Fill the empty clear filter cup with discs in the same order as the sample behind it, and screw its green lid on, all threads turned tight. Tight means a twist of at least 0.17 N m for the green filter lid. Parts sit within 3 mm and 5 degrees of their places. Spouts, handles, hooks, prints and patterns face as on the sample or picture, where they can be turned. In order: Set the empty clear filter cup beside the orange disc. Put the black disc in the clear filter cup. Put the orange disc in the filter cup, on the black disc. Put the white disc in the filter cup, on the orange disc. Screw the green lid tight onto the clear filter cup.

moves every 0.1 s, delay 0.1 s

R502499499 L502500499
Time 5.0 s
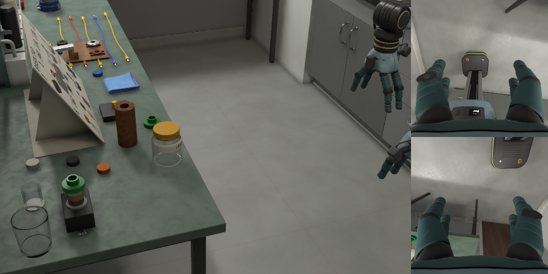C533 R614668559500600500547500412112t519434631i519566631m481566631r481434631e674638599 L608672465500600500453500588112t519566631i519434631m481434631r481566631e676646444

B501499500
B503496499
R501500500 B507492497
B510489496
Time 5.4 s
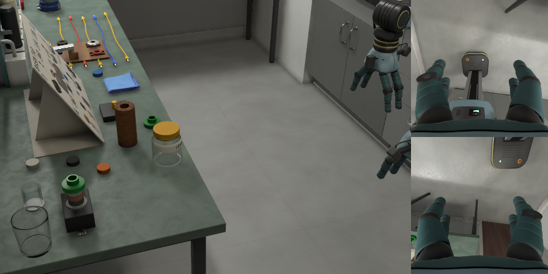C533 R613667559500600500547500412112t519434631i519566631m481566631r481434631e673638599 L607672465500600500453500588112t519566631i519434631m481434631r481566631e675646445

B514485495
B517481493
L501499500 B520477492
B523474491
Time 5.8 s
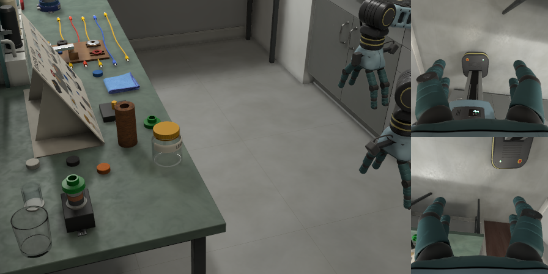C533 R603668565500600500545500411112t519434631i519566631m481566631r481434631e664638604 L595672472500600500455500589112t519566631i519434631m481434631r481566631e663646450

B526471490
B529467488
B531464488
B534461487
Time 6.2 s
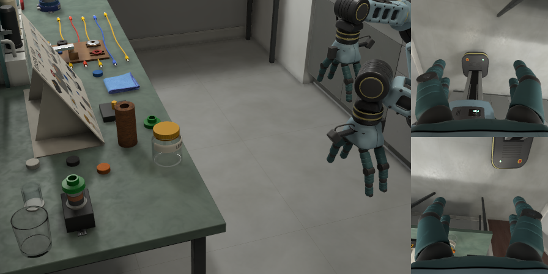C533 R588668576500600500542500409112t519434631i519566631m481566631r481434631e650638613 L577672482500600500458500591112t519566631i519434631m481434631r481566631e644646459

B536458486
B538456484
R501499500 B540454484
B543451483
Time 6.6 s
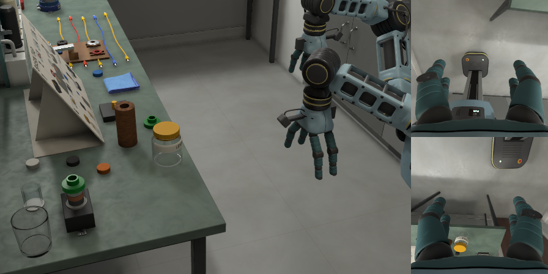C533 R569668591500600500538500407112t519434631i519566631m481566631r481434631e632638625 L553672498500600500462500593112t519566631i519434631m481434631r481566631e619646472

B544449482
B545448482
B547446482
B548445481
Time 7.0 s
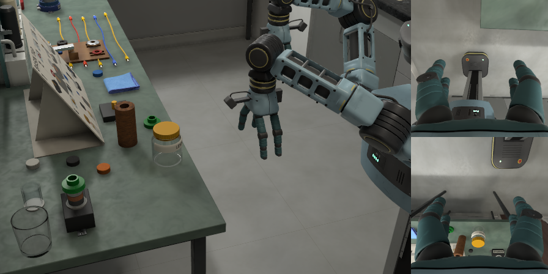C533 R546668610500600500533500405112t519434631i519566631m481566631r481434631e611638640 L525672518500600500467500594112t519566631i519434631m481434631r481566631e589646488

B548444480
B549443480
B550443481
B549443481
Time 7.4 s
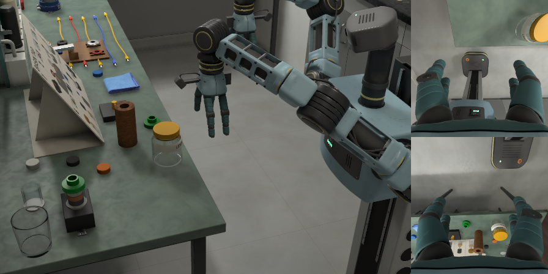C533 R525668629500600500528500404112t519434631i519566631m481566631r481434631e595638654 L500672539500600500472500596112t519566631i519434631m481434631r481566631e566646503

B549443480
B549443480
B549444480
B548445481
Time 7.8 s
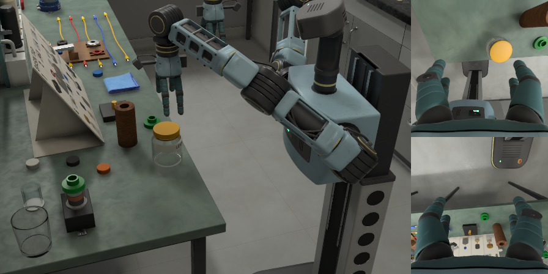C533 R500668656500600500521500402112t519434631i519566631m481566631r481434631e569638678 L469672567500600500479500598112t519566631i519434631m481434631r481566631e529646529

B547446482
B545447482
B544449482
B542451483
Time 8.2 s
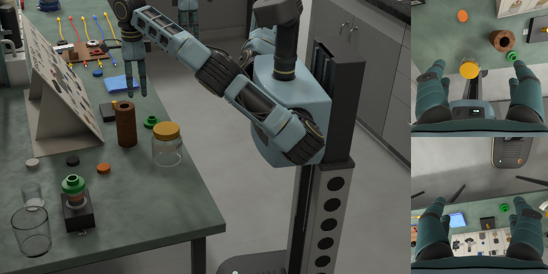C533 R483668676500600500516500401112t519434631i519566631m481566631r481434631e555638693 L447672589500600500483500599112t519566631i519434631m481434631r481566631e509646546

B541453484
B539456485
B537458485
B534461486
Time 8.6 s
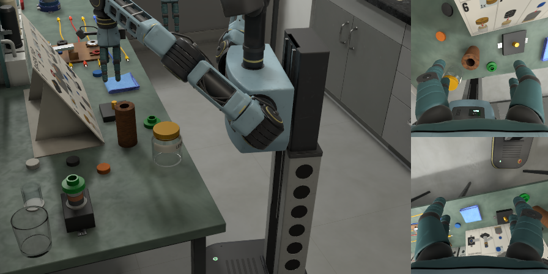C533 R465668699500600500511500401112t519434631i519566631m481566631r481434631e536638714 L425672614500600500489500599112t519566631i519434631m481434631r481566631e481646570

B531464487
B529467489
B526470490
B523473491
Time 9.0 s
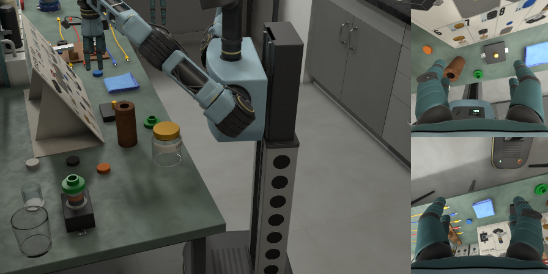C533 R455668714500600500508500400112t519434631i519566631m481566631r481434631e528638725 L413672630500600500492500600112t519566631i519434631m481434631r481566631e469646582

B520477492
B518481493
B514485494
B511488496
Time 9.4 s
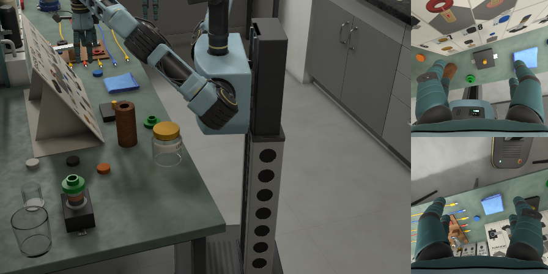C533 R448668724500600500506500400112t519434631i519566631m481566631r481434631e520638734 L404672641500600500494500600112t519566631i519434631m481434631r481566631e458646593

B507492498
B504496499
hold
hold
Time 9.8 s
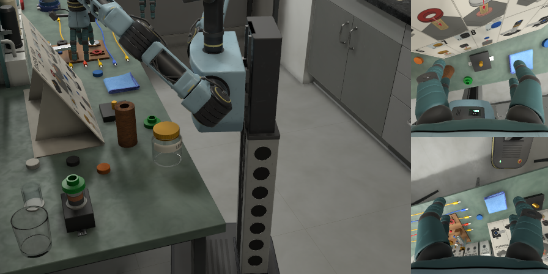C533 R446668727500600500505500400112t519434631i519566631m481566631r481434631e518638738 L401672645500600500495500600112t519566631i519434631m481434631r481566631e454646597

hold
hold
hold
R503502501500495500500t500512500i500488500m500488500r500512500e498508508 L503500489t500488500i500512500m500512500r500488500
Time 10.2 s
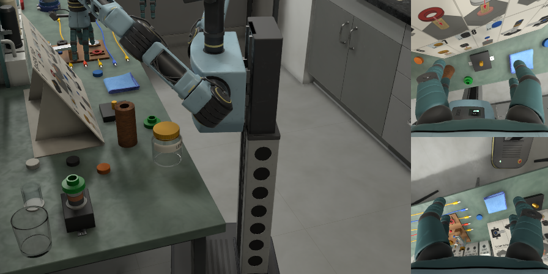C533 R446668727500600500505500400112t519434631i519566631m481566631r481434631e518638738 L401672645500600500495500600112t519566631i519434631m481434631r481566631e454646598

R506506503500491500500e500514514 L505501475500501500500
R510520506500487500500t500511500i500489500m500489500r500511500e505523519 L508502458500503500500t500489500i500511500m500511500r500489500
R513537508500486500500t500510499i500490499m500490499r500510499e511530520 L511503446500504500500t500489499i500510499m500510499r500490499
R515552510500486500500t500501500i500498500m500498500r500502500e517536520 L512503438501504500500t500489500i500511500m500511500r500489500
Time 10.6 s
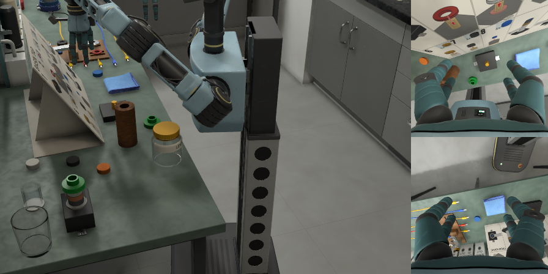C533 R448672729500600500516500401091t519447631i519554632m481554632r481446632e518642742 L402673636500600500497500600092t519554631i519446631m481446631r481554631e454642587

R515559511501487500500t500505501i500492501m500492501r500508501e520535515 L512503435500504500500t500490500i500511500m500511500r500489500
R514562512501488500500t500501500i500499500m500499500r500501500e522530509 L510503434500504500500t500497500i500505500m500505500r500495500
R513563511501488500500t500506500i500494500m500494500r500506500e522524503 L507503434500504499500t500494500i500510500m500510500r500490500
R510563510501487500500t500502499i500498499m500498499r500502499e518519501 L504502433500504499500t500499500i500501500m500501500r500498500
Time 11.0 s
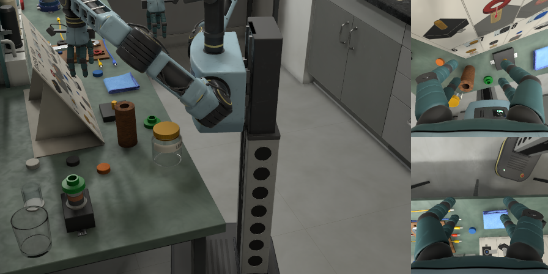C533 R453696734500600500533500406080t519452632i519548632m481548632r481452632e527657748 L406674610499600501502499600070t519543631i519457631m481457631r481543631e459638558

R505563508501487500500t500501500i500497500m500497500r500503500e511513501 L501502433499504499500t500494500i500507500m500507500r500493500
R494558505501485500500t500506500i500491500m500491500r500509500e495510507 L498501433499504500500t500501500i500499500m500499500r500501500
R482549501500485500500t500500499i500501500m500501500r500499500e479507513 L495501433499504500500t500501500
R467532494500485500500t500499500 L492503434499504500500
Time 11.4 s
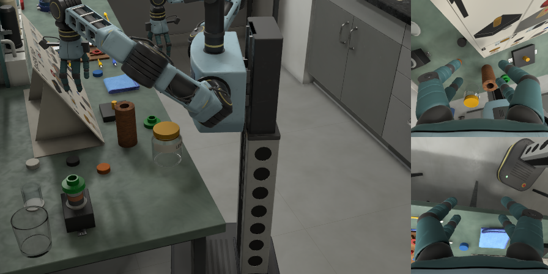C533 R453715736500600500547500412071t519456631i519543632m481543632r481457632e529660748 L406674590499600501507499600064t519540631i519460631m481460631r481540631e463640546

R457516486501488500500 L490507434499504499500
R458502470 L487512436499504499500
R466495455500499501500 L485517437499504500500
R480491443500504501500 L484523440499504500500e502516483
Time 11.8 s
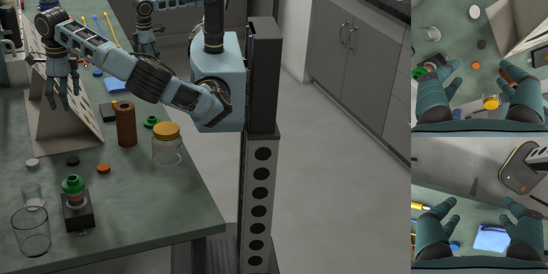C533 R438721728501600500558500419077t519453631i519547631m481547631r481453631e508668758 L400678565500600501512499599067t519542631i519459631m481459631r481541631e466647533

R492491437500508501500 L483528442499504500500e500516486
R502492434500510501500 L482533446499504500500e497517489
R507492434499512501500e424564488 L480536448499504500500e494518492
R510493434499513500500e425547478 L479539451499504500500
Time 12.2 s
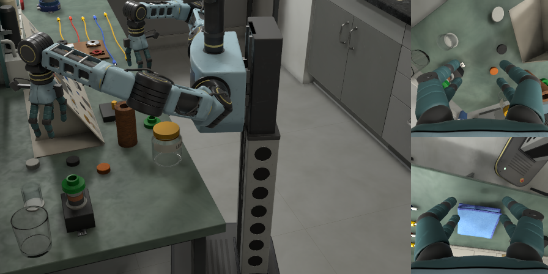C533 R436718708500600501551501414077t519453631i519547631m481547631r481453631e490682760 L395688548500600501517499599067t519542631i519459631m481459631r481541631e466651529

R512492434499514500500e428526470 L479540452499504501500
R516493434500514500500e432509464 L480541454499504501500
R518493434500514500500e437496461 L482540457499504501500
R519494435499514499500e445481460 L486534467
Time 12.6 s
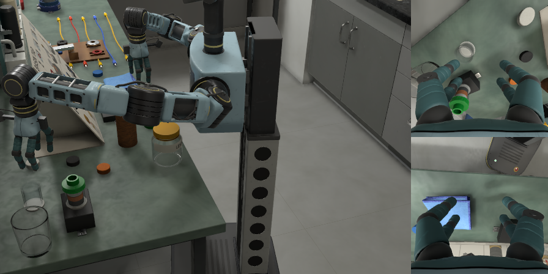C533 R441715682499600501534501406077t519453631i519547631m481547631r481453631e459694747 L386704530500600501522499598067t519542631i519459631m481459631r481541631e462660527

R519494435499514499500e450469457 L490526478499502501500
R519495436499515499500e457462454 L495515489
R520497436499515499500e463459450
R520499436499516499500e468464444
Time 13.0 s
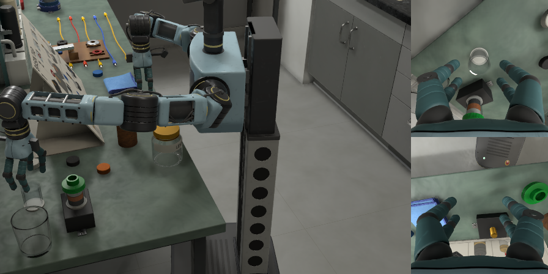C533 R446714661499600501520501402077t519453631i519547631m481547631r481453631e446685735 L383711524500600500524500597067t519542631i519459631m481459631r481541631e460663527

R519502437499516499500e473473439
R518506438498516500500e478483438
R517511443498515500500
R513515457498512500500
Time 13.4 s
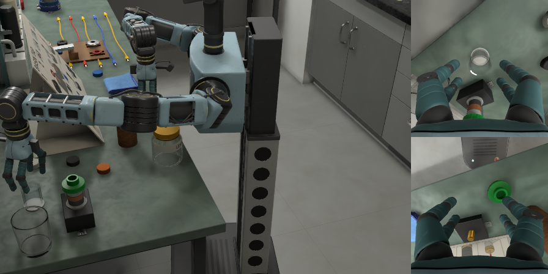C533 R452716637499600501499501400077t519453631i519547631m481547631r481453631e433674709 L383711524500600500524500597067t519542631i519459631m481459631r481541631e460663527

R509517473498509499500
R505512487
hold
hold
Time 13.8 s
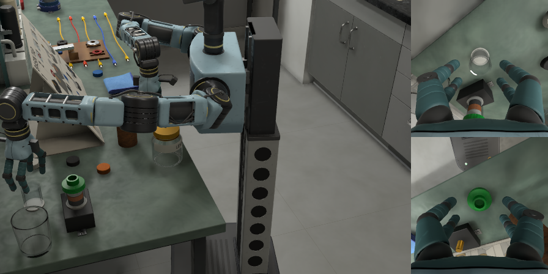C533 R455720629500600500491500400077t519453631i519547631m481547631r481453631e432675701 L383711524500600500524500597067t519542631i519459631m481459631r481541631e460663527

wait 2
R500500501
hold
L502498502
R501500501 L503498502
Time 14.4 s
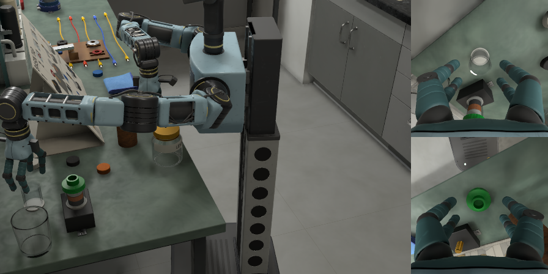C533 R455720629500600500491500400077t519453631i519547631m481547631r481453631e432675702 L383711524500600500524500597067t519542631i519459631m481459631r481541631e460663527

hold
hold
hold
L501506501t500495500i500505500m500505500r500495500
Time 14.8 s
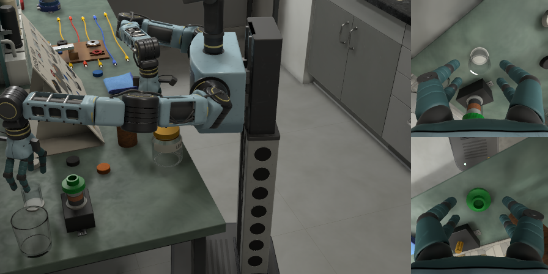C533 R455721629500600500491500400077t519453631i519547631m481547631r481453631e432675702 L384711524500600500524500597067t519542631i519459631m481459631r481541631e461663527

L501514501
L501520500t500495500
L501521500t500495500i500505500m500505500r500495500
L501519501t500495500i500505500m500505500r500495500
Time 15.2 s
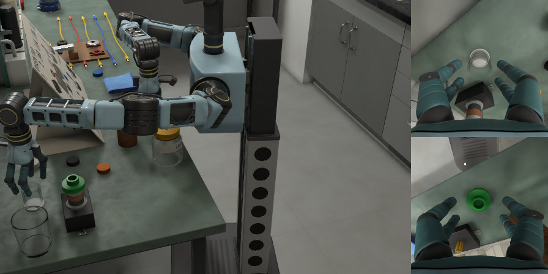C533 R455721629500600500491500400077t519453631i519547631m481547631r481453631e432675702 L384716524500600500524500597058t519537631i519463631m481463631r481537631e461664526

L501516502t500495500i500505500m500505500r500495500
L501509502t500495500i500505500m500505500r500495500
L501504501t500495500i500505500m500505500r500495500
Lt500495500i500505500m500505500r500495500
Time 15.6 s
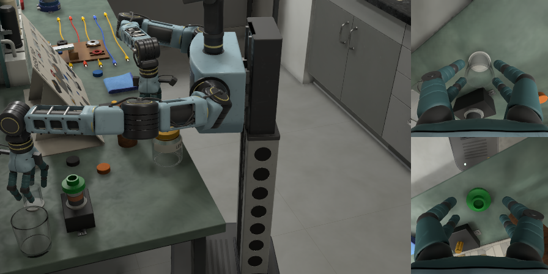C533 R455721629500600500491500400077t519453631i519547631m481547631r481453631e432675702 L383721524500600500524500597047t519531631i519468631m481468631r481532631e461666525

Lt500495500i500506500m500506500r500495500
Lt500495500i500506500m500506500r500494500
Lt500495500i500506500m500506500r500494500
Lt500499500i500503500m500506500r500494500
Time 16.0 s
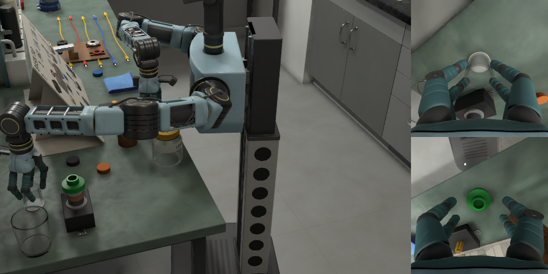C533 R455721629500600500491500400077t519453631i519547631m481547631r481453631e432675702 L383721524500600500524500597036t519525631i519474632m481474632r481526631e461667525

L502497502i500500499m500501500r500494500
L503489503t500496498i500506498m500506498r500495498
L506480507t500492498i500512497m500511497r500491497
L515476518r500491497
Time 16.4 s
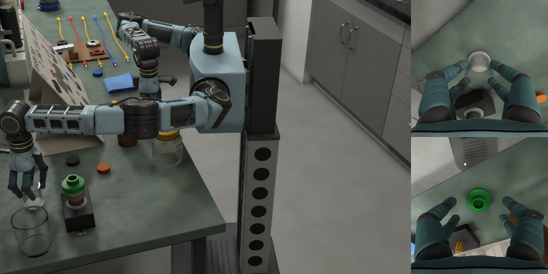C533 R454721629500600500491500400077t519453631i519547631m481547631r481453631e432675702 L384718525500600500524500597033t519524631i519475631m481475632r481523631e461665525

L526478530m500511497
L536486540t500492498i500512497m500512496r500490497
L544493544i500513496m500513496r500488496e528494483
L550498542t500491498i500514496m500514496r500487496
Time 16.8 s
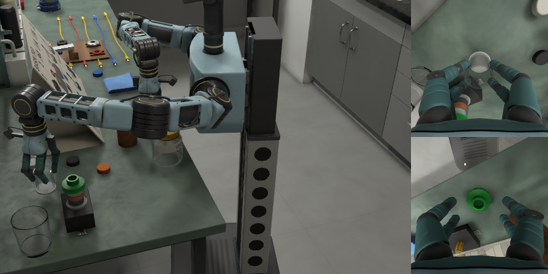C533 R455721629500600500491500400077t519453631i519547631m481547631r481453631e432675702 L393713534499600499524501597032t519524631i519476631m481476631r481523631e467663521

L556500536
L560501527
L564501518
L565502507
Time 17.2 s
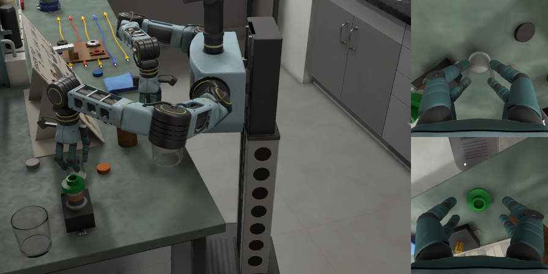C533 R455721629501600500491500400077t519453631i519547631m481547631r481453631e432675702 L415713546498600499524501597032t519524631i519476631m481476631r481523631e483667512

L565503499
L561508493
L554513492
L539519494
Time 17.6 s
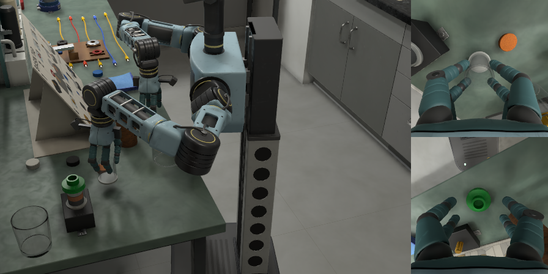C533 R455720629500600500491500400077t519453631i519547631m481547631r481453631e432675702 L436716544498600500524501597032t519524631i519476631m481476631r481523631e499681506

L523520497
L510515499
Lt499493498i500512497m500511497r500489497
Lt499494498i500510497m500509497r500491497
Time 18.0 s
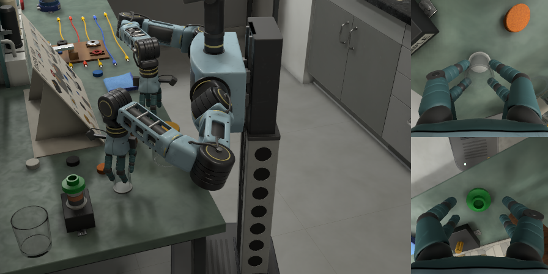C533 R455721629500600500491500400077t519453631i519547631m481547631r481453631e432675702 L441721543499600500524500597031t519523631i519476631m481477631r481523631e505687505

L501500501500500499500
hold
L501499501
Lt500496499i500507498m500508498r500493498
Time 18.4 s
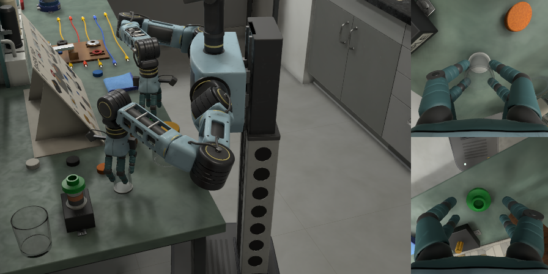C533 R455721629500600500491500400077t519453631i519547631m481547631r481453631e432675702 L442722543500600500524500597031t519523631i519476631m481476631r481524631e504687505

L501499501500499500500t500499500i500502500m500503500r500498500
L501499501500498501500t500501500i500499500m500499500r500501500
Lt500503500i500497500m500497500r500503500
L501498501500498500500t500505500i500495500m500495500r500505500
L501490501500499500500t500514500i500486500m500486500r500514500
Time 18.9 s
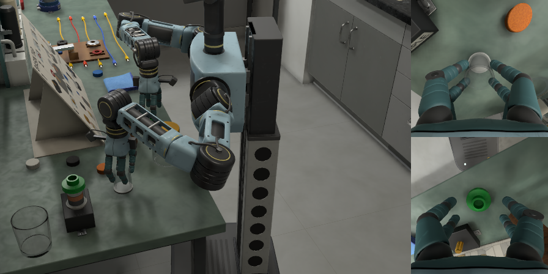C533 R455721629500600500491500400077t519453631i519547631m481547631r481453631e432675702 L442722543500600500522500598037t519526631i519473631m481473631r481526631e505687505

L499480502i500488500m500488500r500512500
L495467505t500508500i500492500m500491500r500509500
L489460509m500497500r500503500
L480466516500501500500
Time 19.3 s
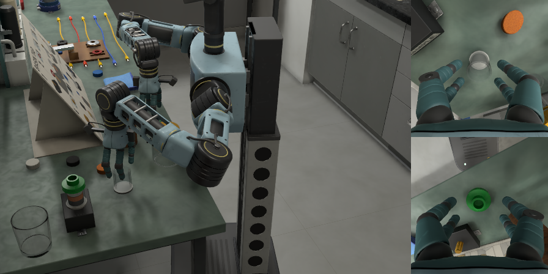C533 R455721629500600500491500400077t519453631i519547631m481547631r481453631e432675702 L440714544500600500521500598059t519538631i519463631m481463631r481537631e503685505

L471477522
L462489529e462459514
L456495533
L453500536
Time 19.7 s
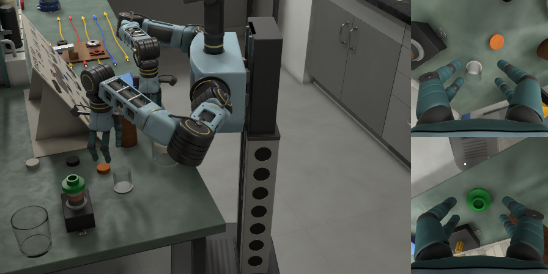C533 R455721629500600500491500400077t519453631i519547631m481547631r481453631e432675702 L427706553501600500522500598059t519538631i519463631m481462631r481537631e488668510

L452504536500501501500
L453512535
L455520533
L460527531
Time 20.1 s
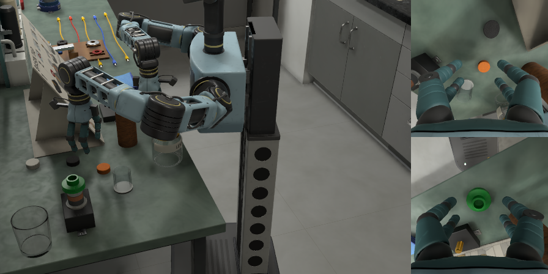C533 R455721629500600500491500400077t519453631i519547631m481547631r481453631e432675701 L411709565501600499523500597059t519538631i519463631m481462631r481537631e471660520

L465531527e466499526
L475529520
L484524512
L493514506
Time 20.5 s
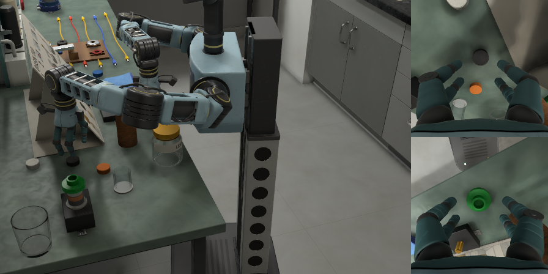C533 R454721629500600500491500400077t519453631i519547631m481547631r481453631e432675701 L400719573501600500523500597059t519538631i519463631m481462631r481537631e461660528

L498506502
L501501500500501501500
L501500500
hold
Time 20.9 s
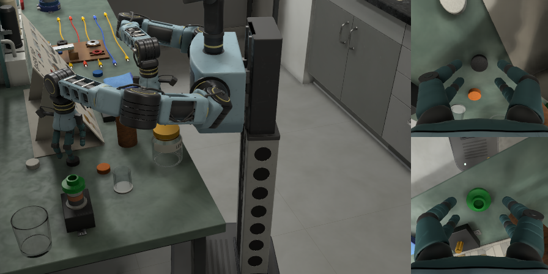C533 R455720629500600500491500400077t519453631i519547631m481547631r481453631e432675702 L400721573500600500524500597059t519538631i519463631m481462631r481537631e461660528

L501501501t499495500i500505500m500505500r500495500
L501506500
L501512499t500495500i500505500m500505500r500495500
L500516499t500495500i500505500m500505500r500495500
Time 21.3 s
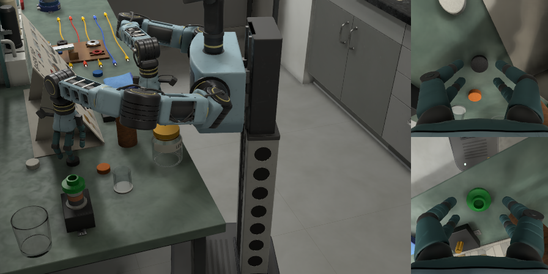C533 R455721629500600500491500400077t519453631i519547631m481547631r481453631e432675702 L399722573500600500524500597052t518534631i519466631m481466631r481534631e461661528

L500518500t500495500i500505500m500505500r500495500
L501517500t500495500i500505500m500505500r500495500
L501515501t500495500i500505500m500505500r500495500
L501509500t500495500i500505500m500506500r500495500
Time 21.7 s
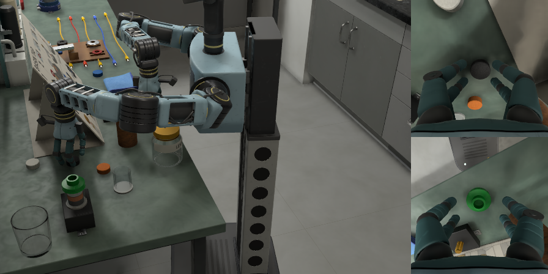C533 R454721629500600500491500400077t519453631i519547631m481547631r481453631e432675702 L399729573500600500524500597040t519528631i519472631m481471631r481528631e460663527

Lt500495500i500506500m500506500r500494500
Lt500495500i500506500m500506500r500494500
Lt500495500i500506500m500506500r500494500
Lt500495500i500506500m500506500r500494500
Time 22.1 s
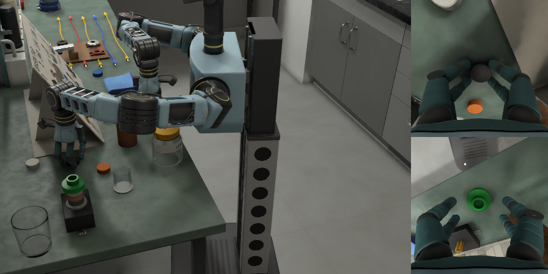C533 R455721629500600500491500400077t519453631i519547631m481547631r481453631e432675702 L399731573500600500524500597029t519522631i519477631m481477631r481523631e460664527

Lt500495500i500506500m500506500r500494500
Lt500495500i500506500m500506500r500494500
Lt500499500i500503499m500503499r500497499
Lt500496498i500507497m500508497r500493497
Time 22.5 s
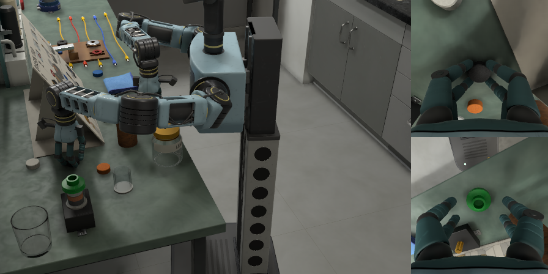C533 R455721629500600500491500400077t519453631i519547631m481547631r481453631e432675702 L399730573500600500524500597020t519518631i519482632m481481632r481519632e460664527

L502498501t500493497i500512495m500513495r500488495
L503489500t500492497i500513495m500514495r500486495
L506478498
L517469490
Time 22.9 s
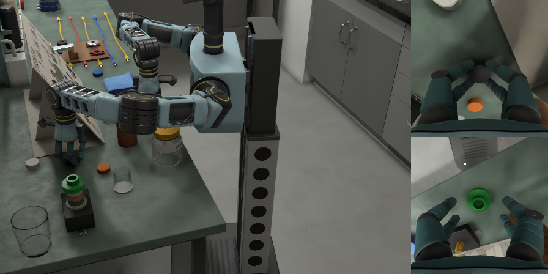C533 R454721629500600500491500400077t519453631i519547631m481547631r481453631e432675702 L400729573500600500524500597017t519517630i519484631m481484631r481517631e460664527

L529466481
L541470473e539498473
L549475467
L552478465
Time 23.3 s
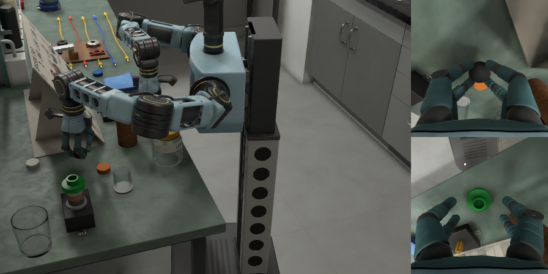C533 R455721629500600500491500400077t519453631i519547631m481547631r481453631e432675702 L410718566499600500524500597017t519517630i519484631m481484631r481517631e469662521

L553480465
L553480465
L553482466
L548488469
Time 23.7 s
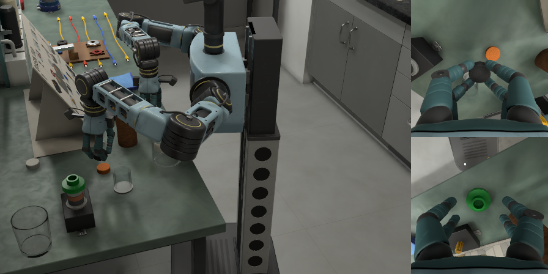C533 R455721629500600500491500400077t519453631i519547631m481547631r481453631e432675702 L428711553498600500524500597017t519517630i519484631m481484631r481517631e487669510

L541497474
L528508482
L516515490
L507513496
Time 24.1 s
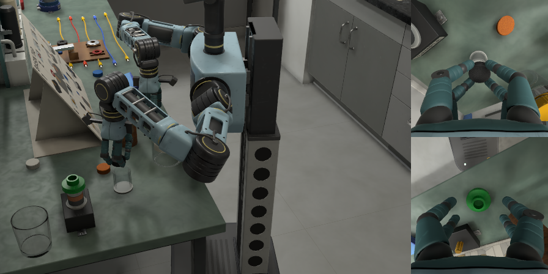C533 R455720629500600500491500400077t519453631i519547631m481547631r481453631e432675702 L441710544499600500524500597017t519517630i519484631m481484631r481517631e501681506

hold
hold
hold
L501502501
L501505501
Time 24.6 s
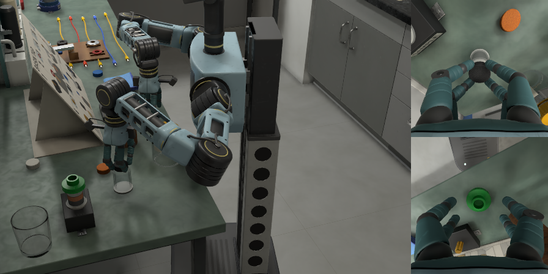C533 R455721629500600500491500400077t519453631i519547631m481547631r481453631e432675702 L441713543500600500524500597017t519517630i519484631m481484631r481517631e503684505

L501506501
L501505501
L501503501
hold
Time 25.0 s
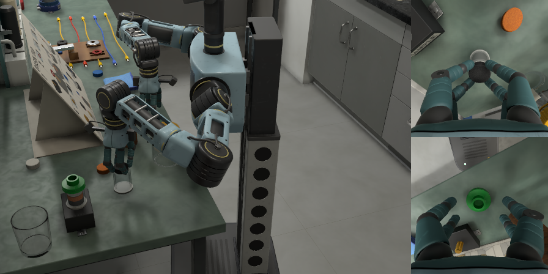C533 R455721629500600500491500400077t519453631i519547631m481547631r481453631e432675702 L441715543500600500524500597017t519517630i519484631m481484631r481517631e503685505

hold
L501500501500498500500t499495498i500508497m500509496r500491496
L501500501500497500500t500498499i500503499m500503499r500497499
Lt500501500i500499500m500499500r500501500
L501498501500498500500t500503500i500497500m500497500r500503500
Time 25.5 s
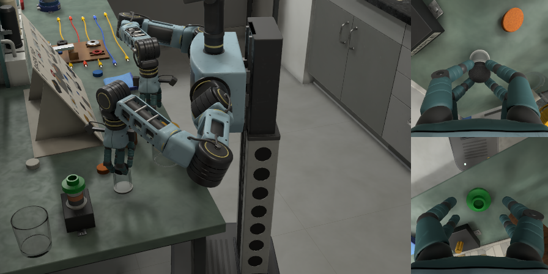C533 R455721629500600500491500400077t519453631i519547631m481547631r481453631e432675702 L441715543500600500522500598018t519517630i519483631m481483631r481517631e503685505

L499490503t500505500i500495500m500495500r500505500
L496481507500500500500t500517500i500483500m500482500r500516500
L487476517t500517501i500483500r500516500
L478478529500501500500t500510501i500489500m500488500r500511500e470462507
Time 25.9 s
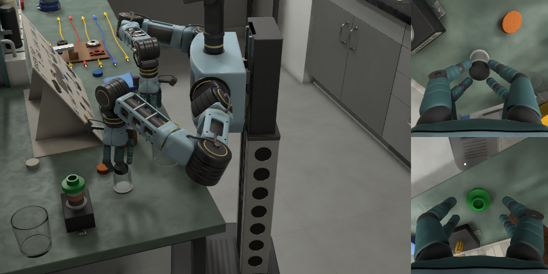C533 R455721629500600500491500400077t519453631i519547631m481547631r481453631e432675702 L440712544500600500521500598038t519528631i519474631m481473631r481527631e500681506

L471489537500501500500m500496500r500504500e465459511
L469502539e465463514
L472520536500501501500
L476534531501502501500
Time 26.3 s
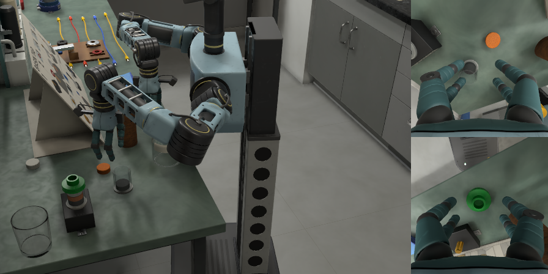C533 R454721629500600500491500400077t519453631i519547631m481547631r481453631e432675702 L432708555501600499522500598051t519534631i519466631m481466631r481534631e490670509

L484536522
L490530513
L496518507
hold
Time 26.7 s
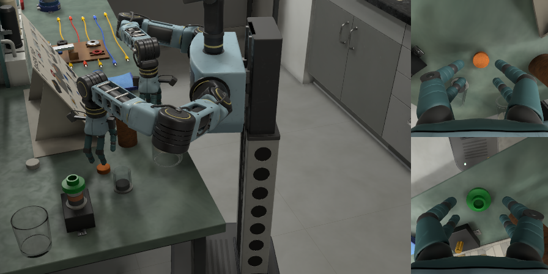C533 R454721629500600500491500400077t519453631i519547631m481547631r481453631e432675702 L424720563501600500523500597051t519534631i519466631m481466631r481534631e481667513

hold
hold
hold
L501506501t499495500i500505500m500505500r500495500
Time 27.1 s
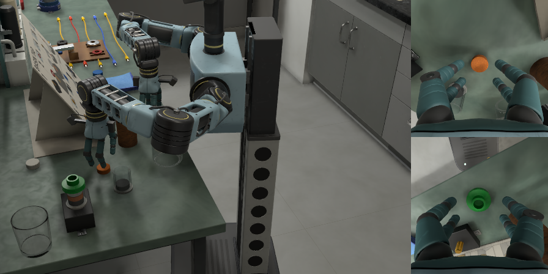C533 R455721629500600500491500400077t519453631i519547631m481547631r481453631e432675702 L424721564500600500523500597051t519534631i519466631m481466631r481534631e481667513

L501512501
L501517501t500495500i500505500m500505500r500495500
L501517501t500494500i500505500m500505500r500495500
L501516501t500494500i500505500m500505500r500495500
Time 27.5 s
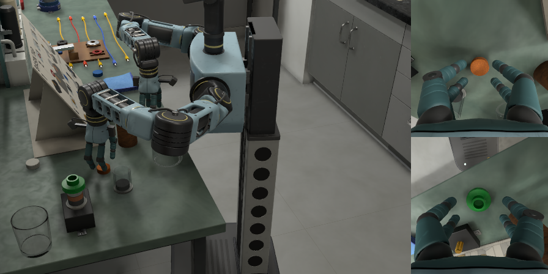C533 R455721629500600500491500400077t519453631i519547631m481547631r481453631e432675702 L424727564500600500523500597041t519528631i519471631m481471631r481529631e481669512

L501514501t500494500i500505500m500505500r500495500
Lt500494500i500505500m500505500r500495500
L501504501t500494500i500505500m500506500r500495500
Lt500494500i500505500m500505500r500495500
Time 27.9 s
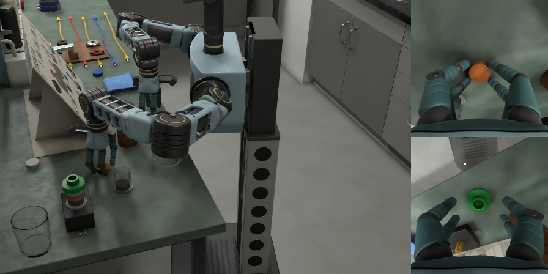C533 R455721629500600500491500400077t519453631i519547631m481547631r481453631e432675702 L424730564500600500523500597029t519521631i519476631m481476631r481524631e480670512

Lt500494500i500505500m500505500r500495500
Lt500494500i500505500m500506500r500495500
L501497501t500500499i500502500m500501500r500495500
L502490500i500499500r500498500e501494501
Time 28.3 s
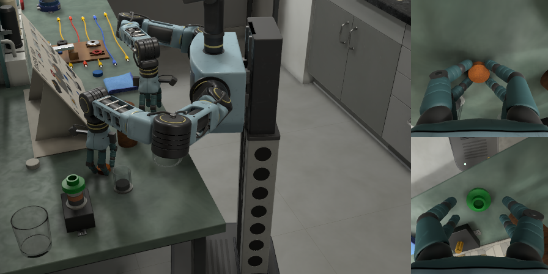C533 R455721629500600500491500400077t519453631i519547631m481547631r481453631e432675702 L424730564500600500523500597020t519516632i519480631m481480632r481519631e480670512

L502480499t500494498i500506498m500507498r500495498
L505466496t500490498i500511497m500513496r500491497
L507455493t500491498
L512448488i500510497m500512496r500492497
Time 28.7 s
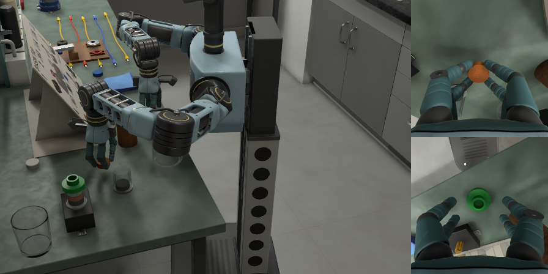C533 R455721629500600500491500400077t519453631i519547631m481547631r481453631e432675702 L425720562500600501523500597016t519515631i519482631m481481631r481516631e483668512

L516448483t499492497i500511496m500512496r500491497
L520456479t499491497i500512496m500513495r500490496
L522468475t499491496i500513495m500514495r500489496
L526484471
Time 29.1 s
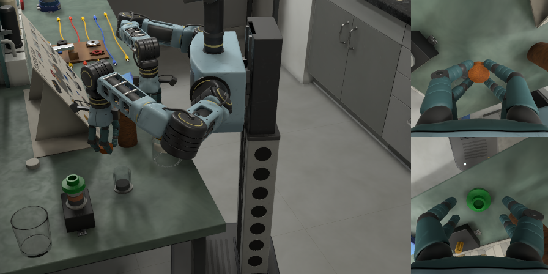C533 R455721629500600500491500400077t519453631i519547631m481547631r481453631e432675702 L431705555499600501523499597016t519514631i519482631m481482631r481516630e490669509

L528498468
L526511470
L521521477
L513524486
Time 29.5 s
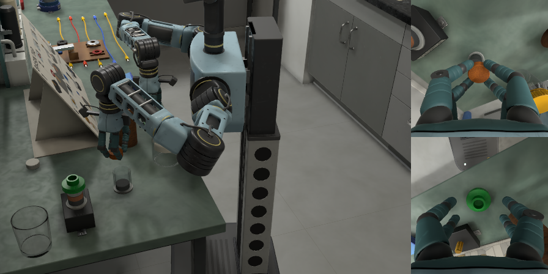C533 R455720629500600500491500400077t519453631i519547631m481547631r481453631e432675702 L439706545499600501523499597015t519514631i519483631m481482631r481516630e498677506

L507522494
L503514498
L502507500
hold
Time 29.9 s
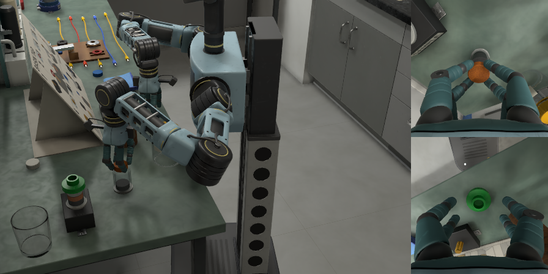C533 R454721629500600500491500400077t519453631i519547631m481547631r481453631e432675702 L441713543500600500523500597015t519514631i519483631m481482631r481516630e503684505

hold
hold
L501501503
L501502504
L501502504
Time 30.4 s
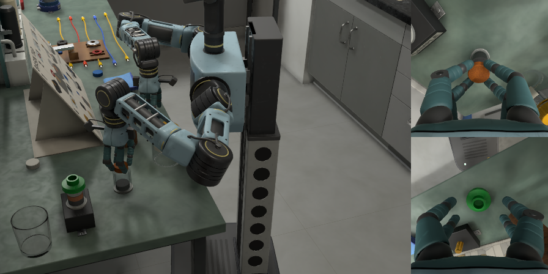C533 R455721629500600500491500400077t519453631i519547631m481547631r481453631e432675702 L441713543500600500523500597015t519514631i519483631m481482631r481516630e503684505

L501502503
L501503502
L501504502
hold
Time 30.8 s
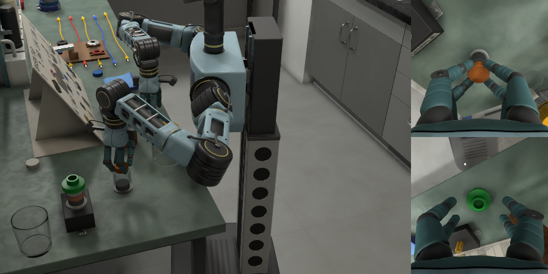C533 R455721629500600500491500400077t519453631i519547631m481547631r481453631e432675702 L441715544500600500523500597015t519514631i519483631m481482631r481516630e503684505

L501501501
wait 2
R502507502t500504500i500496500m500496500r500504500 L501499501500499500500t499496499i500506498m500507498r500495498
R502514502 L501499501500497500500t500499500i500499500m500499500r500499500
R502520502t500504500 Lt500502500i500498500m500498500r500502500
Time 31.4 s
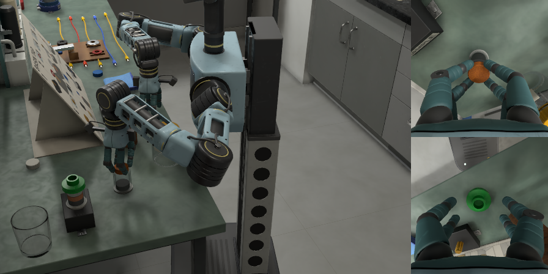C533 R455722629500600500491500400074t519455631i519546631m481545631r481455631e432676702 L442715544500600500523500597016t519515631i519482631m481481631r481516631e503684505

R501521502t500504500i500496500m500496500r500504500 L500499501t500504500i500496500m500496500r500504500
R501519502t500504500i500496500m500496500r500504500 L496493503499499500500t500512500i500490500m500490500r500511500
R501516501t500504500i500496500m500496500r500504500 L490487505499498500500t499521499i500482499m500482499r500519499
R501510501t500505500i500496500m500496500r500504500 L475486510500496500500t499516500i500487500m500488500r500514500
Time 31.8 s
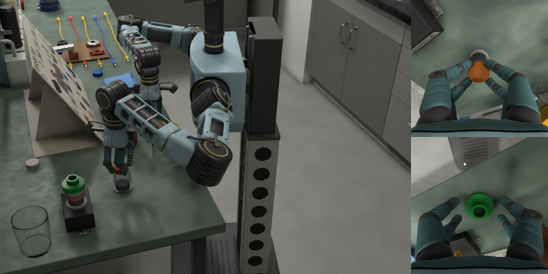C533 R455728630500600500491500400066t519459631i519542631m481542631r481458631e431678702 L441715544500600500521500598026t519520631i519478631m481477631r481521631e502684505

R501505501t500505500i500496500m500496500r500504500 L461491515500495500500t499508500i500493500m500494500r500508500e467464508
Rt500505500i500496500m500496500r500504500 L449498517500495501500i500499500e460460513
Rt500505500i500495500m500495500r500505500 L444503516500495501500t500499500m500501500e457462518
Rt500505500i500495500m500495500r500505500 L442505512500495501500
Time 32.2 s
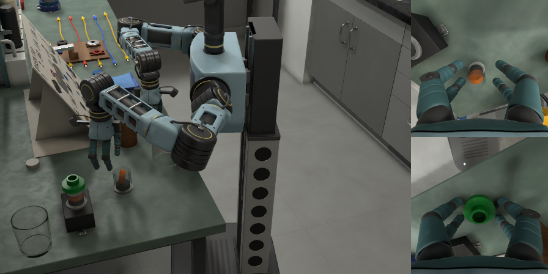C533 R455731630500600500491500400057t519465631i519538631m481538631r481462631e431680702 L429711548501600500516500599053t518535631i519466631m481466631r481534631e492673508

Rt500505500i500495500m500495500r500505500 L441506508500495501500
Rt500505500i500495500m500495500r500505500 L439506503500495502500
R501498501500499500500t500505500i500495500m500495500r500505500 L439507502500495502500
R501490502500492500500t500501500i500494500m500499500r500506500 L440507506500495502500e455491533
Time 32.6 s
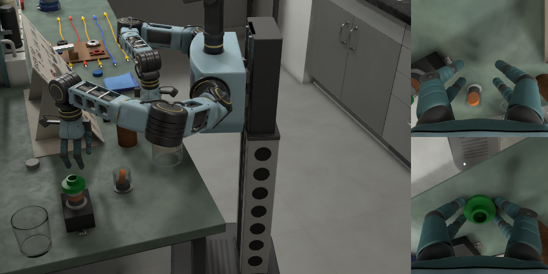C533 R455731630500600500491500400046t519470631i519532631m481533631r481468631e431680702 L408713551502600500509500600052t518534631i519466631m481466631r481534631e475663516

R500480503500482500500i500494500r500506500 L442506513500495502500
R497468508500468500500t500504499i500496499m500495499r500504499 L445506523499495502500
R494463513500458500500t500508498i500492498m500489498r500508498 L450506532499495502500
R489469520500455500500t500511497i500487496m500484496r500513496 L455508538500495502500
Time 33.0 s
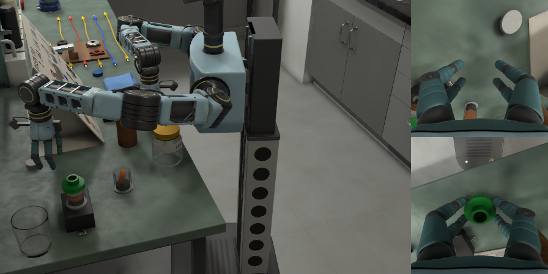C533 R454725630500600500510500401042t519471631i519530632m481532632r481470632e432678703 L387716554501600500503500600052t518534631i519466631m481466631r481534631e459661529

R484479523500457500500i500486497r500514497e506498524 L461509539500495502500
R473482518500455500500r500513497e507492523 L471511531500496501500
R463479508500450500500i500487497e507483515 L481511522500497501500
R456473497500446501500m500486497e504481502 L491509511
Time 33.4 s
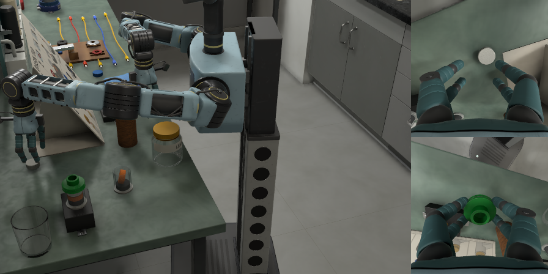C533 R447715638501600500566499425039t519474631i519529631m481531631r481471631e434674711 L372720568501600500497500600052t518534631i519466631m481466631r481534631e445665548

R453470489500444501500e503477492
R452468484500445501500e501477482
R452467482500446501500e502474477
R452467481500447501500e503474473
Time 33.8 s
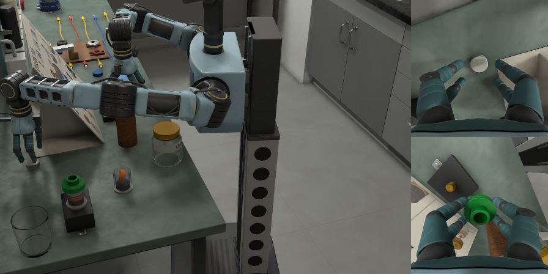C533 R432706635501600500597499474039t519474631i519529631m481531631r481471631e435669709 L370722570500600500496500600052t518534631i519466631m481466631r481534631e444666549

R452468481499448501500e503476469
R454468482499450502500e505477467
R457470484499453502500e504483465
R465475489499462502500e503489470
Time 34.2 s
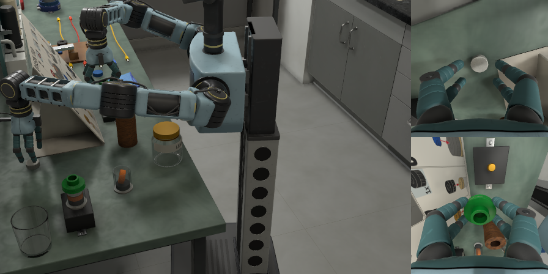C533 R413693628502600500590498543039t519474631i519529631m481531631r481471631e436658696 L370722570500600500496500600052t518534631i519466631m481466631r481534631e444666549

R475482494500472502500
R486490498500484502500
hold
hold
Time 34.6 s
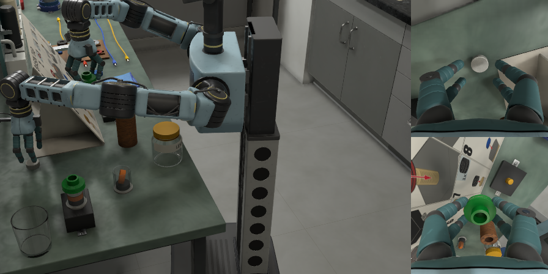C533 R404687625501600500572499570039t519474631i519529631m481531631r481471631e437657690 L370722570500600500496500600052t518534631i519466631m481466631r481534631e444666549

hold
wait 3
R502499501
hold
hold
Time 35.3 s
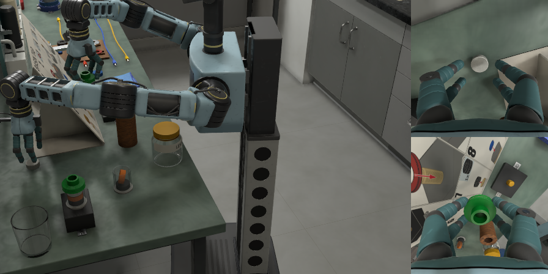C533 R404687625500600500571500570039t519474631i519529631m481531631r481471631e437657690 L370722570500600500496500600052t518534631i519466631m481466631r481534631e444666549

hold
L506492497499493500500t500494500i500506500m500506500r500494500
L512485491499486500500t500499500i500502500m500502500r500498500
L523481480500478500500t500495499i500508499m500508499r500492499
L535483471500472500500t500495500i500505500m500505500r500495500
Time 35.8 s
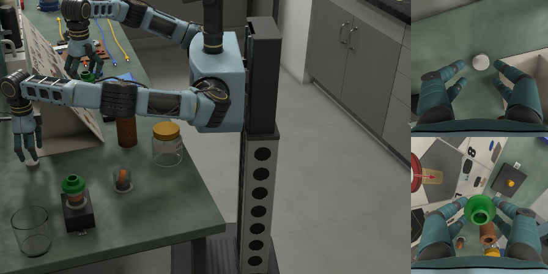C533 R404687625500600500571500570039t519474631i519529631m481531631r481471631e437657690 L372719568500600500486500599046t518531631i519469631m481469631r481531631e447663545

L545487466500469500500t500495500m500505500
L551491466500467500500t500496500i500504500m500505500r500496500e542488455
L556493473500466499500t500496500i500504500r500496500
L559494482500466499500t500498500i500503500m500504499r500497500e545502460
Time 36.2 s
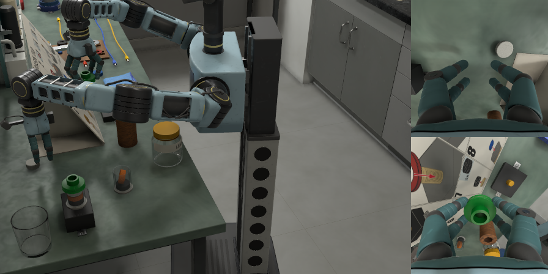C533 R404687625500600500571500570039t519474631i519529631m481531631r481471631e437657690 L387714556499600500450500587036t518526631i519474631m481475631r481526631e462658528

L562494493500466499500t500495499i500508499m500508498r500492499e544509464
L563494501500467499500t500499500i500502500m500502500r500499500e543511469
L564493504501468499500t500496499i500506499m500506499r500494499
L564493502501468498500t500501501i500498501m500497501r500502501
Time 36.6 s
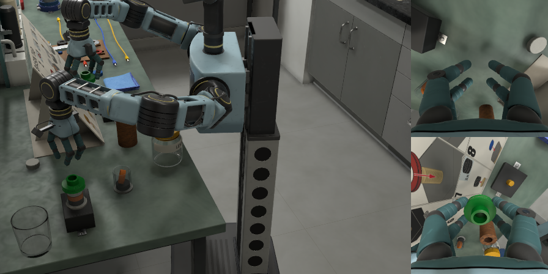C533 R404687625500600500571500570039t519474631i519529631m481531631r481471631e437657690 L405713553499600500423499564027t518522630i519479630m481480630r481521630e474661518

L563494498500468498500
L562495493500468498500
L560498489500468498500
L555501487500469499500
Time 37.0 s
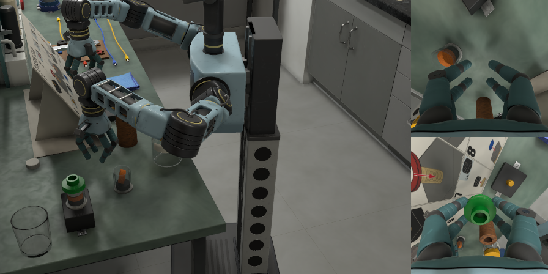C533 R404687625500600500571500570039t519474631i519529631m481531631r481471631e437657690 L430711551499600500403499525029t518523631i519478631m481478631r481522631e494673508

L542507490500473499500
L527511494500479498500
L513510498500487498500
hold
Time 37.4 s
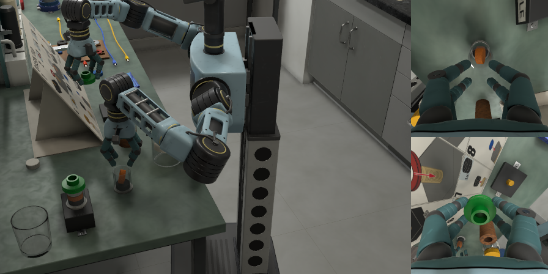C533 R404687625500600500571500570039t519474631i519529631m481531631r481471631e437657690 L443713548499600500400499494029t518523631i519478631m481478631r481522631e502684505

hold
hold
hold
L502503501
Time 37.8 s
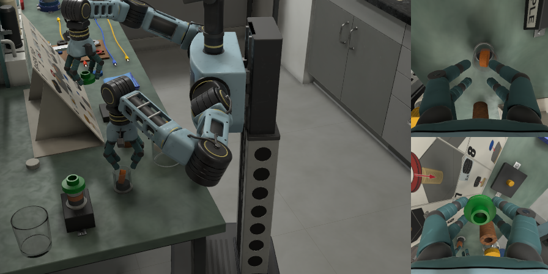C533 R404687625500600500571500570039t519474631i519529631m481531631r481471631e437657690 L444714548500600500400500491029t518523631i519478631m481478631r481522631e503684505

L502507501
L502509501
L501508501
L501505501
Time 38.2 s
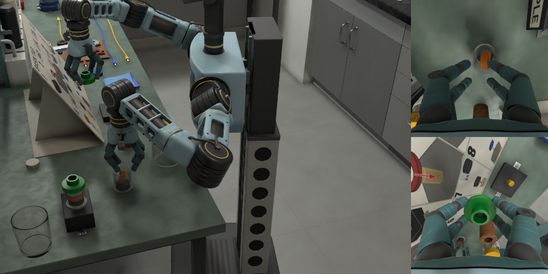C533 R404687625500600500571500570039t519474631i519529631m481531631r481471631e437657690 L444717548500600500400500491029t518523631i519478631m481478631r481522631e503686505

hold
Rt499508499i501487497m501486497r501513497
hold
hold
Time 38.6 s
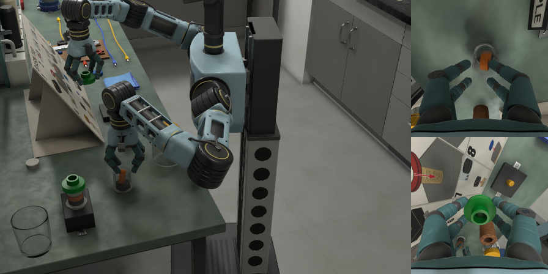C533 R404687625500600500571500570039t519473631i519529631m481531631r481471631e437657690 L444718548500600500400500491029t518523631i519478631m481478631r481522631e503686505

L502499501t500495500i500505500m500505500r500495500
L504499501
L505499501t500494500i500505500r500495500
Lt500498500i500502500r500498500
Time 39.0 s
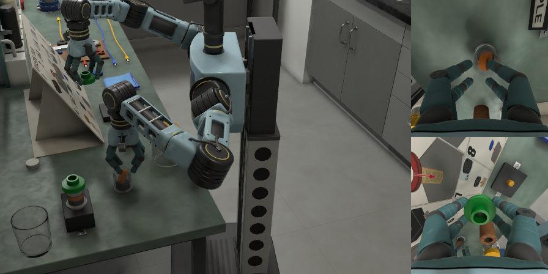C533 R404687625500600500571500570039t518473631i519529631m481531631r481471631e437657690 L445718548500600500400500491020t518518631i519482631m481482631r481518631e504687505

L504501501t500496498i500506498m500505498r500494498
Lt500498500i500502500m500503500r500498500
L503501502t500496499i500506498m500505499r500494498
Lt500493498i500510496m500509497r500490496
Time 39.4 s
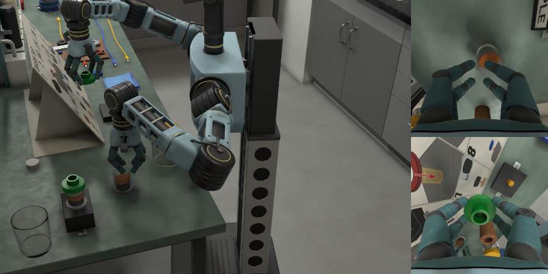C533 R404687625500600500571500570039t518473631i519529631m481531631r481471631e437657690 L446718548500600500400500491013t518515631i519485630m481485630r481514630e505687505

Lt500501500i500499500m500499500r500501500
Lt500502501m500497501
Lr500506503
L500498501t500508501i500491502m500491502r500510502
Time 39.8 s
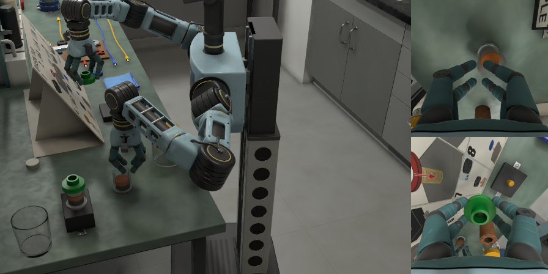C533 R404687625500600500571500570039t518473631i519529631m481531631r481471631e437657690 L446718548500600500400500491013t518515631i519486630m481486630r481514630e505687505

L499488501t500519500i500481501m500481501r500520501
L495477502
L483470506
L468469510
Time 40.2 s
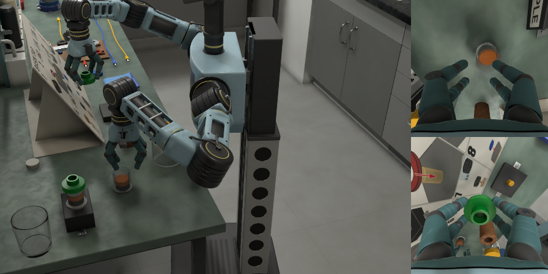C533 R404687625500600500571500570039t518473631i519529631m481531631r481471631e437657690 L444712548500600500400500491047t518532631i519469631m481469631r481532631e501682506

L452477514
L442488515
L436496512i500499500m500499500e454459522
L434499507e454466526
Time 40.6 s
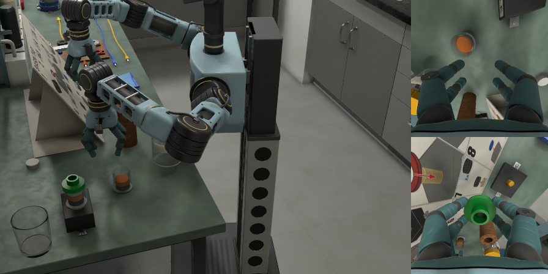C533 R404687625500600500571500570039t518473631i519529631m481531631r481471631e437657690 L428706552501600500400501491051t518534631i519467631m481467631r481534631e491670509

L433500500e455474528
L433501497
L433505500
L435509508
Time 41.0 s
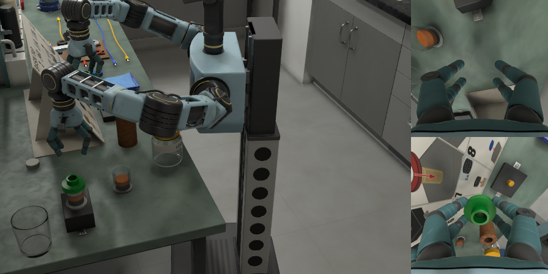C533 R404687625500600500571500570039t518473631i519529631m481531631r481471631e437657690 L401707553502600501400502491051t518534631i519466631m481466631r481534631e470659522

L439515519
L444520528
L450524535
L457527536
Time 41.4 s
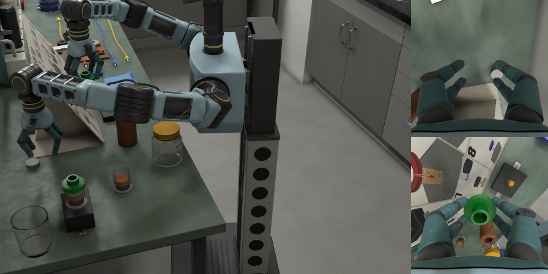C533 R404687625500600500571500570039t518473631i519529631m481531631r481471631e437657690 L380713561502600500400502491051t518534631i519466631m481466631r481534631e453661537

L468525530
L479522520
L489514510
hold
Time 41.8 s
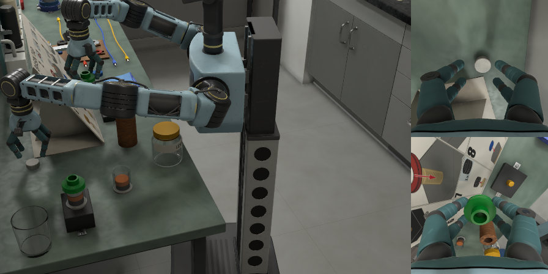C533 R404687625500600500571500570039t518473631i519529631m481531631r481471631e437657690 L371721569501600500400501491051t518534631i519466631m481466631r481534631e445666548

L500501501
hold
hold
L500506500t500495500i500505500m500505500r500495500
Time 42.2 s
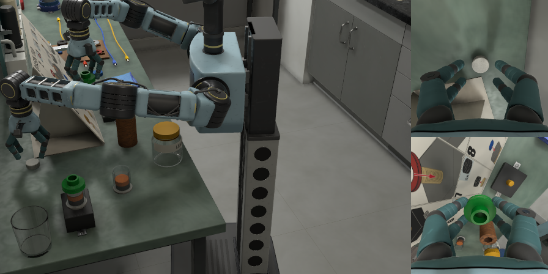C533 R404687625500600500571500570039t518473631i519529631m481531631r481471631e437657690 L370721569500600500400500491051t518534631i519466631m481466631r481534631e444666548

L499512501
L499517501t500495500i500505500m500505500r500495500
L500518501t500495500i500505500m500505500r500495500
L501517500t500495500i500505500m500505500r500495500
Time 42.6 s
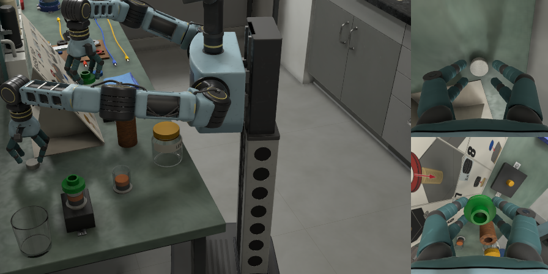C533 R404687625500600500571500570039t518473631i519529631m481531631r481471631e437657690 L370726570500600500400500491042t518529631i519471631m481471631r481530631e444668549

L501514500t500495500i500505500m500505500r500495500
L501509500t500495500i500505500m500505500r500494500
Lt500496500i500505500m500506500r500494500
L502500501t500496500i500505500m500506500r500494500
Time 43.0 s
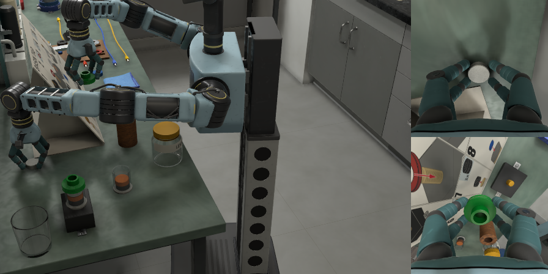C533 R404687625500600500571500570039t518473631i519529631m481531631r481471631e437657690 L369731569500600500400500491030t518522631i519476631m481476631r481524631e443670548

Lt500496500i500505500m500506500r500494500
Lt500496500i500505500m500506500r500494500
L502498500500501500500t500496500i500505500m500501500r500494500
L508492497500503500500t500499500i500503499m500503499r500497499
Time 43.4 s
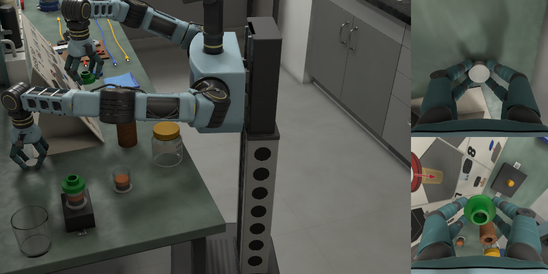C533 R404687625500600500571500570039t518473631i519529631m481531631r481471631e437657690 L370731569500600500400500491022t518519631i519481631m481481632r481518632e443670548

L515484492500506500500t500496498i500508497m500509497r500492497e510487487
L526471487500508500500t500493497i500513495m500515495r500488495
L534461484500509500500t500492497i500513495m500515495r500487495
L539453490500508500500m500513495
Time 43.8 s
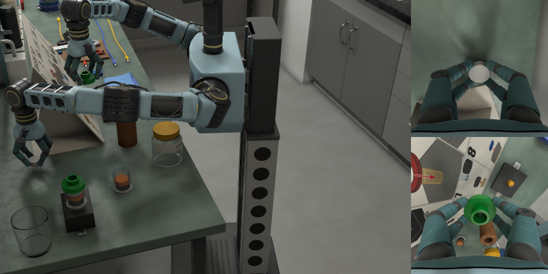C533 R404687625500600500571500570039t518473631i519529631m481531631r481471631e437657690 L375724566500600500400500498018t519517630i519483631m481483631r481517631e447666543

L541450499500506499500m500512495
L542451510500502499500r500487495
L543454519500497499500
L547464524500489499500
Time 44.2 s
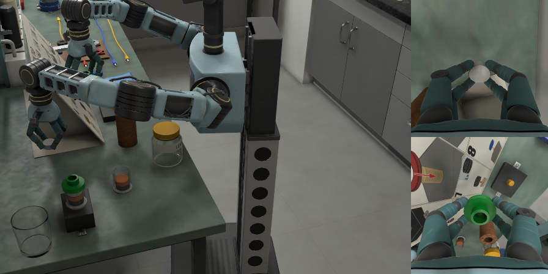C533 R404687625500600500571500570039t518473631i519529631m481531631r481471631e437657690 L391706567499600500400499503018t519517630i519483631m481484631r481517631e460656532

L549475524500484499500
L541483519
L529487513500496499500e511492496
L516492507
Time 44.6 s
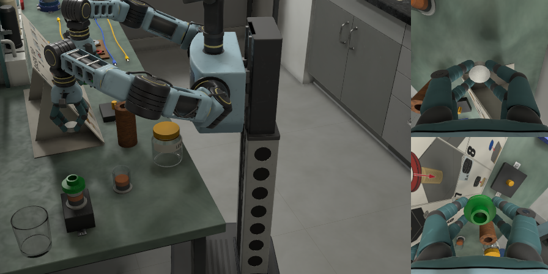C533 R404687625500600500571500570039t518473631i519529631m481531631r481471631e437657690 L405698573499600500401499490018t519517630i519483631m481484631r481517631e467652528

hold
L503498502500501499500
hold
hold
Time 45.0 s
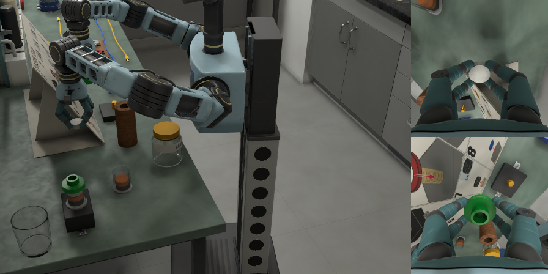C533 R404687625500600500571500570039t518473631i519529631m481531631r481471631e437657690 L407697574500600500400500491018t519517630i519483630m481484631r481517631e467651528

B500500501
B498502508
B493506520
B488510535
R504498498500500500500 B483514549
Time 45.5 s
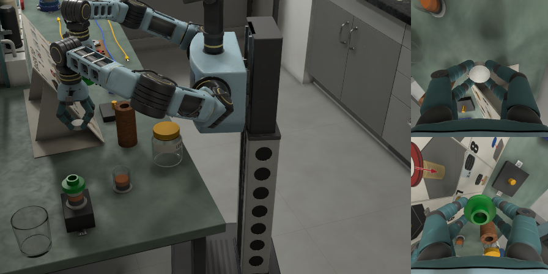C533 R405688622500600500570500572039t518473631i519529631m481531631r481471631e436657687 L409697571500600500401500489018t519517630i519483630m481484631r481517631e471651526

B480516560
B477518567
B475519572
R501500502 B474520574
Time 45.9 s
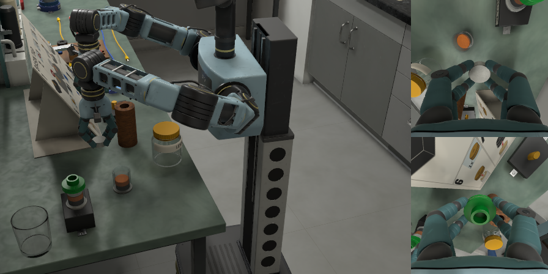C533 R418687596500600500556500583039t518473631i519529631m481531631r481471631e437657666 L431697546500600500404500472018t519517630i519483630m481484631r481517631e499651513

B475519573
B477518568
B480516559
B484514548
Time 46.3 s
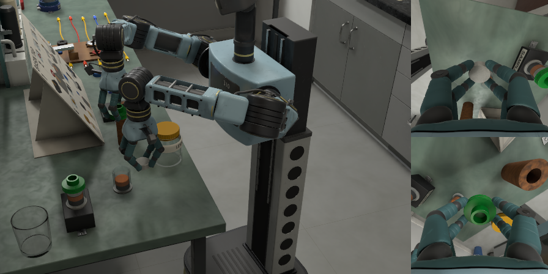C533 R443687565500600500535500594039t518473631i519529631m481531631r481471631e446657636 L467697520500600500413500450018t519517630i519483630m481484631r481517631e544651504

B488510536
B493506522
hold
hold
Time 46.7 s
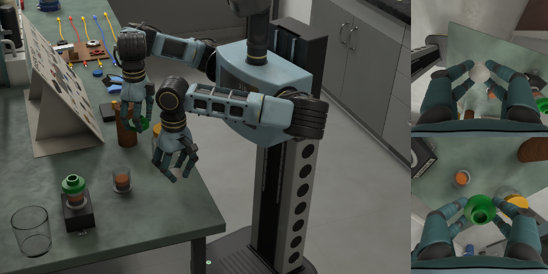C533 R454687555500600500527500596039t518473631i519529631m481531631r481471631e449657628 L482697512500600500418500442018t519517630i519483630m481484631r481517631e557651503

R508500508 L490501509 B500500500
R520500514500501500500 L482503516
R535499522 L469506526
R540499527500502500500e493496517 L458508534
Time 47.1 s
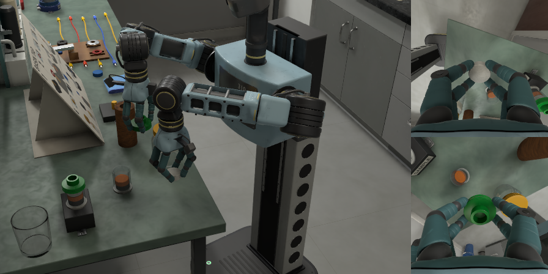C533 R458687558500600500527500596039t518473631i519529631m481531631r481471631e448657630 L478698515500600500418500442018t519517630i519483630m481484631r481517631e552650505

R536500526e497491516 L449510540
R528500521500502499500e500487514 L446510542
R517500513e501490509 L446511542
L447512541
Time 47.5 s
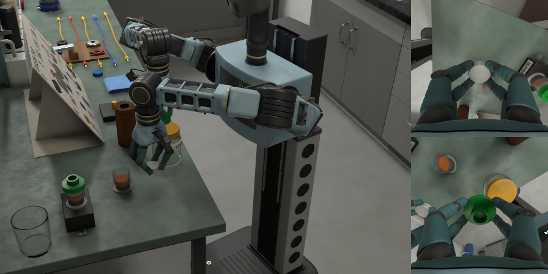C533 R470687565500600500529501596039t518473631i519529631m481531631r481471631e447653636 L461702528501600500418501442018t519517630i519483630m481484631r481517631e533650514

L451516539
R501499501 L457521534
L470524524
L484524514
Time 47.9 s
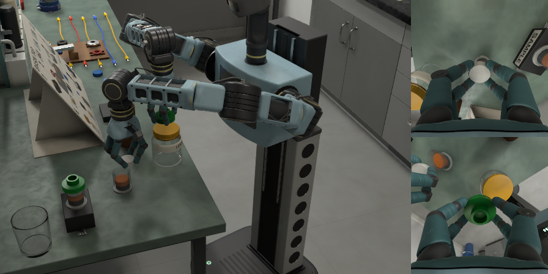C533 R471688566500600500529500596039t518473631i519529631m481531631r481471631e447653636 L445707540501600500418501442018t519517630i519483630m481484631r481517631e520653524

L494517505i501511496m501511496r501487494
hold
L501502500
hold
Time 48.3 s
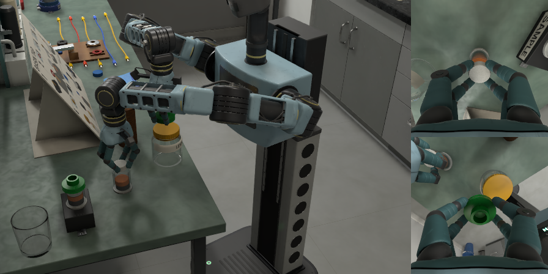C533 R471687566500600500529500596039t518473631i519529631m481531631r481471631e447653636 L441713543500600500418500442018t519517630i519483630m481484631r481517630e516657526

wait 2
Li501511496m501511496r501487495
hold
R502499500 L502499499i501511496m501511496r501487495
Li501511496m501511496r501487495
Li501511496m501511496r501487495
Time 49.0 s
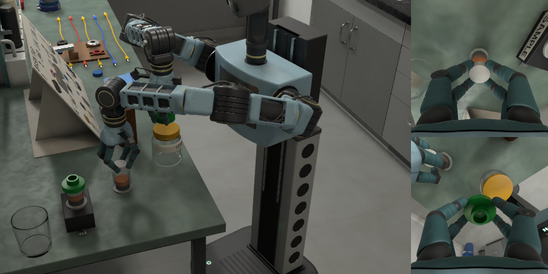C533 R471687566500600500529500596039t518473631i519529631m481531631r481471631e447653636 L441713543500600500418500442018t519517630i519483631m481484631r481516630e516657526

Li501511496m501512496r501487495
L501500501i501511496m501512496r501487495
Li501511496m501512496r501487496
L501501501t499494498i501511496m501512495r501487495
L501503502i501511496m501512495r501487495
L502505502i501511496m501512495r501487495
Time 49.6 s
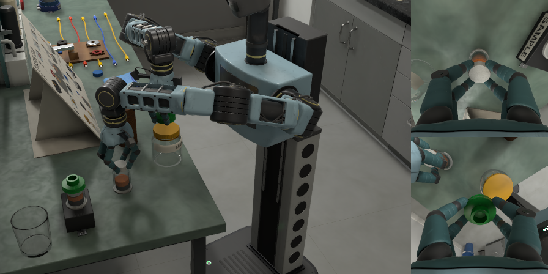C533 R471687566500600500529500596039t518473631i519529631m481531631r481471631e447653636 L441713543500600500418500442018t519517630i519483631m481484631r481517631e516657526

L502506502i501511496m501511496r501487495
L501505501i501511496m501512496r501487495
Li501511496m501512496r501487495
Li501511496m501512496r501487495
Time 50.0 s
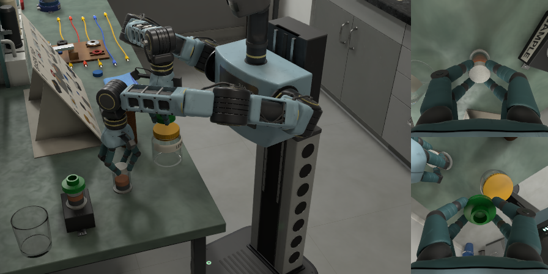C533 R471687566500600500529500596039t518473631i519529631m481531631r481471631e447653636 L441715543500600500418500442018t519517630i519483630m481484631r481516630e516657526

R500500500 Li501511496m501512496r501487495
Li502511496m502512496r501487495
Li502511496m502512496r501487495
L501501500500501500500t500497499i501506498m501506498r501494498
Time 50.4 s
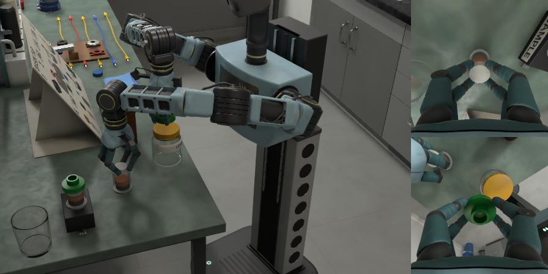C533 R471687566500600500529500596039t518473631i519529631m481531631r481471631e447653636 L441715543500600500418500442018t519517630i519483630m481484631r481516630e516658526

L501501500500502500500t500501500i500501500m500501500r500501500
L501501500500503500500t500502500i500498500m500498500r500502500
Lt500504500i500496500m500496500r500504500
L501498500501497501500t500510500i500488500m500487500r500511500
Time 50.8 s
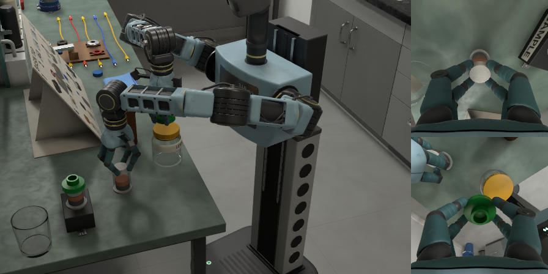C533 R471687566500600500529500596039t518473631i519529631m481531631r481471631e447653636 L441715543500600500417500444021t519519630i519482631m481483631r481519631e516658526

L502492500505489502500t500525500i500473500m500472500r500525500
L502483498510477503500t500528500i500466499m500465499r500529500
L504475495516466503500t500519500i500478500m500478500r500521500
L505470491521458502500i500490500m500490500r500510500e520494482
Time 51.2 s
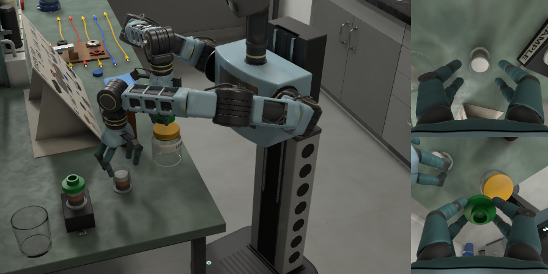C533 R471687566500600500529500596039t518473631i519529631m481531631r481471631e447653636 L441712543497600508428503431072t519544631i519456631m481456631r481542631e517657524

L507468489524454500500i500499500m500499500
L510470488526453497500m500501500
L514474488528453493500
L520481489530455490500
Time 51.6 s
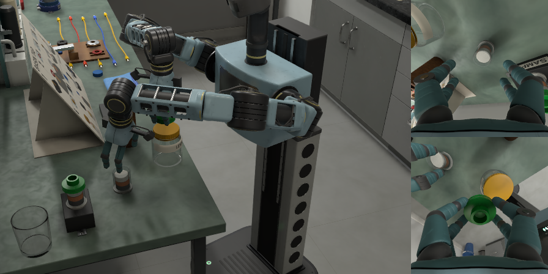C533 R471687566500600500529500596039t518473631i519529631m481531631r481471631e447653636 L443701540487594532475528407080t519548631i519452631m481452631r481548631e526655516

L526488492531457488500
L528497493532459485500
L525505493533460482500
R497501499 L517513491535463479500
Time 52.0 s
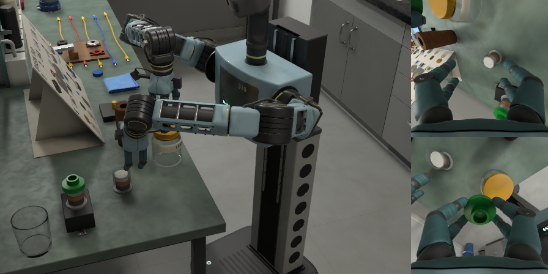C533 R471687566500600500529500596039t518473631i519529631m481531631r481471631e447653636 L452698537475578558534563430080t519548631i519452631m481452631r481548631e543659504

R490504494 L507519489536465476500
R481509487 L499524487537468474500
R471513479 L493528486537471472500e496527493
R464517473 L490529487537474471500
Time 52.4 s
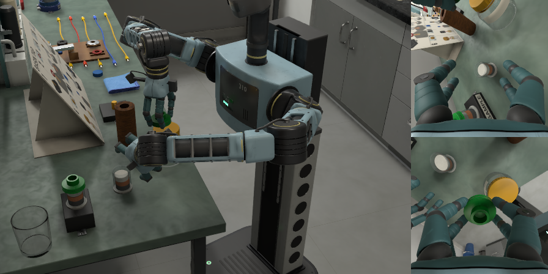C533 R467689563501600500529500596039t518473631i519529631m481531631r481471631e447654634 L453704533469559575570567476080t519548631i519452631m481452631r481548631e547666499

R459518470e506511479 L488529489538476470500
R458519469 L487528493538479469500
R457519469 L487527498537483468500
R461523472 L489522504533488472500
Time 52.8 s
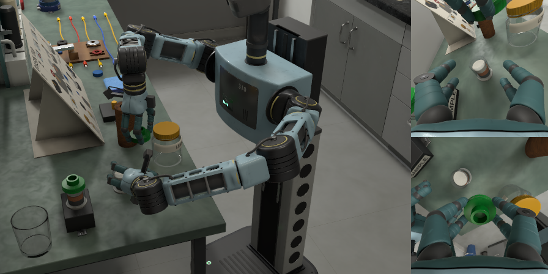C533 R451697550501600501529499596039t518473631i519529631m481531631r481471631e450660625 L448715529463531588592529528080t519548631i519452631m481452631r481548631e541679499

R468527477 L492515507526492478500
R478529484 L495508508517495486500
R488526492
R495519498
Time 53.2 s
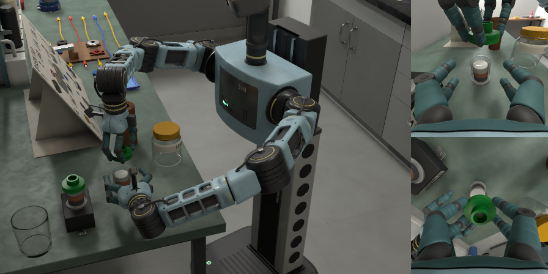C533 R442705544501600501529499596039t518473631i519529631m481531631r481471631e453664618 L446719531462517591592501539080t519548631i519452631m481452631r481548631e538685500

L501500502
hold
hold
hold
hold
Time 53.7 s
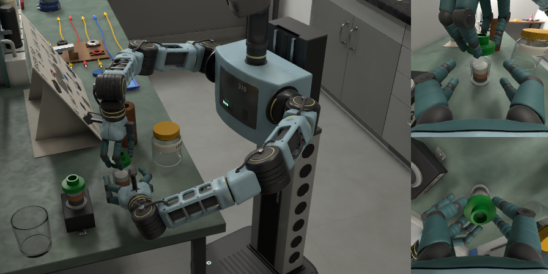C533 R441709543500600500529500596039t518473631i519529631m481531631r481471631e452667618 L446719531461516591592500539080t519548631i519452631m481452631r481548631e538685500

hold
L500499502
R500499503 L500499503
hold
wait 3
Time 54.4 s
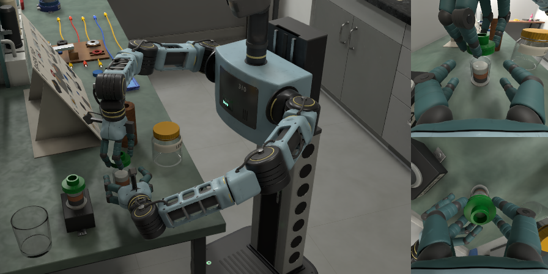C533 R441709543500600500529500596039t518473631i519529631m481531631r481471631e452667618 L446719531461516591592500539080t519548631i519452631m481452631r481548631e538685500

L498504509
L495510517
L493513524
L492512525
L492509524
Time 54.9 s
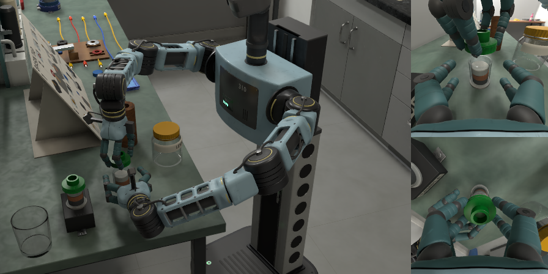C533 R441709543500600500529500596039t518473631i519529631m481531631r481471631e452667618 L444722536462516591592500539080t519548631i519452631m481452631r481548631e536686500

L493507520
L496503514
L498501507
hold
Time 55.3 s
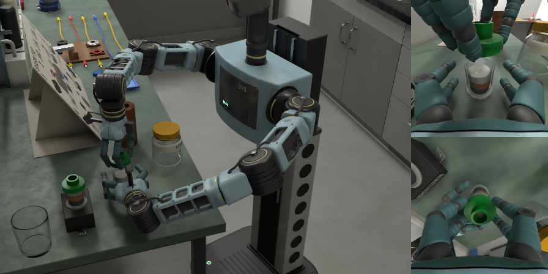C533 R441709543500600500529500596039t518473631i519529631m481531631r481471631e452667618 L441725543462516591592500539080t519548631i519452631m481452631r481548631e534688502

hold
hold
Lt500509502i500498502m500517500r500484500
Lt500512501i500495501m500517501r500482501
Lt500512500i500495501m500519499r500481499
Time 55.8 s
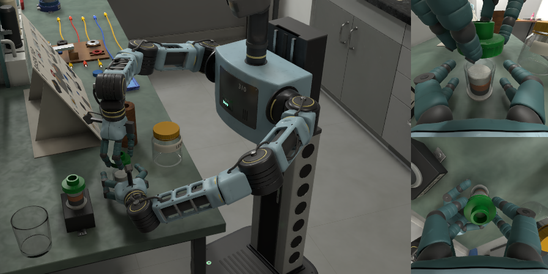C533 R441709543500600500529500596039t518473631i519529631m481531631r481471631e452667618 L441725543461516591592500539082t519550631i519452631m481454631r481546632e534688502

Lt500514497i500493500m500519497r500481497
Li500493500m500519497r500481497
Li500493500m500518496r500482496
Li500493499m500518495r500482495
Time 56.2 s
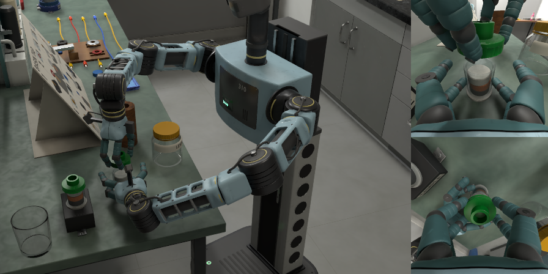C533 R441709543500600500529500596039t518473631i519529631m481531631r481471631e452667618 L441725543461516591592500539106t519567630i519445632m481470631r481530631e534688502

Li500493499m500518495r500482495
Li500493498
Li500493498
Li500494498
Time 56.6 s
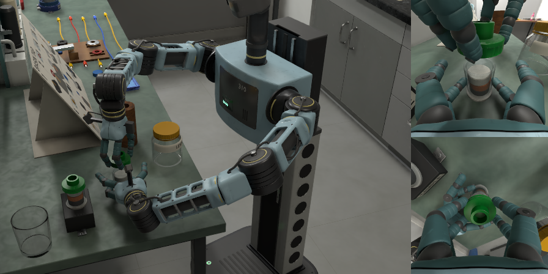C533 R441709543500600500529500596039t518473631i519529631m481531631r481471631e452667618 L441725543461516591592500539112t519569629i519437631m481470631r481530631e534688502

hold
hold
R501505501
R501511501e500502499
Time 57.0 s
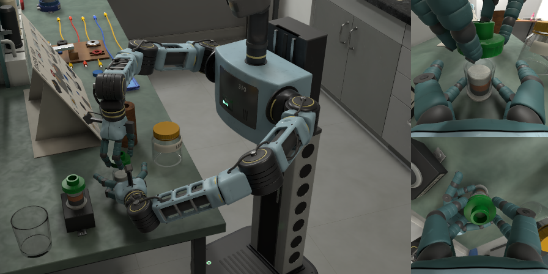C533 R441709543500600500529500596039t518473631i519529631m481531631r481471631e452667618 L441725543461516591592500539112t519569629i519431629m481470631r481530631e534688502

R501515501
R501514501
R501512501
R500509501
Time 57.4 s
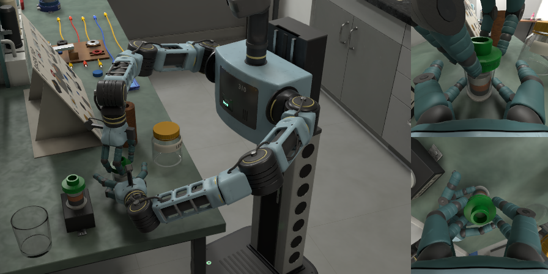C533 R441714543500600500529500596039t518473631i519529631m481531631r481471631e451668619 L441725543461516591592500539112t519569629i519431629m481470631r481530631e534688502

R500506501
R500504502
R501502502
hold
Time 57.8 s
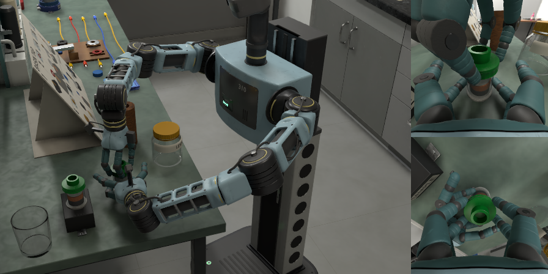C533 R441716543500600500529500596039t518473631i519529631m481531631r481471631e450669619 L441725543461516591592500539112t519569629i519431629m481470631r481530631e534688502

hold
R501500502500513500500t500511497i499484496m499483497r499516496
R501501502500528500500t500516495i499476492m499475493r499523492
R501501503500545500500i499475492m499474493r499524492
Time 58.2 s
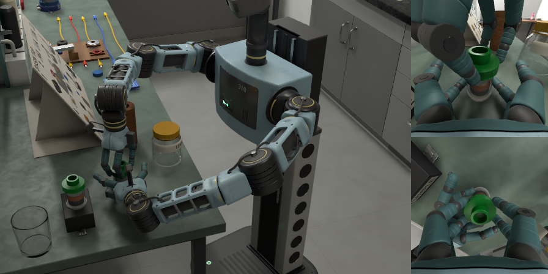C533 R441717543500600500542500591038t519474631i519528631m481530631r481472631e450669619 L441725543461516591592500539112t519569629i519431629m481470631r481530631e534688502

R501501503500557500500t500516495r499524492e500497501
R501501503500564500500
R502501502500567500500
R502501502500568500500e502496499
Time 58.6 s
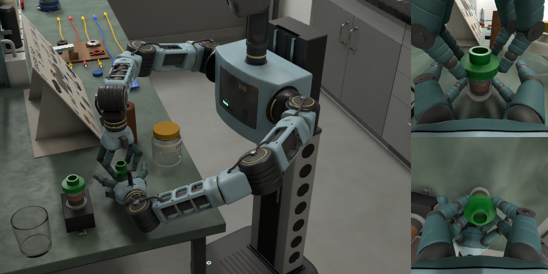C533 R441717543500600500587500549037t519475630i519528631m481530631r481472631e450668620 L441725543462516591592500539112t519569629i519431629m481470631r481530631e534688502

R502501502500569500500
R502501502500568500500
R502501501500568500500
R502501501500568500500e503496498
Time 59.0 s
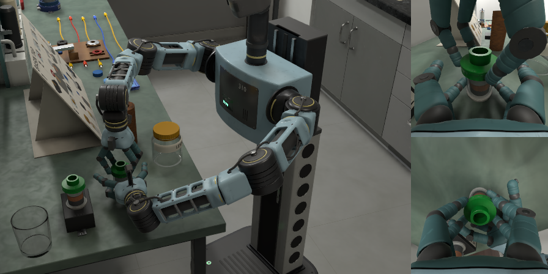C533 R441717544500600500591500459037t519475630i519528631m481530631r481472631e450667620 L441725543462516591592500539112t519569629i519431629m481471631r481530631e534688502

R502501501500568500500
R502501500500568500500
R502501500500568500500e504497496
R502501500500568500500
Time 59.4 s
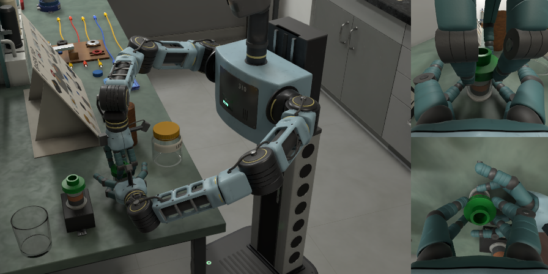C533 R442717543500600500531500405037t519475630i519528631m481530631r481472631e451665620 L441725543461516591592500539112t519569629i519431629m481471631r481530631e534688502

R502501500500568500500e505495496
R501501499500568500500
R501501499500568500500
R500501499500568500500e506496496
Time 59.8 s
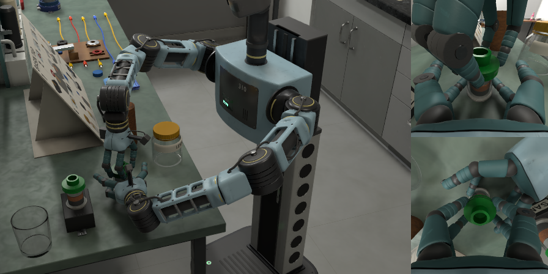C533 R442717543499600500450500413037t519475630i519528631m481530631r481472631e453663619 L441725543461516591592500539112t519569629i519431629m481471631r481530631e534688502

R500501500500568500500
R500501500499568500500
R500501500499568500500e504496497
R499501500499568500500
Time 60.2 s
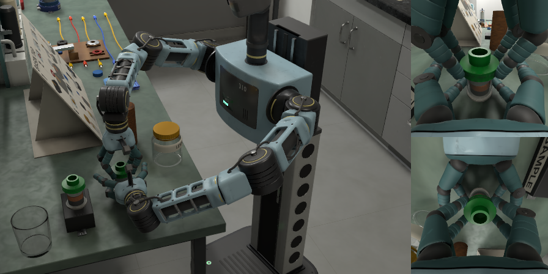C533 R442717543500600500402500478037t519475630i519528631m481530631r481472631e454661618 L441725543461516591592500539112t519569629i519431629m481471631r481530631e534688502

R499501500500568500500
R499501501500568500500e505496497
R499501501500568500500
R499501502499568500500
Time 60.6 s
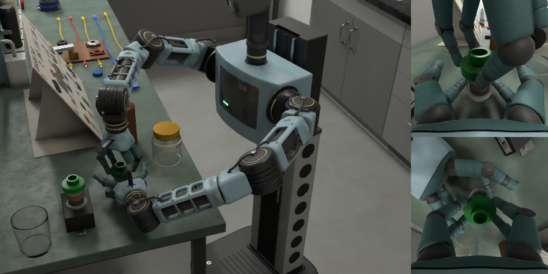C533 R441717543500600501418500557037t519475630i519528631m481530631r481472631e456659618 L441725543462516591592500539112t519569629i519431629m481470631r481530631e534688502

R499501502499567500500e504495499
R499501502499558500500
R499501502500546500500
R500501502500528500500
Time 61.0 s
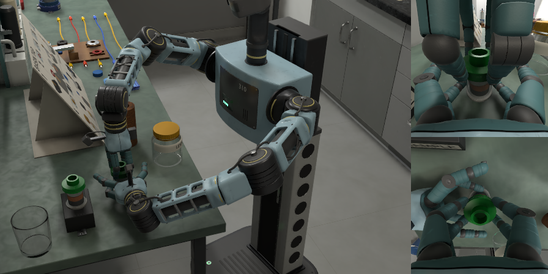C533 R441717543500600500471500596037t519475630i519528631m481530631r481472631e456658618 L441725543462516591592500539112t519569629i519431629m481470631r481530631e534688502

hold
hold
hold
hold
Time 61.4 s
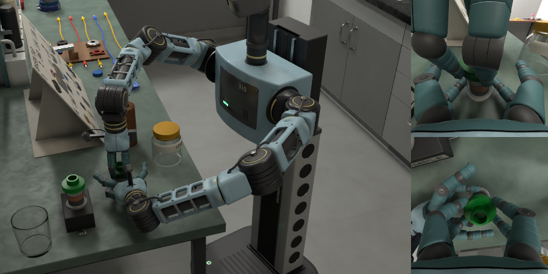C533 R441718543500600500488500599037t519475630i519528631m481530631r481472631e457657618 L441725543462516591592500539112t519569629i519431629m481470631r481530631e534688502

R500500501500498500500t500508498i500487497m500487497r500513497
R500500501500495500500t499500500i500499500m500499500r500499500
R501499501499491500500t500498500i500502500m500502500r500498500
R502498502499487500500t500496500i500504500m500504500r500496500
R502498502499478500500t500489500i500510500m500509500r500491500e500499500
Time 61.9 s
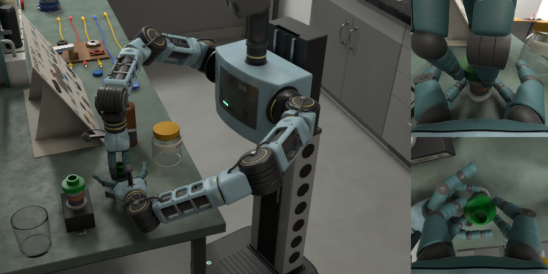C533 R441717543500600500482500598042t519472631i519530631m481532631r481470631e457657618 L441725543461516591592500539112t519569629i519431629m481470631r481530631e534688502

R502499502500467500500t499488500i500510500m500510500r500490500
R502499502500452500500i500507500m500505500r500494500
R501499501500440500500t500497500i500502500m500501500
R500499502500433500500m500498500e496508499
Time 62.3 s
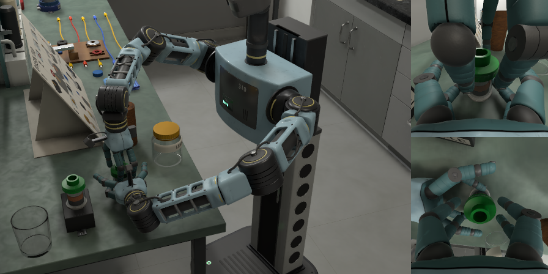C533 R441717543500600500442500581062t519461631i519539631m481540631r481462631e456657618 L441725543461516591592500539112t519569629i519431629m481470631r481530631e534688502

R500500502500431500500t500501500
R501500502499430500500
R501500502499429500500e495508500
R500499502500429500500
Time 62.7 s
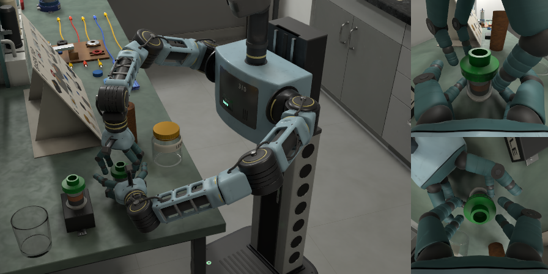C533 R441717543500600500401500510061t519461631i519539631m481538631r481462631e454660619 L441725543461516591592500539112t519569629i519431629m481470631r481530631e534688502

R500499501500429500500
R500500501500429500500e498508498
R501500502500429500500
R501500502500430500500
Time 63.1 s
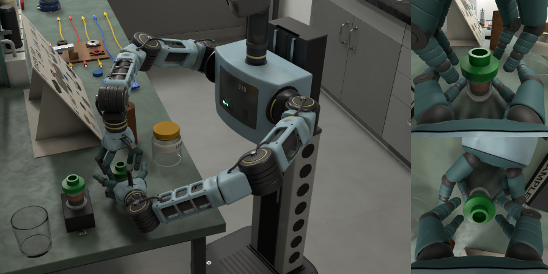C533 R441717543500600500428500431061t519461631i519539631m481538631r481462631e453663619 L441725543461516591592500539112t519569629i519431629m481470631r481530631e534688502

R501499502500430500500e498507498
R500499501500429500500
R501499501500429500500e500504498
R501500501500429500500
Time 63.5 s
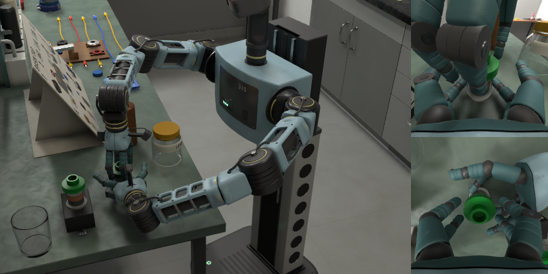C533 R441717543500600500506500400061t519461631i519539631m481538631r481462631e452665619 L441725543461516591592500539112t519569629i519431629m481470631r481530631e534688502

R501500502500429500500
R501500502500429500500
R500500502500430500500e500504498
R500499501500430500500
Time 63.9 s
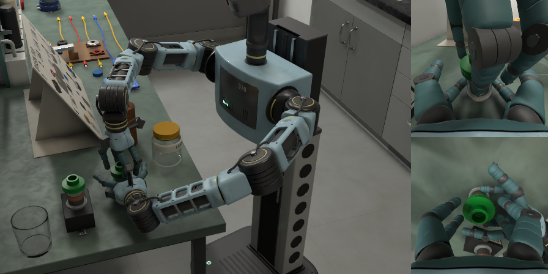C533 R441717543500600500586500449061t519461631i519539631m481538631r481462631e451667619 L441725543461516591592500539112t519569629i519431629m481470631r481530631e534688502

R500499501500430500500
R501499502500429500500
R501500502500429500500e500504499
R501500502499429500500
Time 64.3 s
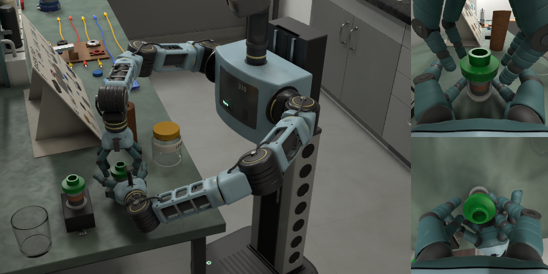C533 R441717543500600500598500521061t519461631i519539631m481538631r481462631e451668619 L441725543461516591592500539112t519569629i519431629m481470631r481530631e534688502

R501499501499431500500
R501499502499440500500
R500499502500453500500
R500500502500471500500
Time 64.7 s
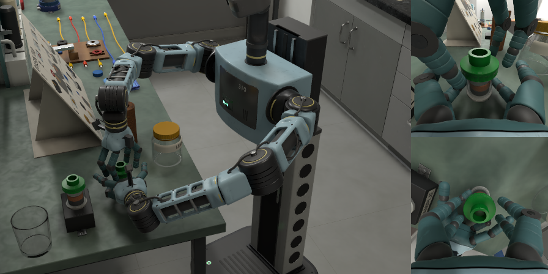C533 R441717543501600500548500588061t519461631i519539631m481538631r481462631e450670619 L441725543461516591592500539112t519569629i519431629m481470631r481530631e534688502

hold
hold
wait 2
R501499502500501501500t500505500i500495500m500495500r500505500
R501499502500503501500
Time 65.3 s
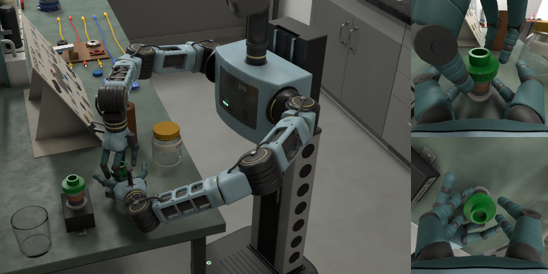C533 R441717543501600500537500593061t519461631i519539631m481538631r481462631e450670619 L441725543461516591592500539112t519569629i519431629m481470631r481530631e534688502

R501500502500504500500t500505500i500495500m500495500r500505500
R500500501500504500500t500505500i500495500m500495500r500505500e502498499
R500500501500504500500t500505500i500495500m500495500r500505500
R500500501500505500500t500505500i500495500m500495500r500505500
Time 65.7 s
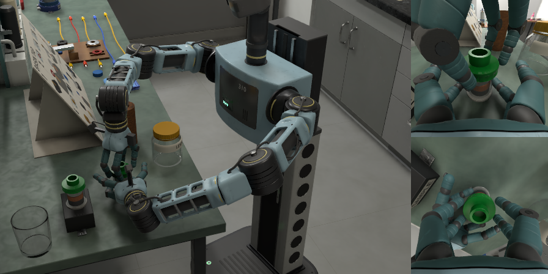C533 R441717543500600500541500591050t519467631i519534631m481533631r481467631e450670619 L441725543461516591592500539112t519569629i519431629m481470631r481530631e534688502

R501500502500515500500t500505500i500495500m500495500r500505500
R501500502500529500500t500499500i500501500m500499500r500505500
R501500502500546500500t500503500i500494499m500493499r500506499
R501500502500559500500t500510498i500484497m500484496r500515497e502497500
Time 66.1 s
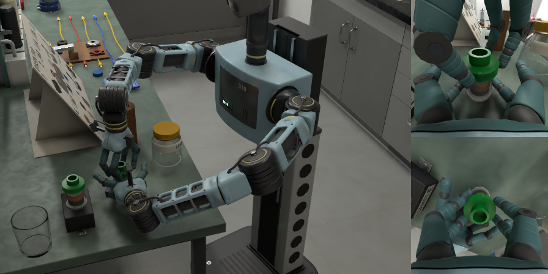C533 R441717543500600500555500583045t519470631i519531631m481530632r481470631e450670619 L441725543461516591592500539112t519569629i519431629m481470631r481530631e534688502

R500500502500567500500t500517496i500475493m500475492r500523493
R500500502500571500500t500517495i500475492m500475492r500525492
R500500501500571500500e503496499
R501500501500571500500
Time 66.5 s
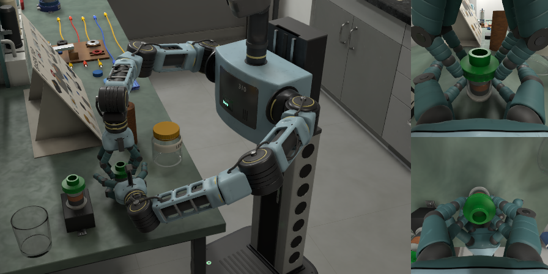C533 R441718543500600500598500522042t519471631i519529631m481528631r481472631e450669619 L441725543462516591592500539112t519569629i519431629m481470631r481530631e534688502

R501499502500571500500
R501500502500571500500r500523493e502497499
R501501502500571500500
R501502502500571500500e503495498
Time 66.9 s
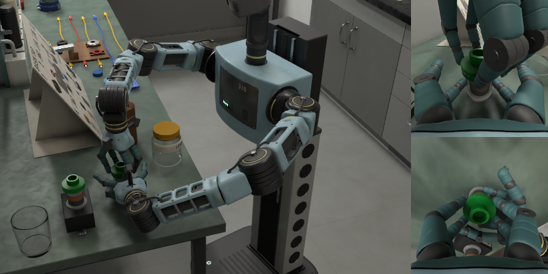C533 R441718543500600500580500440042t519471630i519529631m481528631r481473631e451667619 L441725543462516591592500539112t519569629i519431629m481471631r481530631e534688502

R501503502500571500500
R501504501500571500500
R501504501500571500500e503497497
R501504501500571500500e504496497
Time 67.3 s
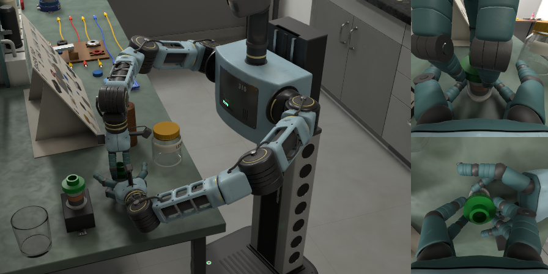C533 R441718543500600500506500400041t519471630i519529631m481528631r481473631e451665619 L441725543462516591592500539112t519569629i519431629m481471631r481530631e534688502

R501503501500571500500e504496498
R501503501500571500500
R501503500500571500500e504497497
R501503500500571499500
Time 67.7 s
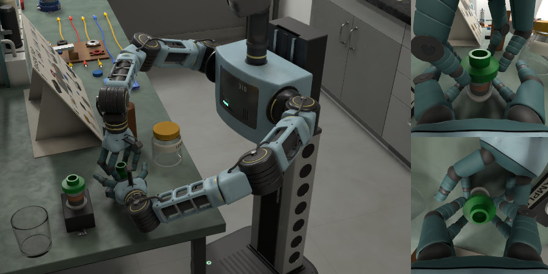C533 R441718543499600500427500431041t519471630i519529631m481528631r481473631e453663619 L441725543461516591592500539112t519569629i519431629m481471631r481530631e534688502

R501503500500571500500
R501503500500571500500e505495498
R501503500500571500500
R500503500500571500500
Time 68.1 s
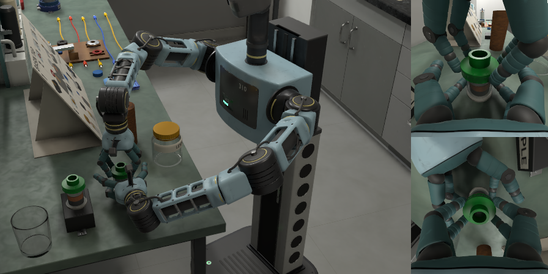C533 R441718543500600501401500511041t519471630i519529631m481528631r481472631e454661619 L441725543461516591592500539112t519569629i519431629m481471631r481530631e534688502

R500503501500571500500e505495498
R500503501499569500500
R500503501499560500500
R500503501500548500500
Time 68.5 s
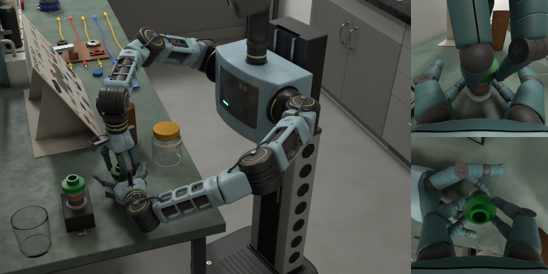C533 R441718543500600500444500583041t519471630i519529631m481528631r481473631e456658618 L441725543461516591592500539112t519569629i519431629m481470631r481530631e534688502

R500503501500530500500
hold
hold
hold
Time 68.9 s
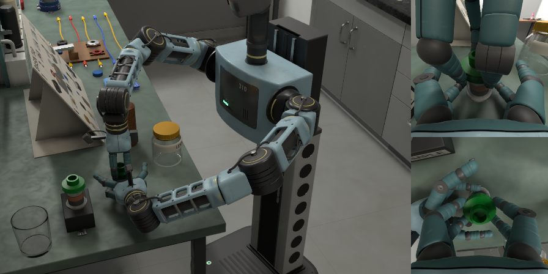C533 R442718543500600500485500599042t519471630i519529631m481528631r481473631e456658618 L441725543462516591592500539112t519569629i519431629m481470631r481530631e534688502

hold
R499501501500498500500t500508498i500487497m500488497r500512497e503500498
R499500502500495500500t500499500i500499500m500499500r500499500
R499499501500491500500t500498500i500502500m500502500r500498500
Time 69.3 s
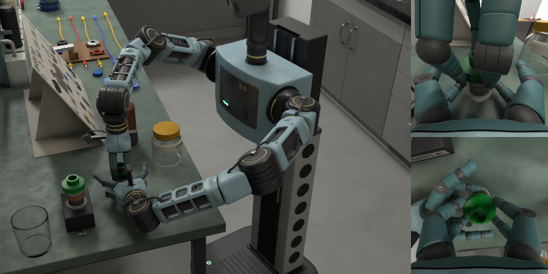C533 R441718543500600500483500599043t519471630i519530631m481529631r481472631e457657618 L441725543462516591592500539112t519569629i519431629m481470631r481530631e534688502

R500498502500487500500t500496500i500504500m500504500r500496500
R500498501499479500500t500492500i500508500m500509500r500491500
R501498502499471500500t499492501i500508500m500510500r500490500
R501499502500458500500t499495501i500505500m500507500r500493500
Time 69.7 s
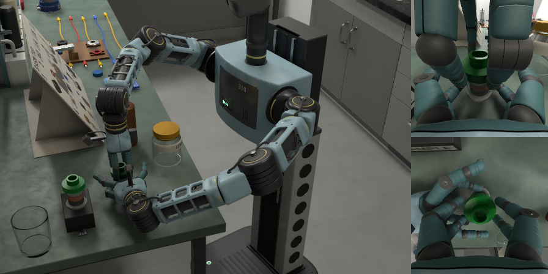C533 R441718543500600500466500594054t519465630i519535631m481534631r481466631e456657618 L441725543461516591592500539112t519569629i519431629m481470631r481530631e534688502

R501499502500447500500m500503500r500497500e497507499
R500500501500440500500
R500499501500438500500
R500500502500437500500e497507499
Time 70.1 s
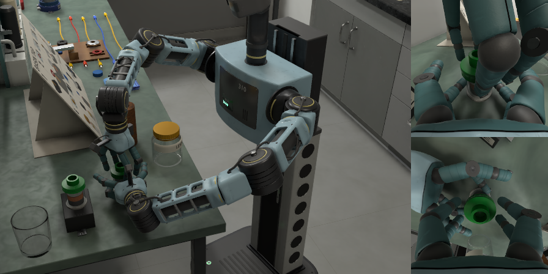C533 R441718543500600500412500547060t518462631i519538631m481539631r481462631e455660618 L441725543461516591592500539112t519569629i519431629m481470631r481530631e534688502

R501500502500437500500
R501500502499437500500
R501499502500437500500e497507499
R500499501500437500500
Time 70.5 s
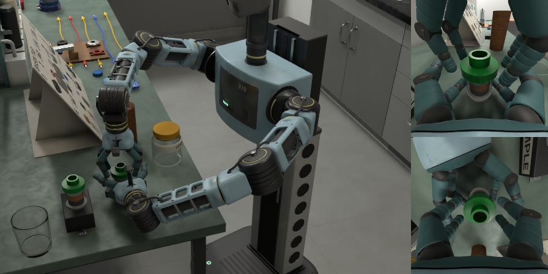C533 R441718543500600500404500472060t518462631i519538631m481539631r481461631e453662619 L441725543461516591592500539112t519569629i519431629m481470631r481530631e534688502

R500499501500439500500
R501500502500447500500e498506499
R501500502500458500500
R501499502500474500500
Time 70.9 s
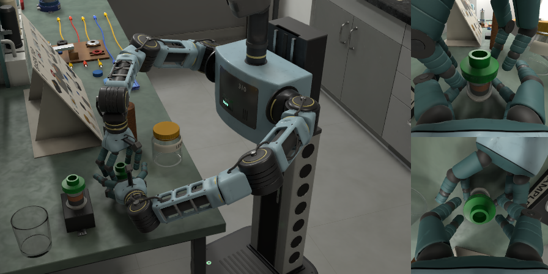C533 R441718543499600500442500419060t518462631i519538631m481539631r481461631e452663619 L441725543461516591592500539112t519569629i519431629m481470631r481530631e534688502

hold
hold
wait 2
R500500501500501500500t500505500i500495500m500495500r500505500
R500500501500503500500
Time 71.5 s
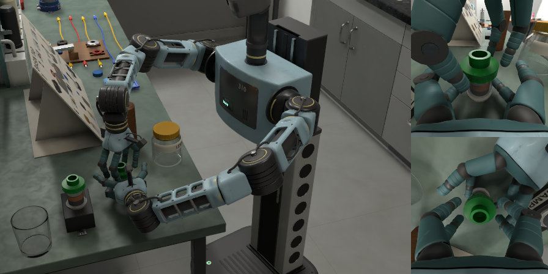C533 R441718543500600500451500413060t518462631i519538631m481538631r481462631e452664619 L441725543461516591592500539112t519569629i519431629m481470631r481530631e534688502

R500500502500504500500t500505500i500495500m500495500r500505500
R501500502500504500500t500505500i500495500m500495500r500505500
R501500502500504500500t500505500i500495500m500495500r500505500
R501500501500503500500t500505500i500495500m500495500r500505500
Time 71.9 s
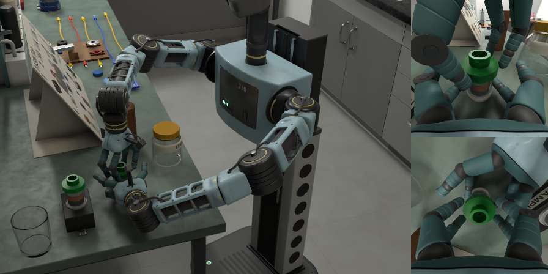C533 R441718543500600501447500415048t518468631i519533631m481533631r481467631e452664619 L441725543461516591592500539112t519569629i519431629m481470631r481530631e534688502

R501500502500503500500t500505500i500495500m500495500r500505500
R501500502499504500500t500501500i500499500m500499500r500501500
R500501502499512500500t500507498i500490498m500489498r500510498
R500502501500523500500t500513496i500480495m500479495r500519495e503499498
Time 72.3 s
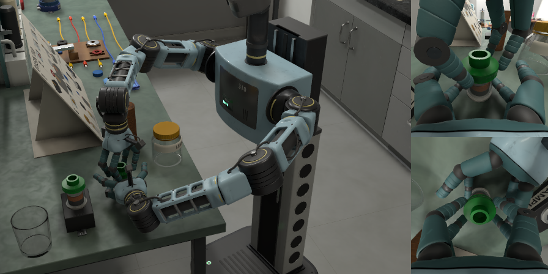C533 R441718543500600501444500417044t518471632i519530631m481531631r481470631e452664619 L441725543461516591592500539112t519569629i519431629m481470631r481530631e534688502

R500503501500536500500t500517495i500474492m500473492r500525492
R500503501500547500500r500524493
R500503502500553500500
R500503502500554500500i500477493e503497498
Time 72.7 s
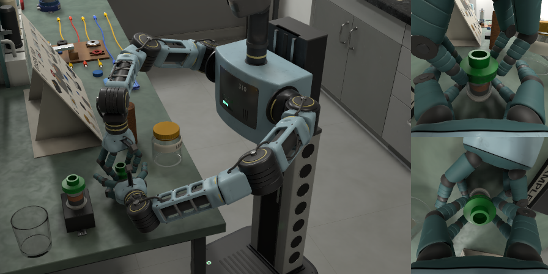C533 R441718543500600500413500450039t519473630i519528630m481529631r481471630e453663619 L441725543462516591592500539112t519569629i519431629m481470631r481529631e533688502

R500503503500548500500
R500503503500539500500
R501503502500524500500
R500503502500512499500
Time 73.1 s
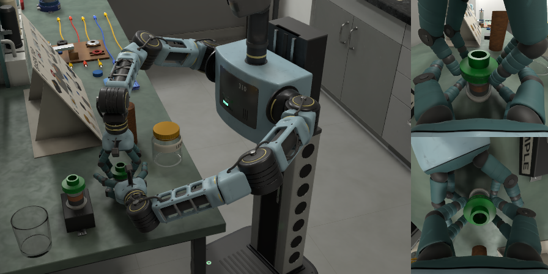C533 R441718543500600500400500501039t519473630i519528630m481529631r481472630e454661619 L441724544462516591592500538112t519569629i519431629m481470631r481528631e533688502

hold
hold
R501503502500503500500t500511497i500482495m500480494r500518495 Lm500514496r500487497
R501502502500504500500t500504499i500494499m500493499r500506499 Lm500505499r500496499
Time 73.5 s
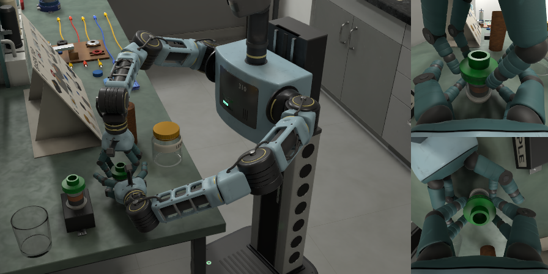C533 R441718543500600500400500507039t519473630i519528630m481529631r481472630e454661619 L441724544462516591592500538112t519569629i519431629m481469631r481528631e533688502

Rt500499500i500501500m500501500r500499500 Lt500501500i500499500m500499500r500501500
R501501502t500497500i500503500m500503500r500497500 Lm500497500r500503500
R501491502t500495500i500504500m500505500r500495500 Lm500495500r500504500
R500478503t500490500i500508500m500508500r500490500 L501499500t500498501i500502501m500474499r500526500
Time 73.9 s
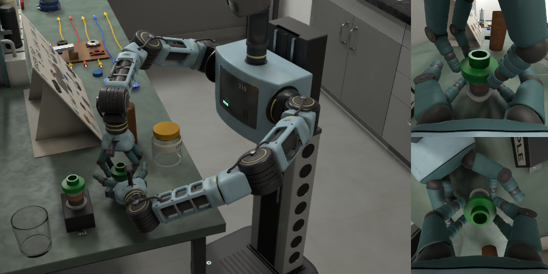C533 R441719543500600500400500510043t519471630i519531631m481532631r481470630e454661619 L441725543462516591592500539112t519570629i519430629m481468631r481531631e534688502

R500463506500500500500i500509500m500508500r500492500e507486500 L504497494t500497501i500503501m500466499r500541497
R499455511500499500500i500506500m500504500r500495500e507482504 L508494485499500502500m500472499r500532499
R498455521i500502500m500501500 L512487476498500503500t500498501i500502501r500516499
R496459530500498500500t499500501m500499500 L514480471498500504500
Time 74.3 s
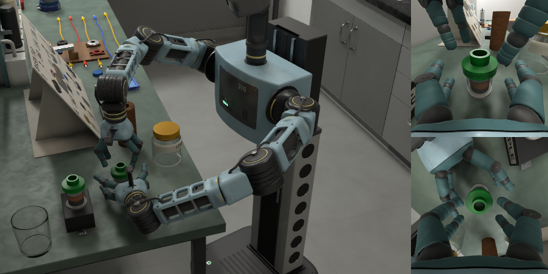C533 R441708544500600500400500510060t519462630i519538631m481539631r481462631e455657620 L442724541461516591592501539112t519568630i519432630m481439632r481563631e535687501

R496468532 L516475468498501504500i500501501
R497475527 L516473468498501504500
R498485517 L513476472499501503500
Rr500500501 L510481479499501503500
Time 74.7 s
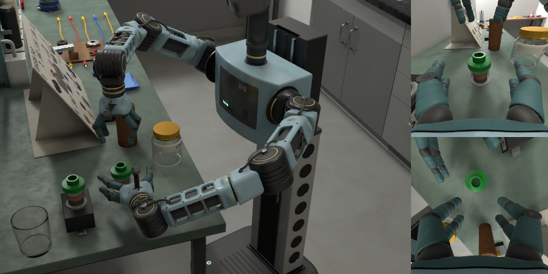C533 R440695555500600499400500508060t518462631i519538631m481538631r481462630e452650630 L448715528461517591592507539112t519567631i519433631m481434631r481566631e541684498

L506489489
hold
L501498501500500500500
L500499502
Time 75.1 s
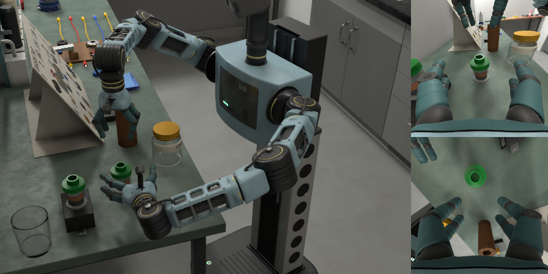C533 R439694555500600500400500508060t518462631i519538631m481538631r481462631e452650631 L450712523461516591592509538112t519567631i519434631m481434631r481566631e542683498

hold
hold
hold
hold
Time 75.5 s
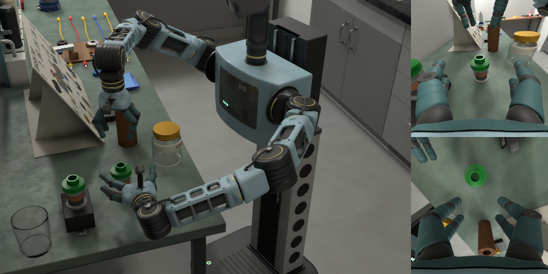C533 R439694555500600500400500508060t518462631i519538631m481538631r481462631e452650631 L450711523461516591592509538112t519567631i519434631m481434631r481566631e541683498

hold
hold
hold
hold
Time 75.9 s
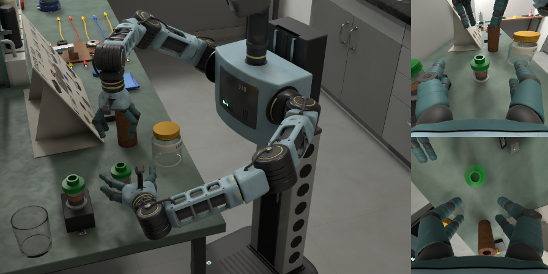C533 R439694555500600500400500508060t518462631i519538631m481538631r481462631e452650631 L450712523461516591592509538112t519567631i519434631m481434631r481566631e541683498

done
